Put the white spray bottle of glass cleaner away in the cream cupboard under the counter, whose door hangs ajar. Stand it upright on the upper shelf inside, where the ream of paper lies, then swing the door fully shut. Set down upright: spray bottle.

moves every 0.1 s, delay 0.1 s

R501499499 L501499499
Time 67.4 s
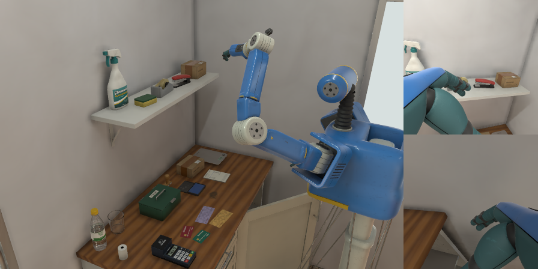C525 R649766711424563517543529586096t515488623i521606624m504606625e729725617 L543577607522564574591514461096t515512623i521394624m504394625e543620518

B501502500
B502508500
B504517501
L498499495 B506526502
B509534502
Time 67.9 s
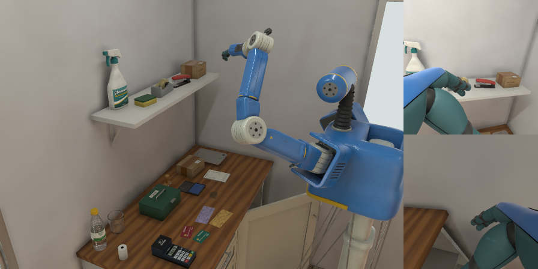C525 R647767709424562516542530586096t515488623i521606624m504606625e726725615 L542577607521564573591514461096t515512623i521394624m504394625e540620515

B511542502
B512549503
B513555503
B515560503
B516563504
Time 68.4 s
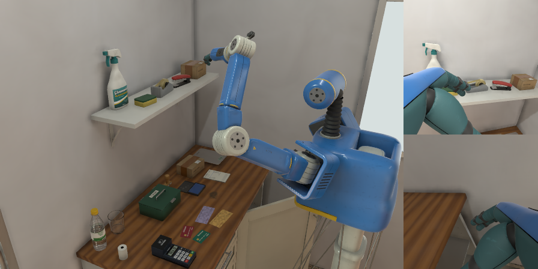C525 R625766690424563516542529586096t515488623i521606624m504606625e708725599 L520577586521564574592513462096t515512623i521394624m504394625e523620497

B517566504
B517569504
B518570504
B517570504
B517570504
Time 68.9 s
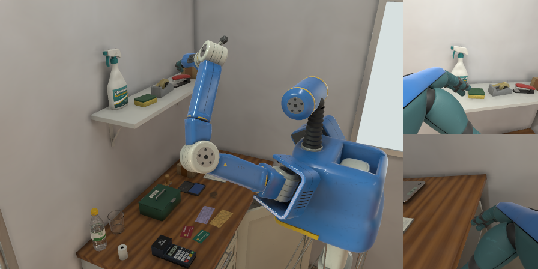C525 R597766665424563515540529587096t515488623i521606624m504606625e681725576 L493577559520564574592514464096t515512623i521394624m504394625e498620471

B517567504
B516563504
B515558504
B513554503
B512547503
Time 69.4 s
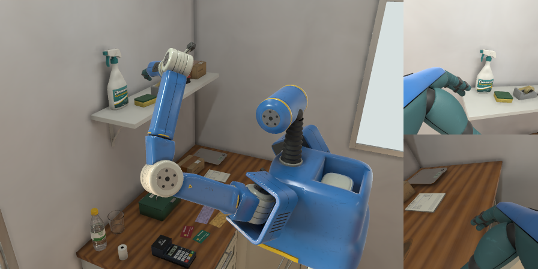C525 R569766640424563514539528587096t515488623i521606624m504606625e655725552 L467577531519563575593513465096t515512623i521394624m504394625e473620445

B510540502
B508532502
R503500503 B506524501
B504515501
B502507501
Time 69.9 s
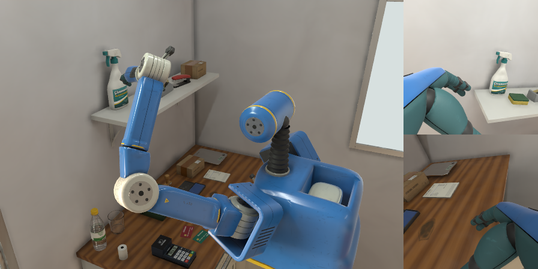C525 R555766627423563514539528588096t515488623i521606624m504606625e641725538 L454577518519563575593513466096t515512623i521394624m504394625e459620431

hold
hold
hold
hold
hold
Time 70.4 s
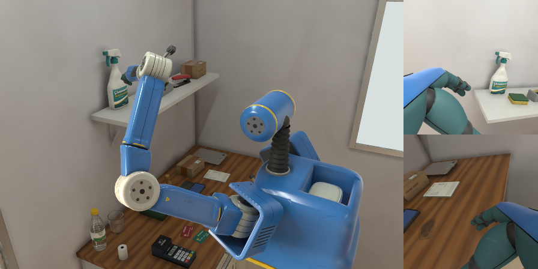C525 R555766628423563513539529588096t515488623i521606624m504606625e639725537 L455577519518564575593514466096t515512623i521394624m504394625e458620429

hold
hold
hold
hold
hold
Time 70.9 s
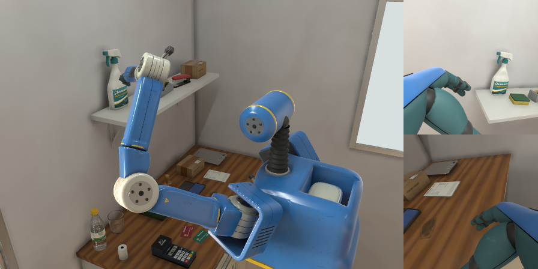C525 R555766627423563513539529588096t515488623i521606624m504606625e639725537 L454577518518564575593513466096t515512623i521394624m504394625e458620428

R501492499502498502500t500504501i500496501m500495500 L500502499499499500500t500496501i500504501m500505500
R500483498504495504500t500512501i500488501m500488500 L496506497498498501500
R500473496507493506500t500510501i500486501m500488500 L494509495498498501500i500505501m500505500
R500466495509491508500t500512500i500489500m500488500 L494509494498498501500t500494501i500503501m500501500
R500460494511489509500t500511500i500489500m500488500 L493511493497498501500t500487502i500508501m500503500
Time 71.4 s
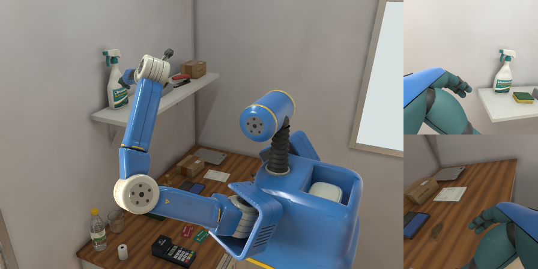C525 R554759626419558512531525592080t515499624i521592626m504595625e642722537 L452580517516565574594514467093t515508624i521400626m504399625e458621427

R499456495513487510500t500511500i500496500m500489500 L491514493496497501500t500496501i500502500m500502500
R497453495513487511500t500509500i500494500m500497500 L489516493496496501500t500492501i500505500m500504500
R496451495513486511500t500503500m500497500 L488517493496496502500t500506499i500496499m499500500
R493449495512487511500t500509499i500493499m500496499 L487518492495496502500m500499500
R491446495512486511500t501522496i500486498m500490498 L487520492494496502500
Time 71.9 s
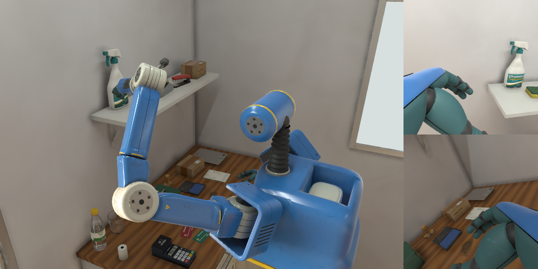C525 R553737624409542504508508599057t515511624i521583626m504584625e654709541 L446588514510570570595514472083t515501625i521403626m504402625e457624423

R488445495511487511500t500499500i500501500m500499500 L486521491494495502500
R486443496511487511500m500503501 L486521491495495502500
R483443496510488511500 L485521491495495502500
R481444496509488511500 L485521491494495502500
R479444496508489510500t500498500 L485522491494495502500
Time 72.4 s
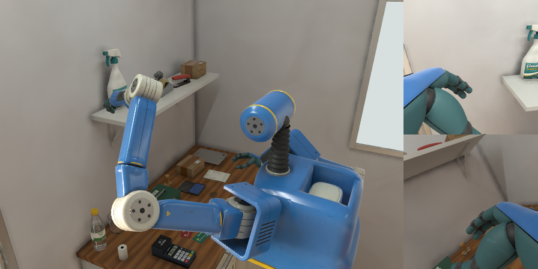C525 R545710621404526490487489598054t515513624i521582625m504582625e662693554 L438599510503577564596515478089t515505625i521401625m504401625e458628418

R477445497507490509500 L486522491494495502500
R475445498506491508500 L485521491495495502500
R473446498506492508500 L485521491494495502500
R470447498505493507500 L485521491494495501500
R469448498503494507500 L486521491494495502500
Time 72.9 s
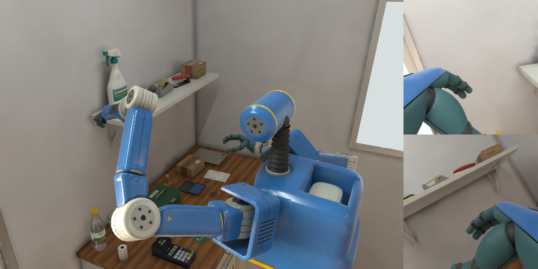C525 R533683620404515477473475593056t515512624i521582625m504582625e660686570 L430610507495583556597516485089t515505625i521401625m504401625e459631414

R468449498502495506500e474507536 L486522491495495502500
R467450498502496506500e469508537 L485522491495495502500
R465451499501497505500e464509539 L486521491495495502500
R463453499500498504500e458509540 L485521491494495502500
R462454500499499504500 L485521491494495502500
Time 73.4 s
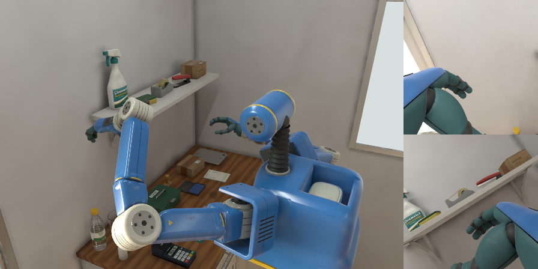C525 R516659620405507469469470590056t515512624i521582625m504582625e647688588 L423621503488587548598518492089t515505625i521401625m504401625e459634410

R461455500499499503500 L485521491494495502500
R460455500498500503500 L485522491495495502500
R459456499497501502500 L485522491495495502500
R458457499497501502500 L486521491495495502500
R457458499497502502500e443481529 L486521490494496502500
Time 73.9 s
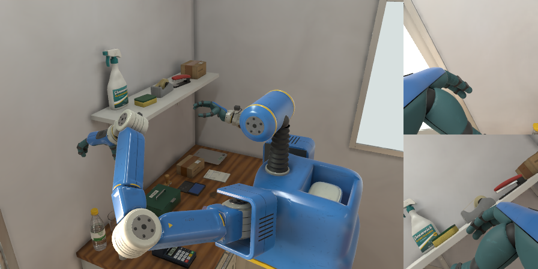C525 R496638621405501468469472591056t515512624i521582625m504582625e622688608 L414633499481591538598521498089t515505625i521401625m504401625e460636408

R457459500496503502500 L485521490494496502500
R456459500495504502500 L485522491494495501500
R455461501495504501500 L486521491495495501500
R454462501494504501500 L486522491495495502500
R454463501494505500500 L485521491495495502500
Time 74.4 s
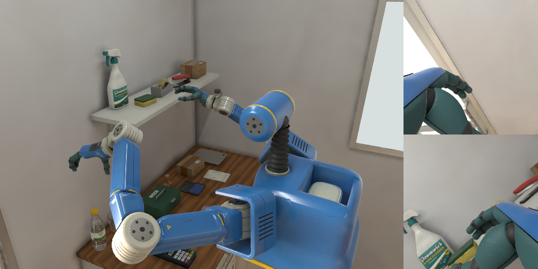C525 R474619623404497473475478594056t515512624i521582625m504582625e594679619 L406644495476593527597524503089t515505625i521401625m504401625e459639407

R453463500494505500500 L486520491495495502500
R452464500493506500500e435476494 L487518492495496502500
R451466500493507500500 L489516493496497502500
R451466500493508499500 L490515494496497501500
R452468500493507499500 L491515494497497501500
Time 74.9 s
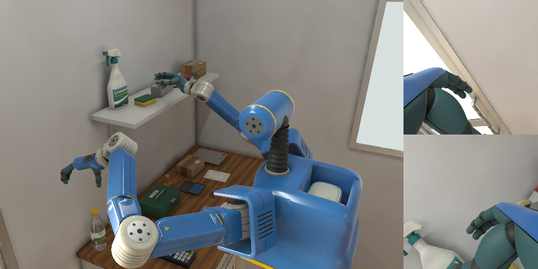C525 R450602624402494483484489598056t515512624i521582625m504582625e562668619 L399654491471594518596528508089t515505625i521401625m504401625e459642407

R456471500493506499500 L493512495497497501500
R462475500494506499500 L495509496498498501500
R471481500495505499500 L496506497498498501500
R480486501496504500500 L497505497498498501500
R491492501e489490491
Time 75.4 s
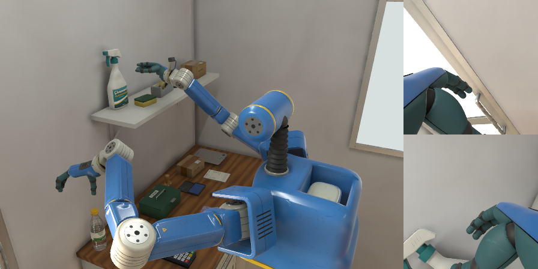C525 R430590625400495493493499600056t515512624i521582625m504582625e538654609 L395660489469594513595529511089t515505625i521401625m504401625e458644407

L502500500
hold
L503498501
hold
hold
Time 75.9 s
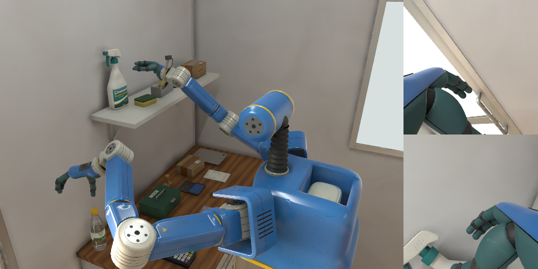C525 R429588626400495495495500600056t515512624i521582625m504582625e536651607 L395660489469594512595530511089t515505625i521401625m504401625e458644408

hold
R502498500 L502497499
R503497500
L503497500
hold
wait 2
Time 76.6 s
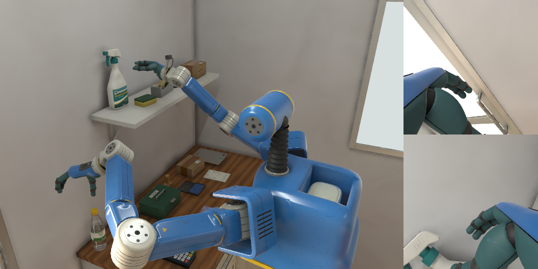C525 R429588626400495495495500600056t515512624i521582625m504582625e536651607 L395660489469594512595530511089t515505625i521401625m504401625e458644408

R492499498t500504500i500498500m500499500
R482499495t501512499i500493499m500496499
R472498492t500505500i500495500m500495500
R467498492t500510499i500493500m500495500
R467498493t499497500i500500501m500498500
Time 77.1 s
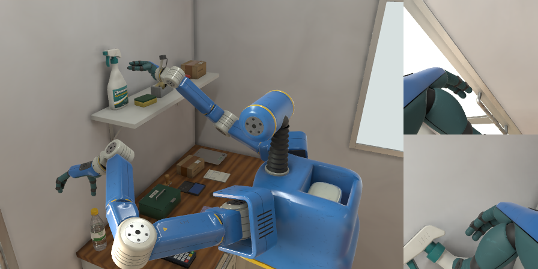C525 R421588624400495494494500600043t516519624i521577625m504578625e531649603 L395660489469594512595530511089t515505625i521401625m504401625e458644408

R470498494i500501500
R476497496
R481497498
R491498500
hold
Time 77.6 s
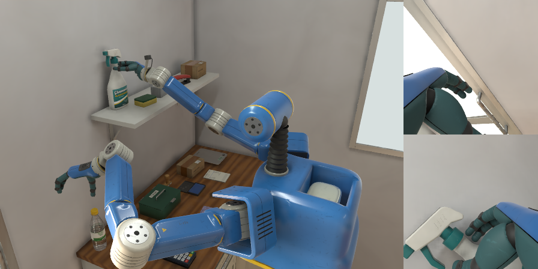C525 R407587622400495494494500600045t515517624i521577625m504577625e522643593 L395660488469594512595530511089t515505625i521401625m504401625e458644408

hold
Rt500505500i500495500m500496500
R503498501
Ri500495500m500496500
Rt500503500i500495500m500496500
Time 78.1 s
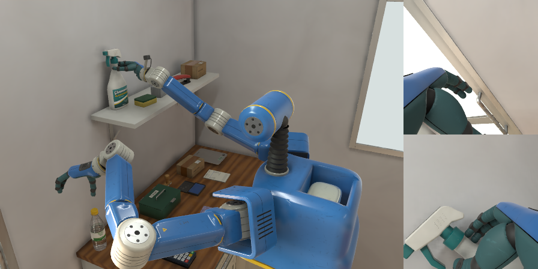C525 R407587622400495495495500600038t515520624i521573625m504573625e521642592 L395660489469594512595530511089t515505625i521401625m504401625e458644408

Rt500503500i500495500m500496500
Ri500495500m500496500
Rt500503500i500501500m500501500
Rt500503500i500501500
Rt500503500
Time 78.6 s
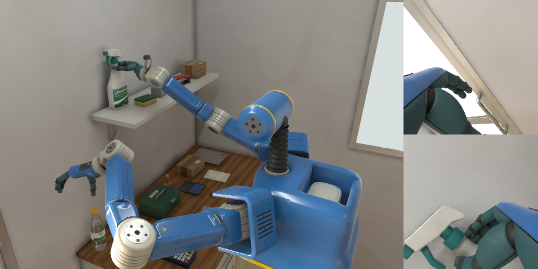C525 R407587622400495495495500600031t515524624i521569625m504571625e521642592 L395660489469594512595530511089t515505625i521401625m504401625e458644408

Rt500501500i500497500m500499500
Rt501512497i500490498m500495499
Rt502524492i499482494m500490497
Rt504532487i499477491m500488496
Rt503530488i499478492
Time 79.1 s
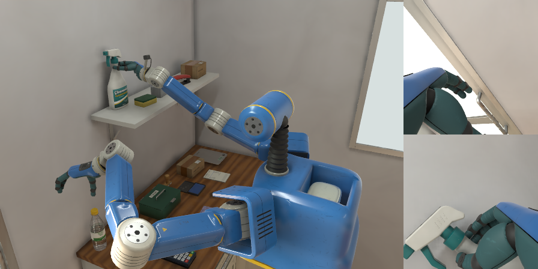C525 R407587622400495495495500600024t515529623i521567625m504569624e521642592 L395660489469594512595530511089t515505625i521401625m504401625e458644408

Rt504531487i499477492m500489496
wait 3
R504489498
R505479496
R507467494
R511461491
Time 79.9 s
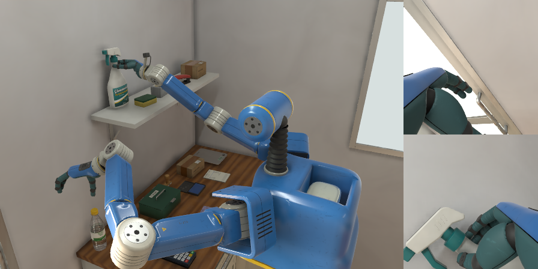C525 R407584622400495495495500600023t513530623i520566625m503569624e521640590 L394660489469594512595530511089t515505625i521401625m504401625e458644408

R516460488e503474490
R522465484e506482497
R532475480500499500500
R541487475500497500500
R548495471
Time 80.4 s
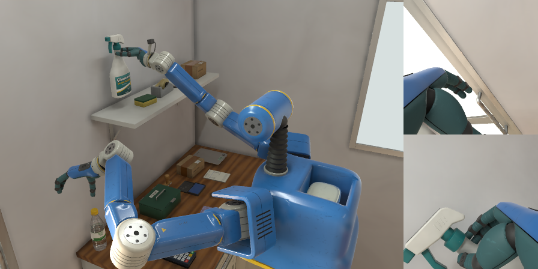C525 R415570615400495494494500600023t513529623i520566625m503569624e523631589 L394660488469594512595530511089t515505625i521401625m504401625e458644407

R552499469500497501500
R553500467500497501500e519517524
R554499465501496500500
R553498464501496500500
R553500464500496500500
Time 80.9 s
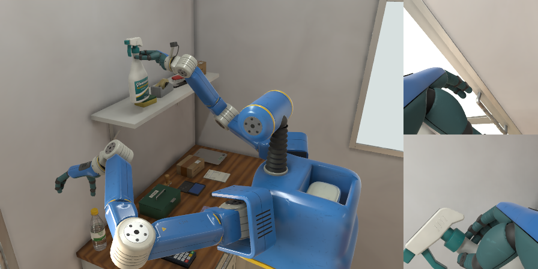C525 R438571599401495489489500599023t513529623i520566625m503569624e532640601 L395660489469594512595530511089t515505625i521401625m504401625e458644407

R551504464500496500500e514508513
R548511464500495500500e513510512 L502498499
R541522466500493500500e512520513
R533534469500491500500e510530512
R521544475500490500500e512538513
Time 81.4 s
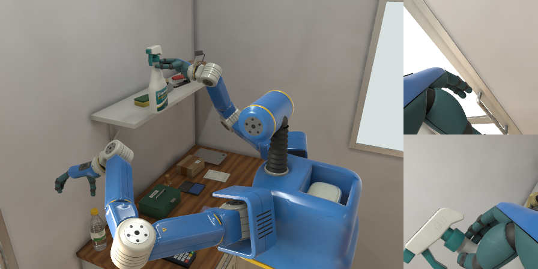C525 R459578581402495480480500598023t513529623i520566625m503569624e538645608 L395660489469594512595530511089t515505625i521401625m504401625e458644408

R511550480500489500500
R502554484499488500500
R498557486499488500500t507531487
R496556487500489500500e518552504
R496555486500489500500e521550502
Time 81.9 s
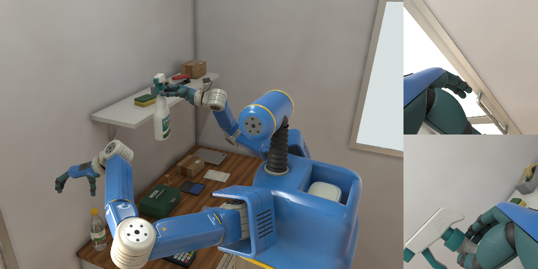C525 R461605572407495462462500593023t514529623i520566625m503569624e544667612 L395660489469594512595530511089t515505625i521401625m504401625e458644408

R497555486500489500500e523550499
R497555486500489500500e524550496
R497555486500489500500e526547494
R496555487500489500500e527544492
R496555487500489500500e529540491
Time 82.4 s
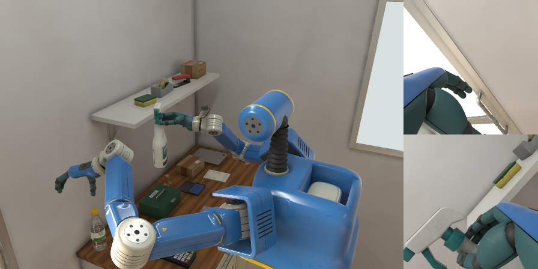C525 R459633565416495446446500584023t514529623i520566625m503569624e555691611 L395660489469594512595530511089t515505625i521401625m504401625e458644408

R496553487500489501500e528535490
R497548487500490501500e525528491
R498541489500492500500
R499530491501494500500
R500522493501495500500
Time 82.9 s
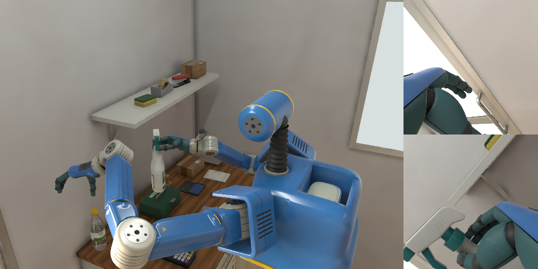C525 R456658559426495433433501574023t514529623i520566625m503569624e567707606 L395660489469594512595530511089t515505625i521401625m504401625e458644408

R501510496
hold
hold
hold
hold
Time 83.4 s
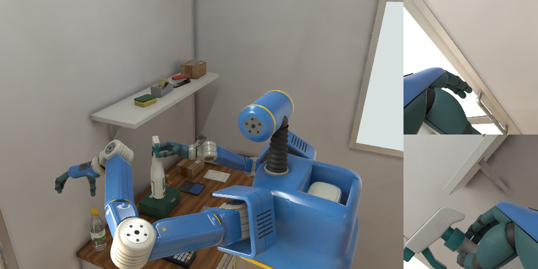C525 R455663558428495431431500572023t514529623i520566625m503569624e570710604 L395660489469594512595530511089t515505625i521401625m504401625e458644408

R503496499
R503495499
R504495499
hold
R503496499
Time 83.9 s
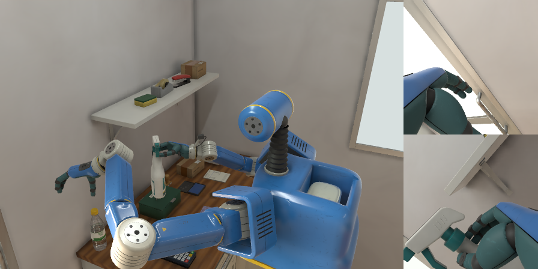C525 R456662557428495431431500572023t514529623i520566625m503569624e570710604 L395660489469594512595530511089t515505625i521401625m504401625e458644408

hold
hold
B499499499
Rt508531487m501489497 B494495496
B487489492
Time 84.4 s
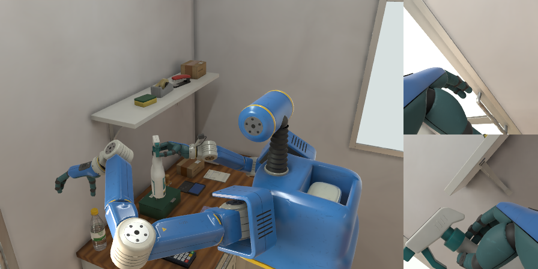C525 R456662557428496431431500572023t514529623i520566625m503569624e570710604 L395660489469594512595530511089t515505625i521401625m504401625e458644408

B480482487
B473476482
B466470478
B460465474
B456462471
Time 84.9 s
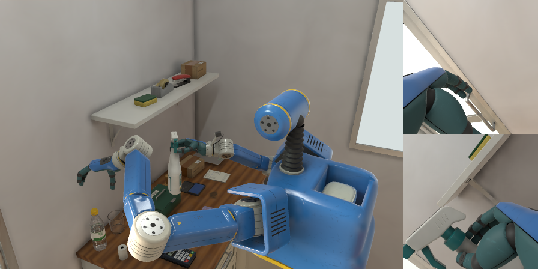C525 R477662567424496436435500576023t515529623i520566625m504568625e593709607 L412661502470594514595529506089t515505625i521401625m504401625e469644417

B452458468
B449456466
B447455465
B446455465
B446454465
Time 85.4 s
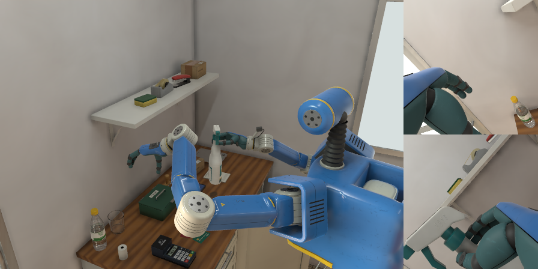C525 R524662584416495445445500584023t515529623i520566625m504568625e640709609 L451660528472594517595530494089t515505625i521401625m504401625e495644435

B447454465
R502497498 B449456466
B453460469
B457463472
B462467475
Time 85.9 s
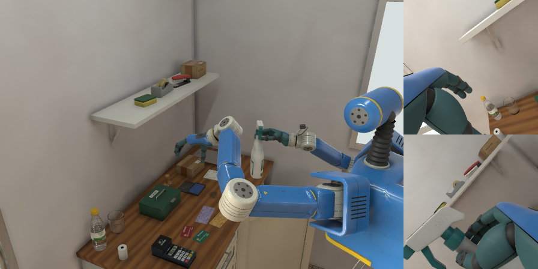C525 R572662594410495456456500590023t515529623i520566625m504568625e690710605 L493660548474594520594530482089t515505625i521401625m504401625e525644449

B468472478
B474478483
B481484488
B489490492
B496495496
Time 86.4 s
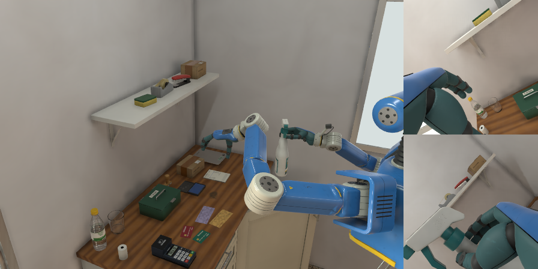C525 R599662597408495462462500592023t515529623i520566625m504568625e719710600 L517659555475594522592530476089t515505625i521401625m504401625e544644456

B497493495
B494485490
R502497499500500501500 B490473482
B486463475
B482454468
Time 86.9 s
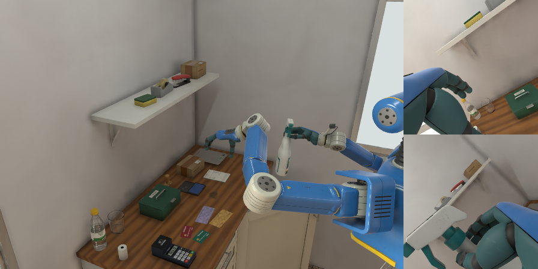C525 R606663601406496466466500594023t515529623i520566625m504568625e731710599 L522662563478595524592529473089t515505625i521401625m504401625e550644463

Rt505531487m501489496 B479447463
B476442460
B474438457
B473438455
B473438455
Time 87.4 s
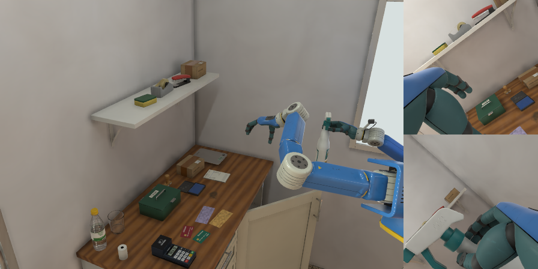C525 R660663620402495480480500598023t514529623i520566625m504568625e777710599 L572660594480594526586530459089t515505625i521401625m504401625e578644489

B475441457
B476443459
B478448463
B482456469
B486464475
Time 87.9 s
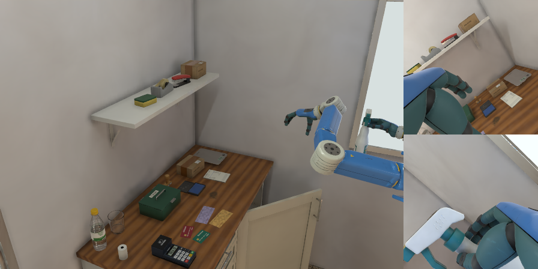C525 R712662628400495494494500600023t514529623i520566625m504568625e824710590 L621660615484594529580530447089t515505625i521401625m504401625e612644511

B490475482
B494485489
hold
hold
Rt507532487i500478492
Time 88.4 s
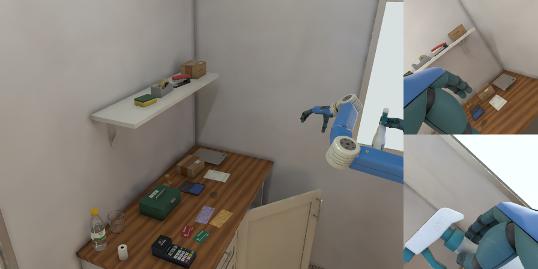C525 R729662629400495499499500600023t514529623i520566625m504568625e841710586 L637660621485594530577530444089t515505625i521401625m504401625e626644518

hold
hold
hold
hold
hold
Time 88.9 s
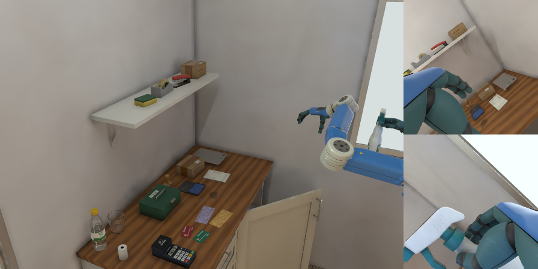C525 R726662629400495499499500600023t515529624i522566625m505568625e842710585 L634660621486594530577530444089t515505625i521401625m504401625e626644518

hold
hold
hold
R500497497
R501499497 L501500497
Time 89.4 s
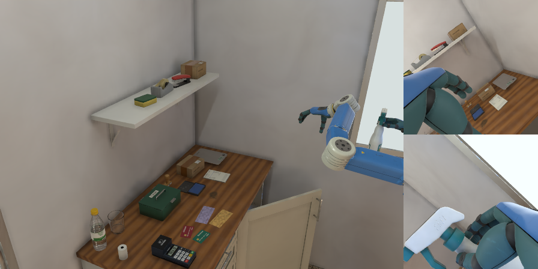C525 R726662629400495499499500600023t515529624i522566625m505568625e842710586 L635660621485594530577530444089t515505625i521401625m504401625e626644518

R502503498e499505501 L503503497e500507502
R502507498e499509502 L503507498e500511502
R502511498e499513502 L502511499e501516502
R502513498e499516502 L501515499e500518502
R501517498e499520502 L501519498e500522502
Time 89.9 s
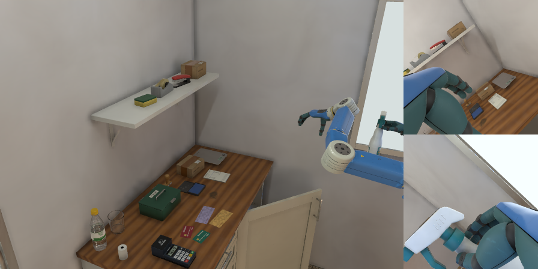C525 R726667629400495499499500600023t515529624i522566625m505568625e842713585 L635664621485594530577530444089t515505625i521401625m504401625e626647518

R501520498e499523501 L502522497e500524502
R501523498t507532486i498479492m500489495e499525499 L502524497e500525501
R502525498e500526498 L502526498e500525501
R502524498e500525499 L501525498e500525501
R502523497e500524500 L501523498e500525502
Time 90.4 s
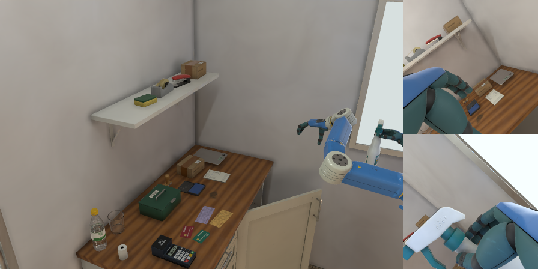C525 R726679629400495499499500600023t515529624i520566625m504568624e842725585 L635677621485594530577530444089t515505625i521401625m504401625e626659518

R502520498e499523501 L501520498e500525502
R501520498e499523501 L502520498e500524502
R501519498e499522501 L502520498e500524502
R501519497e499521502 L502520498e500523502
R502520498e499522502 L501521498e500524502
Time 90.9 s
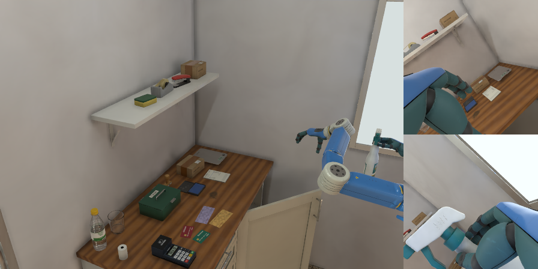C525 R726691629400495499499500600023t515529624i520566625m504567624e842737584 L635689621485594530577530444089t515505625i521401625m504401625e626670518

R502521498e499523502 L501522498e500525501
R501521498e499524501 L501522498e500526501
R501520498e499523501 L502521498e500525502
R501519498e499522501 L502520498e500524502
R501518498e499521502 L502520498e500522502
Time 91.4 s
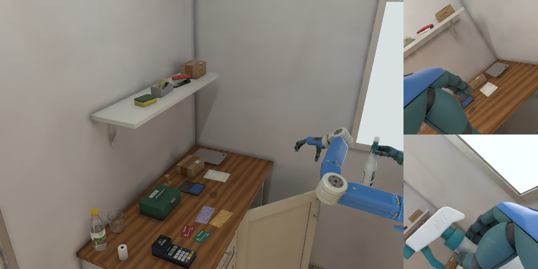C525 R726702629400495499499500600023t515529624i520566625m504567624e842748584 L635700621485594530577530444089t515505625i521401625m504401625e626682518

R501520498e499522501 L501522498e500523501
R501521498e500523501 L501522498e500524501
R502521498e500523501 L501520498e500524501
R502521498e500523501 L501521498e500525502
R501520498e499522502 L501521498e500525502
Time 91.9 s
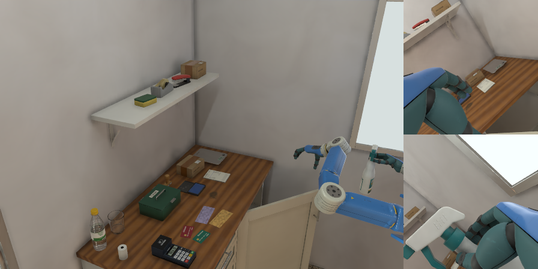C525 R727714629400495499499500600023t515529624i520566625m504567624e842759584 L635711621485594530577530444089t515505625i521401625m504401625e626693518

R501520498e499523501 L502522498e500525501
R501519498e499522501 L502520498e500524502
R501519498e499522501 L502520498e500523501
R501520498e499522501 L501521498e500523501
R501519498e499522502 L501520498e500523501
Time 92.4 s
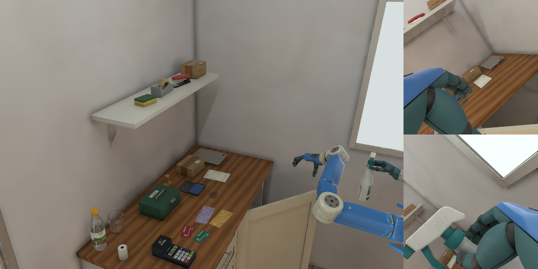C525 R726725629400495499499500600023t515529624i520566625m504567624e842771584 L635723621485594530577530444089t515505625i521401625m504401625e626705518

R502520498e499522501 L501520498e500524501
R502519498e499522501 L501520498e500524502
R501520498e499522501 L501521498e500524502
R501519498e499521502 L502520498e500523502
R501520498e499522501 L501521498e500523501
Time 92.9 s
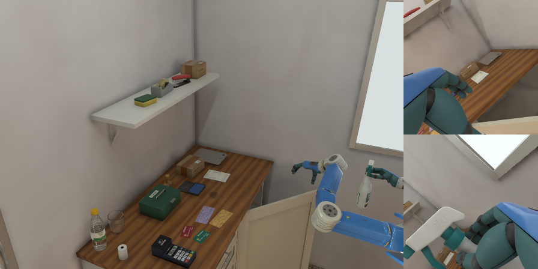C525 R727736629400495499499500600023t515529624i520566625m504567624e842782584 L635734621485594530577530444089t515505625i521401625m504401625e626716518

R501520498e499523501 L501522498e500524501
R501519498e499522501 L501521498e500524501
R501519499e499522501 L501520498e500524502
R501519499e500521501 L502520499e500523502
R501519498e500522501 L502520499e500523502
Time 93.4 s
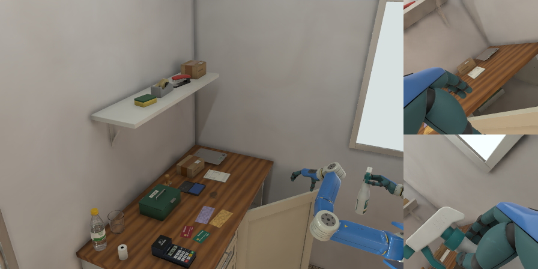C525 R727747629400495499499500600023t515529624i520566625m504567624e842793585 L635745621485594530577530444089t515505625i521401625m504401625e626727518

R501518498t505532486e499521502 L501519499e500522502
R501517498e499521503 L501517498e500522501
R501513498e499518505 L501514498e501521502
R502509498e499514504 L501510498e500517502
R502505498e500509501 L501507498e500512502
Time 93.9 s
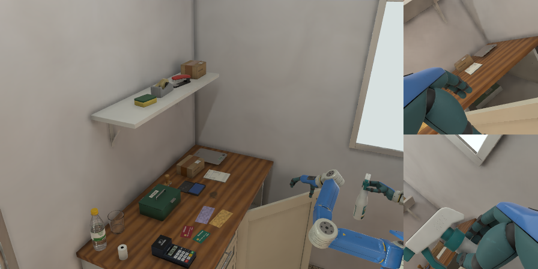C525 R726757629400495499499500600023t514529623i520566625m504568624e842804585 L635755621485594530577530444089t515505625i521401625m504401625e626737518

R501502499e500504500
hold
R501498498
R501497498
hold
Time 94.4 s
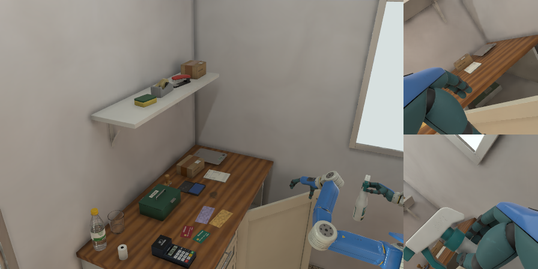C525 R727758629400495499499500600023t514529623i520566625m504568624e842806586 L635756621485594530577530444089t515505625i521401625m504401625e626740519

hold
R501504499 L496505503500502500500
R502511500500501500500 L490512509500504501500
R502519502500502500500 L482521516500506501500
R501521502 L477525521500508501500
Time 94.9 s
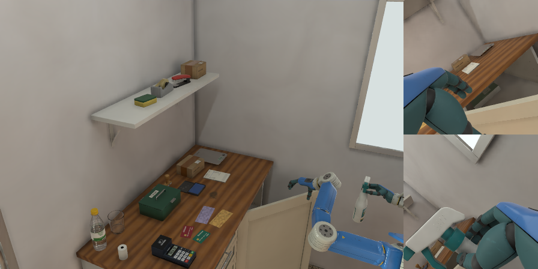C525 R727762629400495499499500600023t514529624i520566625m504568624e842807584 L633760623486594530575530441089t515505625i521401625m504401625e626741518

R501526503500502500500 L472531526499510501500
R502529503500503500500 L470535528499511501500
R502534503500503500500e499520478 L468537529499512501500
R502536503500503500500e499519477 L469536529500512501500
R502538504500503500500e498519476 L473537525500510502500
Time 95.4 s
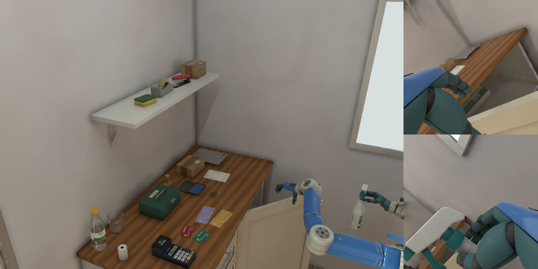C525 R727777632400495504504500600023t514529623i520566625m504568624e841816575 L619776637490595530563529428089t515505625i521401625m504401625e626749521

R502538504500503501500e495519476 L479538521500507502500
R502538504501503501500 L487539515500505501500
R502538503501503500500 L493539510
R503537504500503500500 L497536504
R503537504500503500500 L500531500
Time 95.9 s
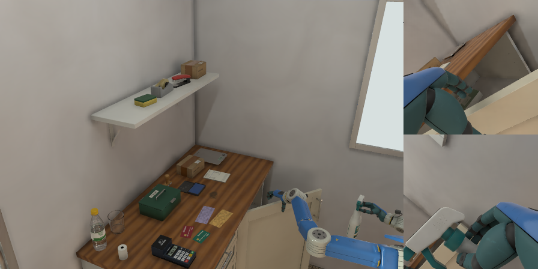C525 R728797635401495509509500600023t514529623i520566625m504568624e839825563 L610796646492595530555529422089t515505625i521401625m504401625e627758528

R503537504500503500500 L504521493500501501500
R502537504500503500500 L507512484498502502500
R502533503500503500500 L509503472496503503500
R502529502500503500500 L512498462495504504500
R502524502t507532486m500490497 L513497453493505505500
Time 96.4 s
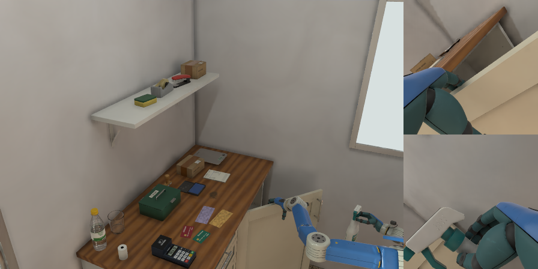C525 R729816638401495514514500599023t514529623i520566625m504568624e833832552 L612805640490596527552528420092t515505625i522395624m504401625e626761524

R502520501501502500500 L512496447493506506500i499507502
R501515501 L507497448492506506500i498507502
R501512500500501500500 L503498451491506507500
R501506500 L499497455491507507500
L497496457492507507500i500499500
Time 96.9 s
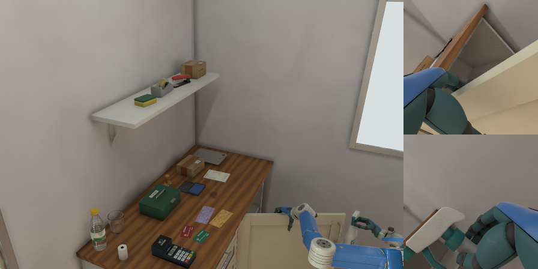C525 R729826639401495516516500599023t514529623i520566625m503568625e829835547 L615805616481597517541523412089t515506625i520403626m504401625e623752506

L495495460493507507500
L494496463494506506500i501498499
L492497467494506506500
L490497469495505506500
L490497472495505506500
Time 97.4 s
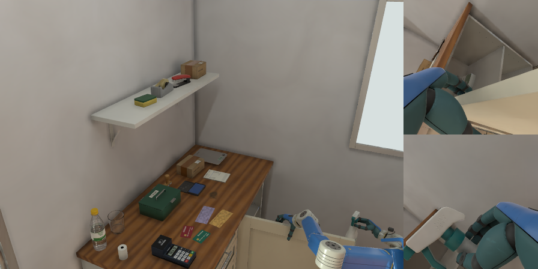C525 R729827639401496516516500599023t514529623i520566625m503568625e829835547 L611804599472596509528517406090t515506625i521401625m504401625e624741491

L489497474496505506500
L490497477496505505500
L490497479497504505500
L491497482497504504500
L492498483497503504500
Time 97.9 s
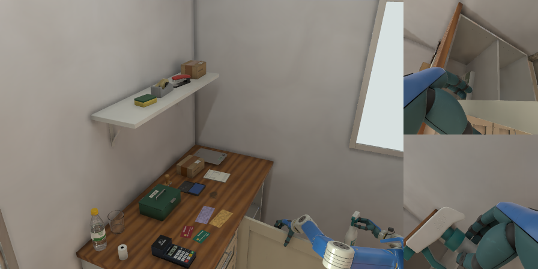C525 R729827639401496516516500599023t514529623i520566625m503568625e829835547 L605803587464593506519513403090t515506625i521401625m504401625e628734482

L493497486498503503500
L495496488499502503500
L498491492499502502500
L501484495
L505474498
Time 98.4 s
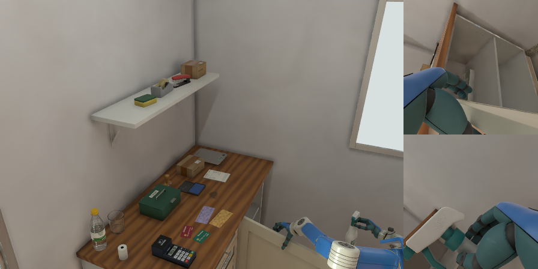C525 R729827639401496516516500599023t514529623i520566625m503568625e829835547 L601802582460591504514511402090t515506625i521401625m504401625e630730478

L509465500
L512459501
L514456503
L515457503
L515460502
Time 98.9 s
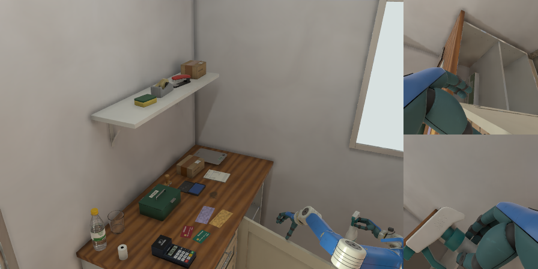C525 R729827639401496516516500599023t514529623i520566625m503568625e829835547 L606785583460591504514511402090t515506625i521401625m504401625e633726475

L513467501
L511475501
L507486500
hold
hold
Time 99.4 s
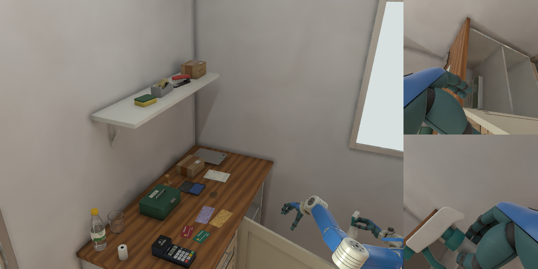C525 R729827639401496516516500599023t514529623i520566625m503568625e829835547 L610773584460591504514511402090t515506625i521401625m504401625e633724475

hold
hold
hold
R501497501 L502497499
hold
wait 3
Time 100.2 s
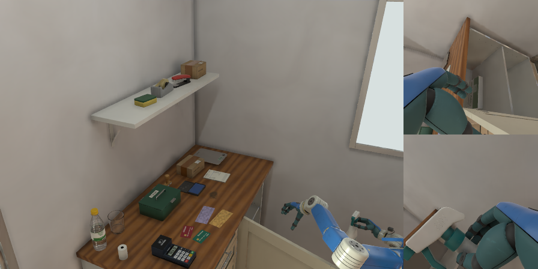C525 R729827639401496516516500599023t514529623i520566625m503568625e829835548 L610773584460591504514511402090t515506625i521401625m504401625e633724475

B504499504
B513498511
R501497500 B524498520
B533497529
B542497537
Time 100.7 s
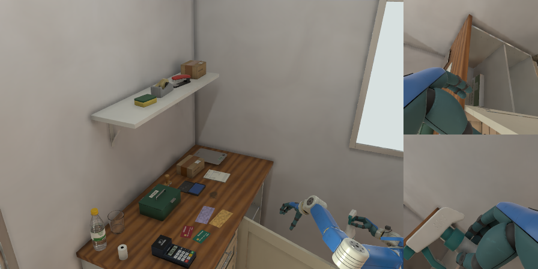C525 R724826643401495513513500599023t515529624i520566625m503568625e826835554 L607773584459591503517511402090t515506625i521401625m504401625e633724476

B551497544
B558497550
B563496555
B567497558
B570497561
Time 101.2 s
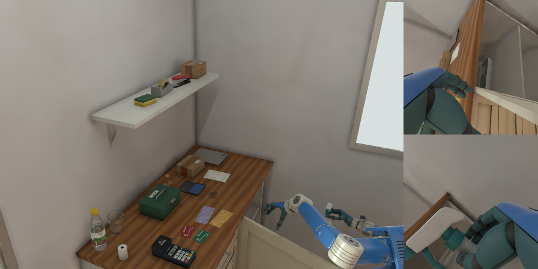C525 R693827661400496497497500600023t514529623i520566625m503568625e809835590 L588773584460591496533511406090t515506625i521401625m504401625e631724481

B570497561
R500497499 B569497561
B568497560
B565497557
B559497551
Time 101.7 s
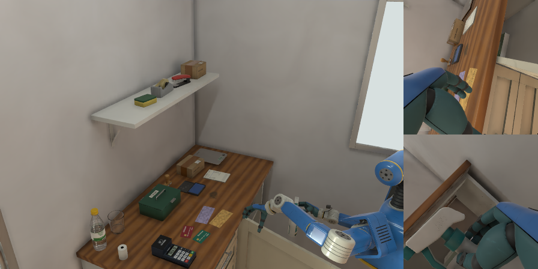C525 R647827677403495475475500597023t514529623i520566625m503568625e776835633 L561773578461591488553511416090t515506625i521401625m504401625e627724487

B552497545
B545497540
B536497532
B526498523
L504496498 B516498514
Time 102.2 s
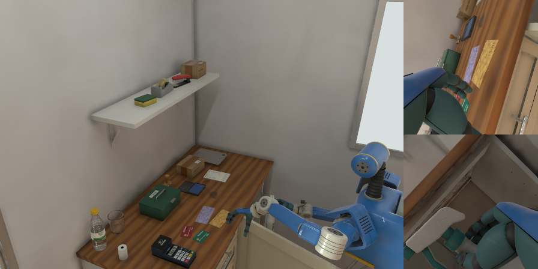C525 R613827682409496460460500592023t514529623i520566625m503568625e747835659 L543773571464591482566511425090t515506625i521401625m504401625e623724491

B506499506
hold
hold
hold
hold
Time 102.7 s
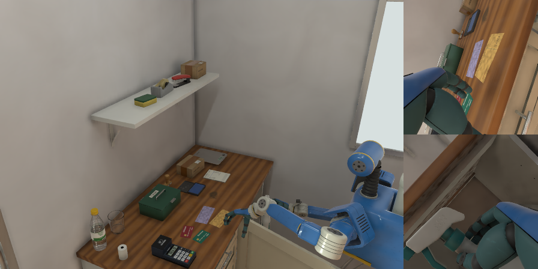C525 R608826681410495457457500590023t514529623i520566625m503568625e742835663 L542773568464591481568511427090t515506625i521401625m504401625e622724491

R494495505
R487492509500499501500
R478492514500500501500
R471496516500502500500
R466499518500503500500
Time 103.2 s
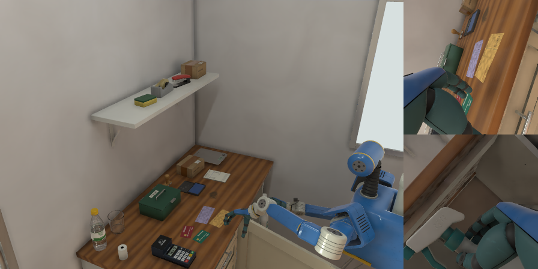C525 R603826685410495457457500590023t515529624i520566625m503568625e737833666 L541773569464591481568511427090t515506625i521401625m504401625e622724492

R464499518500504500500
R465499519500504501500
R465499519500505500500
R465500520500505500500
R464499519500505500500
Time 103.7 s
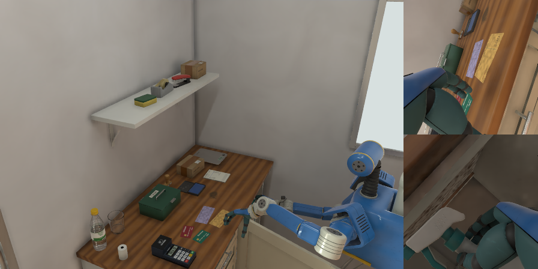C525 R585827694408495462462500593023t514529623i520566625m503568625e718831666 L541773569464591481568511427090t515506625i521401625m504401625e622724492

R464500519500504500500
R466499518500504500500
R472500515500503500500
R477501512
R482503509500501500500
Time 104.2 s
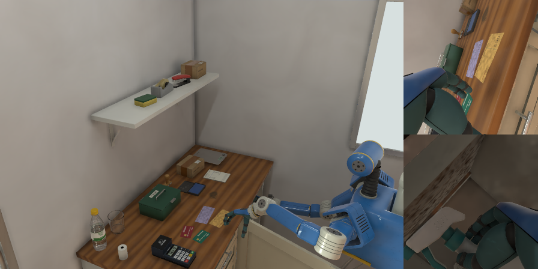C525 R568829704405495468468500595023t514529623i520566625m503568625e697822665 L541773569464591481568511427090t515506625i521401625m504401625e622724491

R486502507
R493500504500501500500
hold
hold
hold
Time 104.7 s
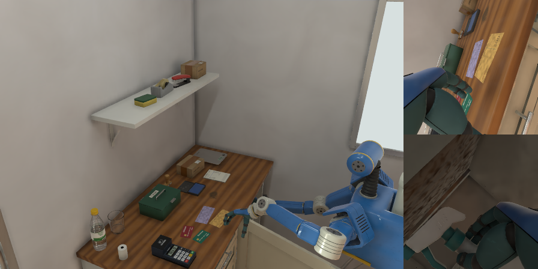C525 R561831707405495469469500595023t514529623i520566625m503568625e687815666 L541773569465591481568511427090t515506625i521401625m504401625e622724491

hold
hold
R501496498
hold
hold
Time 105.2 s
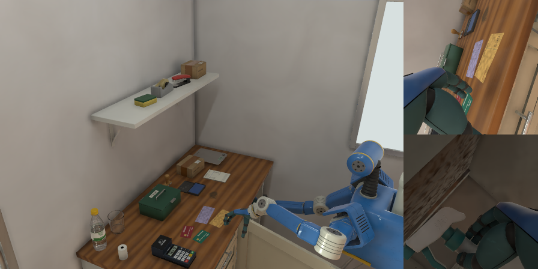C525 R561831707405495469469500595023t514529623i520566625m503568625e687815666 L541773569464591481568511427090t515506625i521401625m504401625e622724491

R502495500
hold
hold
R502497499
R502499499
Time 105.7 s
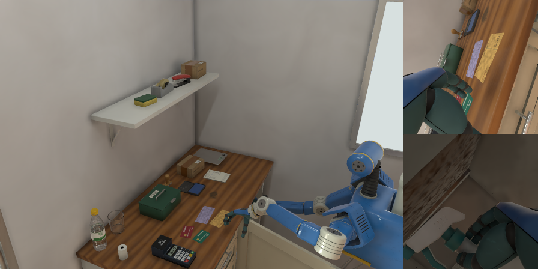C525 R561831707405495469469500595023t514529623i520566625m503568625e687815666 L541773569464591481568511427090t515506625i521401625m504401625e622724491

R502501499
R502502500
R502502500
R501502500
R501503499
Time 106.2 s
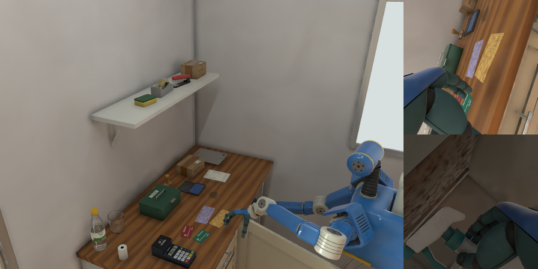C525 R561833707405495469469500595023t514529623i520566625m503568625e686814666 L541773569464591481568511427090t515506625i521401625m504401625e622724491

R501502499
R502504499
R502506500t505532486i500479493m500489496
R502508500
R501497500
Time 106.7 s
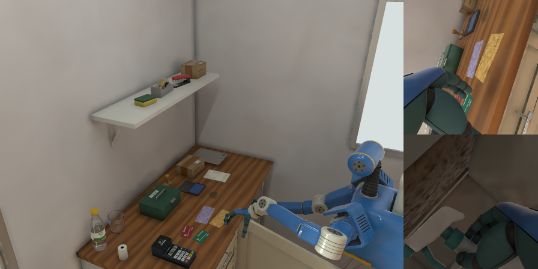C525 R561835707405494469469499595023t516529623i521566625m503568625e684812666 L542773568464591481568511427090t515506625i521401625m504401625e622724492

R501496499
hold
hold
hold
R502498500500500501500
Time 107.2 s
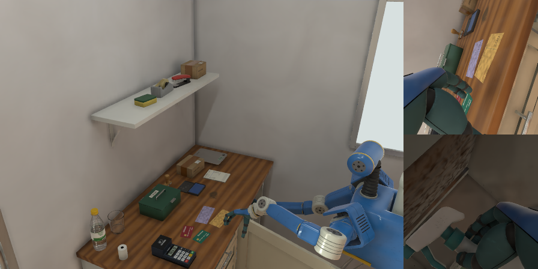C525 R561834707405495469469500595023t515529623i521566625m503568625e685813666 L541773569464591481568511427090t515506625i521401625m504401625e622724492

R501497500500500500500
Rt504531486m501489496
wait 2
R502498500t503528489i500481493m501490496
Rt501513496i500491497m500495498
Rt500499500i500501500m500501500
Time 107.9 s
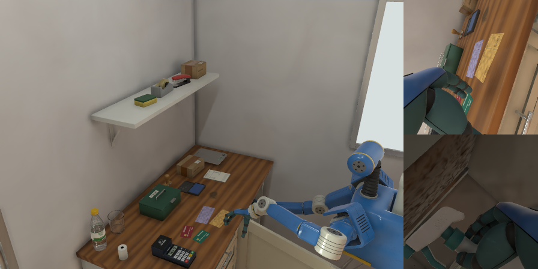C525 R561834707405495469469500595023t515529623i521566625m503568625e685813666 L541773569464591481568511427090t515506625i521401625m504401625e622724492

Rt500498500i499503500m500503500
Rt500496500i500505500m500505500
Rt500487500i500512500m500512500
Rt500486500i500510500m500509500
Rt500491500i500506500m501504500
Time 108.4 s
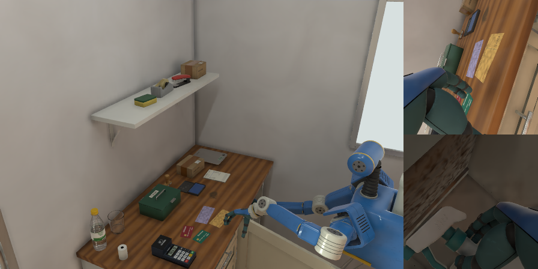C525 R561834707405495469469500595036t515523624i521573625m503575625e685813666 L541773568464591481568511427090t515506625i521401625m504401625e622724492

Rt500498500i500501500
R507499502t500501501
R516499505
R526500508
R533500510
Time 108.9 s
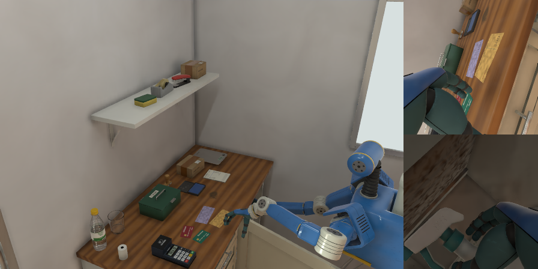C525 R564835708405495470470500595049t515515624i521579625m504579625e688816666 L541773568464591481568511427090t515506625i521401625m504401625e622724492

R538500511500500501500
R540499509t500497500i500502500m500503501
R540500501500499501500t500485500i500514500m500514501
R539500489500497501500t500482500i500518500m500518500
R537501475500496501500
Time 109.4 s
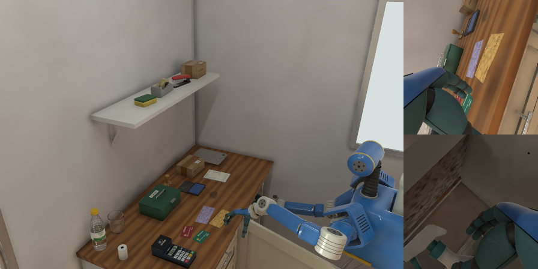C525 R581835711405495470469500595058t515511625i521583626m504583626e708826669 L541773569464591481568511427090t515506625i521401625m504401625e622724492

R533500465500495500500
R529499463500495500500
R525497467500495501500
R520497474500496501500
R515496481500497501500
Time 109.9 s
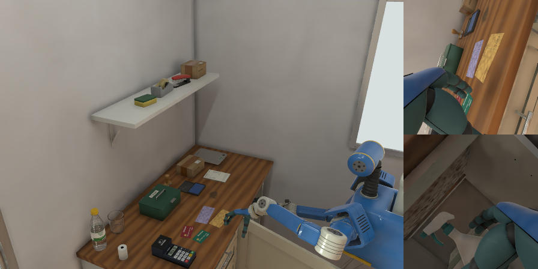C525 R596836696407495463463500593085t515497625i521597625m504597625e727833665 L541773568464591481568511427090t515506625i521401625m504401625e622724492

R509497488500498500500
R505498495
hold
hold
hold
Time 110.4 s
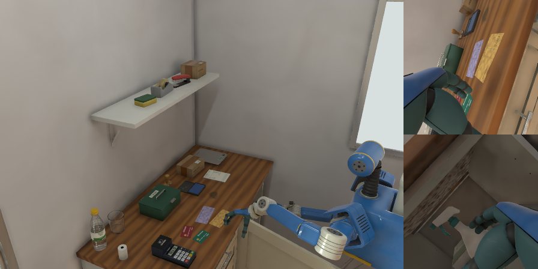C525 R600835690408495460460500592085t515497625i521597625m504597625e732834663 L541773568464591481568511427090t515506625i521401625m504401625e622724492

hold
hold
R500500501
hold
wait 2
B499500499
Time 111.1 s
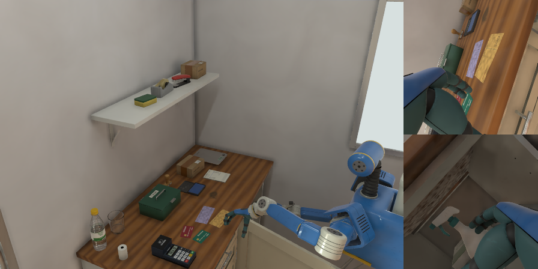C525 R600835690408495460460500592085t515497625i521597625m504597625e732834663 L541773568464591481568511427090t515506625i521401625m504401625e622724492

B493498496
B482496489
B471494482
B460492476
B451489470
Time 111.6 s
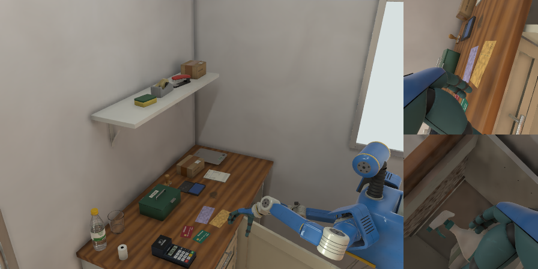C525 R611836691407495464464500593085t515497625i521597625m504597625e740834660 L548773571464592482565511425090t515506625i521401625m504401625e625724491

B443488465
B439488462
B434487459
B433487458
B434487459
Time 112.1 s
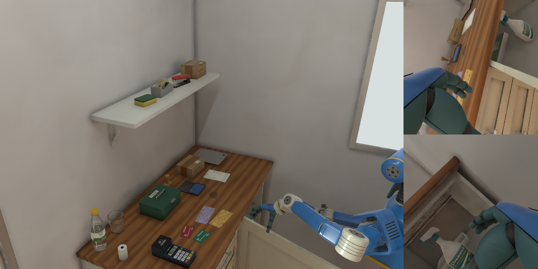C525 R656835688403495477476500597085t515497625i521597625m504597625e777834641 L577773578462591487554511417090t515506625i521401625m504401625e641724489

B435488460
B441488463
B448489467
B455490472
B465493479
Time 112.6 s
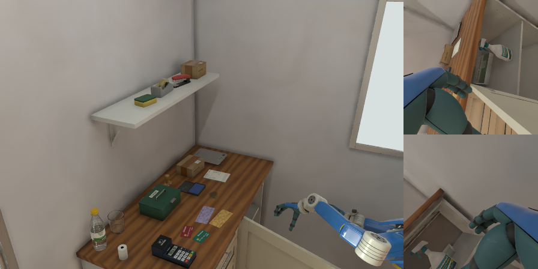C525 R698835680401495490490500599085t515497625i521597625m504597625e813834616 L606773581460591492542511410090t515506625i521401625m504401625e658724484

B475495485
B487497491
hold
hold
hold
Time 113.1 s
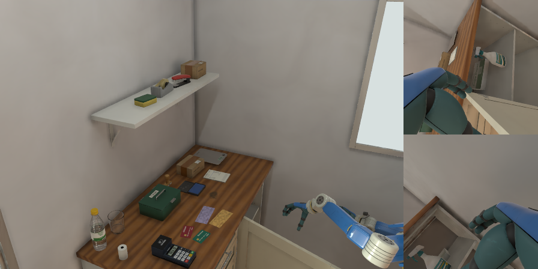C525 R710835676400495494494500600085t515497625i521597625m504597625e825834606 L614773582460591494539511408090t515506625i521401625m504401625e663725482

hold
hold
hold
hold
L494504497503499499500
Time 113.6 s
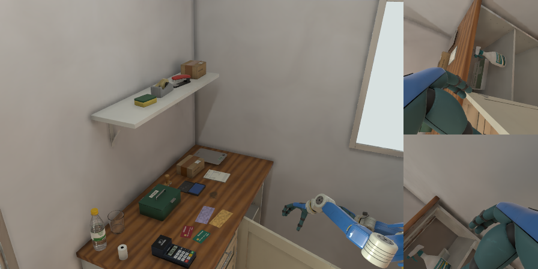C525 R710835676400495494494500600085t515497625i521597625m504597625e825834606 L614773581460591494539511408090t515506625i521401625m504401625e663724482

L485510492506497498500
L474517487509495496500
L468523485512493495500
L461528483514492494500
L459533481515492494500
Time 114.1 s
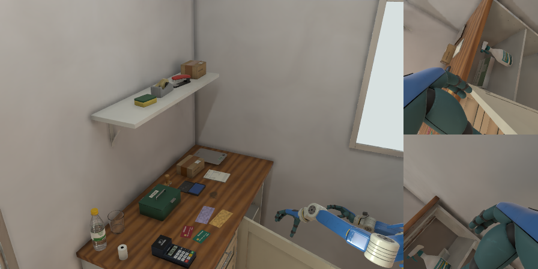C525 R710835676400495494494500600085t515497625i521597625m504597625e825834606 L603781578466594503546520414090t515506625i521401625m504401625e665724481

L464536480513493495500
L475539482509495497500
L491540489
L504537497502499499500
L516524509501499499500
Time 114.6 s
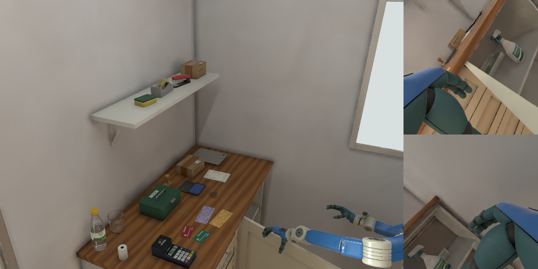C525 R710835676400495494494500600085t515497625i521597625m504597625e825834606 L590800571471595515555529422090t515506625i521401625m504401625e662727482

L523509518502499498500
L527501524502498498500
L529501526504497496500
L536503536506497494500i502500501
L539505542506496492500i503501501
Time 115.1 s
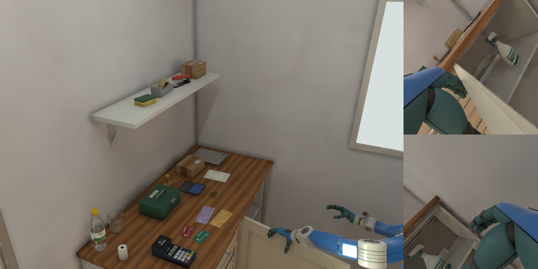C525 R710835676400495494494500600085t515497625i521597625m504597625e825834606 L601806579476595519560530426090t515506625i519400625m504401625e659730484

L538505547507496492500i503501501
L535505549508496492500
L530505552508495492500i503501500
L524505554508495493500i503501500e479530535
L518505556508495493500i500500499
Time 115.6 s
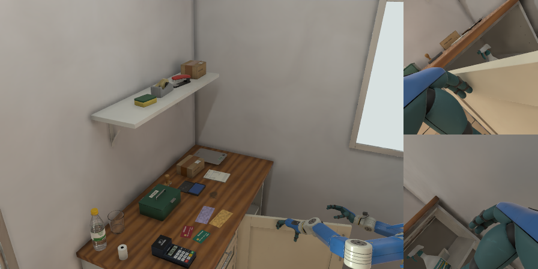C525 R710835676400495494494500600085t515497625i521597625m504597625e825834606 L618809603487595529570529435089t515506625i522401626m504401625e652740493

L514505556509495494500i499499500
L509505556509495494500
L505505555509495494500i499499500
L500504553508495495500
L496504551508496496500
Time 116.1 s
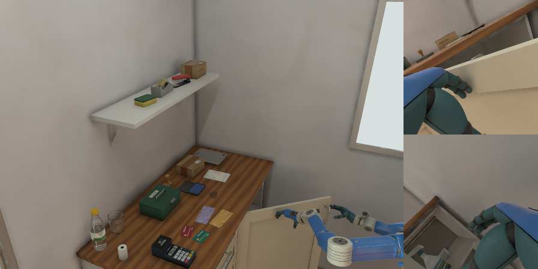C525 R710835676400495494494500600085t515497625i521597625m504597625e825834606 L623812630495591541579529446090t515506625i521401626m504401625e644756513

L492504548508496496500
L490503545508496496500
L488503541507496497500
L486503538506496498500
L485502535506497498500
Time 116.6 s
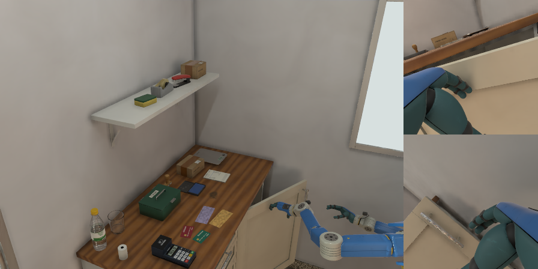C525 R710835676400495494494500600085t515497625i521597625m504597625e825834606 L618815653498586551584529455090t515506625i521401625m504401625e645768533

L485502532506497498500
L484502528506497498500
L484502526505497498500
L485501523505497498500
L487500521505498499500
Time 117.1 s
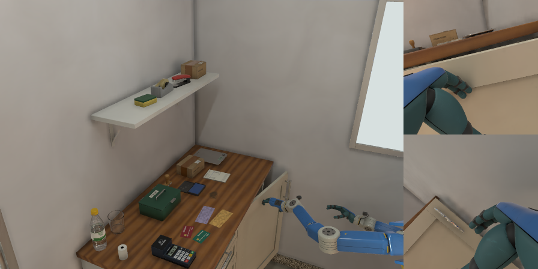C525 R710835676400495494494500600085t515497625i521597625m504597625e825834606 L611816669499581559587529461090t515506625i521401625m504401625e649773548

L488501518504498499500
L488500516504498499500
L490500514503498499500
L491501512503498500500
L493499510503499500500
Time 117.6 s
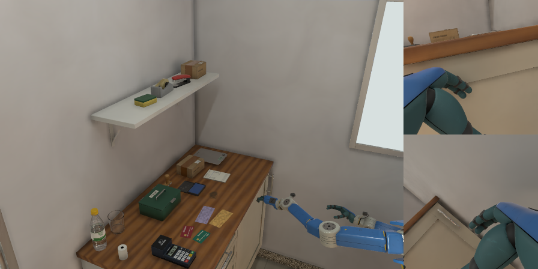C525 R710835676400495494494500600085t515497625i521597625m504597625e825834606 L605817678499577564589529466090t515506625i521401625m504401625e655775560

L495499507502499500500
L497498504
hold
hold
hold
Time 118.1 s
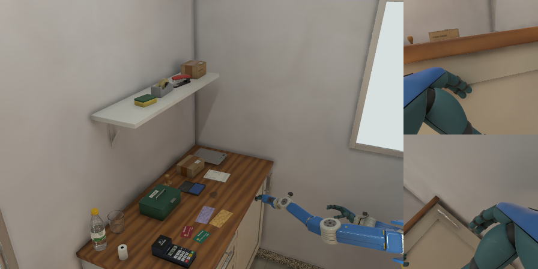C525 R710835676400495494494500600085t515497625i521597625m504597625e825834606 L602818681498576565590530468090t515506625i521401625m504401625e658775565

hold
hold
L501499499
L500499499
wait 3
L508499497500500499500
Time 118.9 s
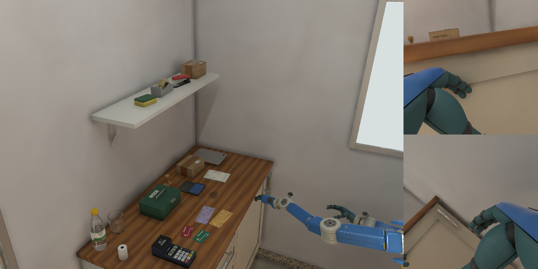C525 R710835676400495494494500600085t515497625i521597625m504597625e825834606 L602818681498576565590530468090t515506625i521401625m504401625e658776566

L516501494499501498500
L524503490498502497500
L530504488498502496500
L536506486498503496500
L538506486497503496500
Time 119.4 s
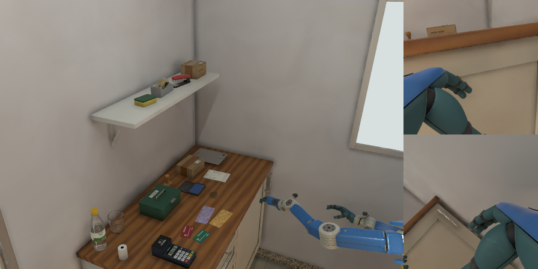C525 R710835676400495494494500600085t515497625i521597625m504597625e825834606 L612820677503577564590525465090t515506625i521401625m504401625e655777559

L536505487497503496500
L531504489498502496500
L524504491498502496500
L518502494
L510500496
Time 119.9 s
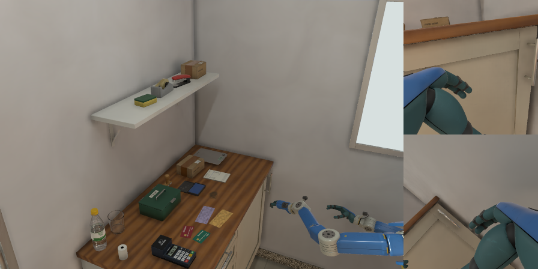C525 R710835676400495494494500600085t515497625i521597625m504597625e825834606 L627823671510579560590518461090t515506625i521401625m504401625e651779550

hold
hold
hold
hold
hold
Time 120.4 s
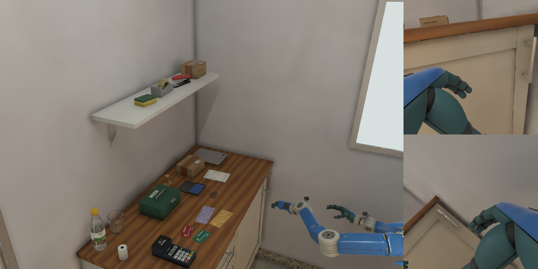C525 R710835676400495494494500600085t515497625i521597625m504597625e825834606 L628823670511579560590518461090t515506625i521401625m504401625e651779549

hold
hold
hold
hold
hold
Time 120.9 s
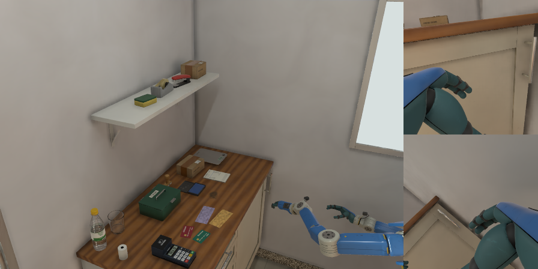C525 R710835676400495494494500600085t515497625i521597625m504597625e825834606 L628823670511579560590518460090t515506625i521401625m504401625e651779549

done
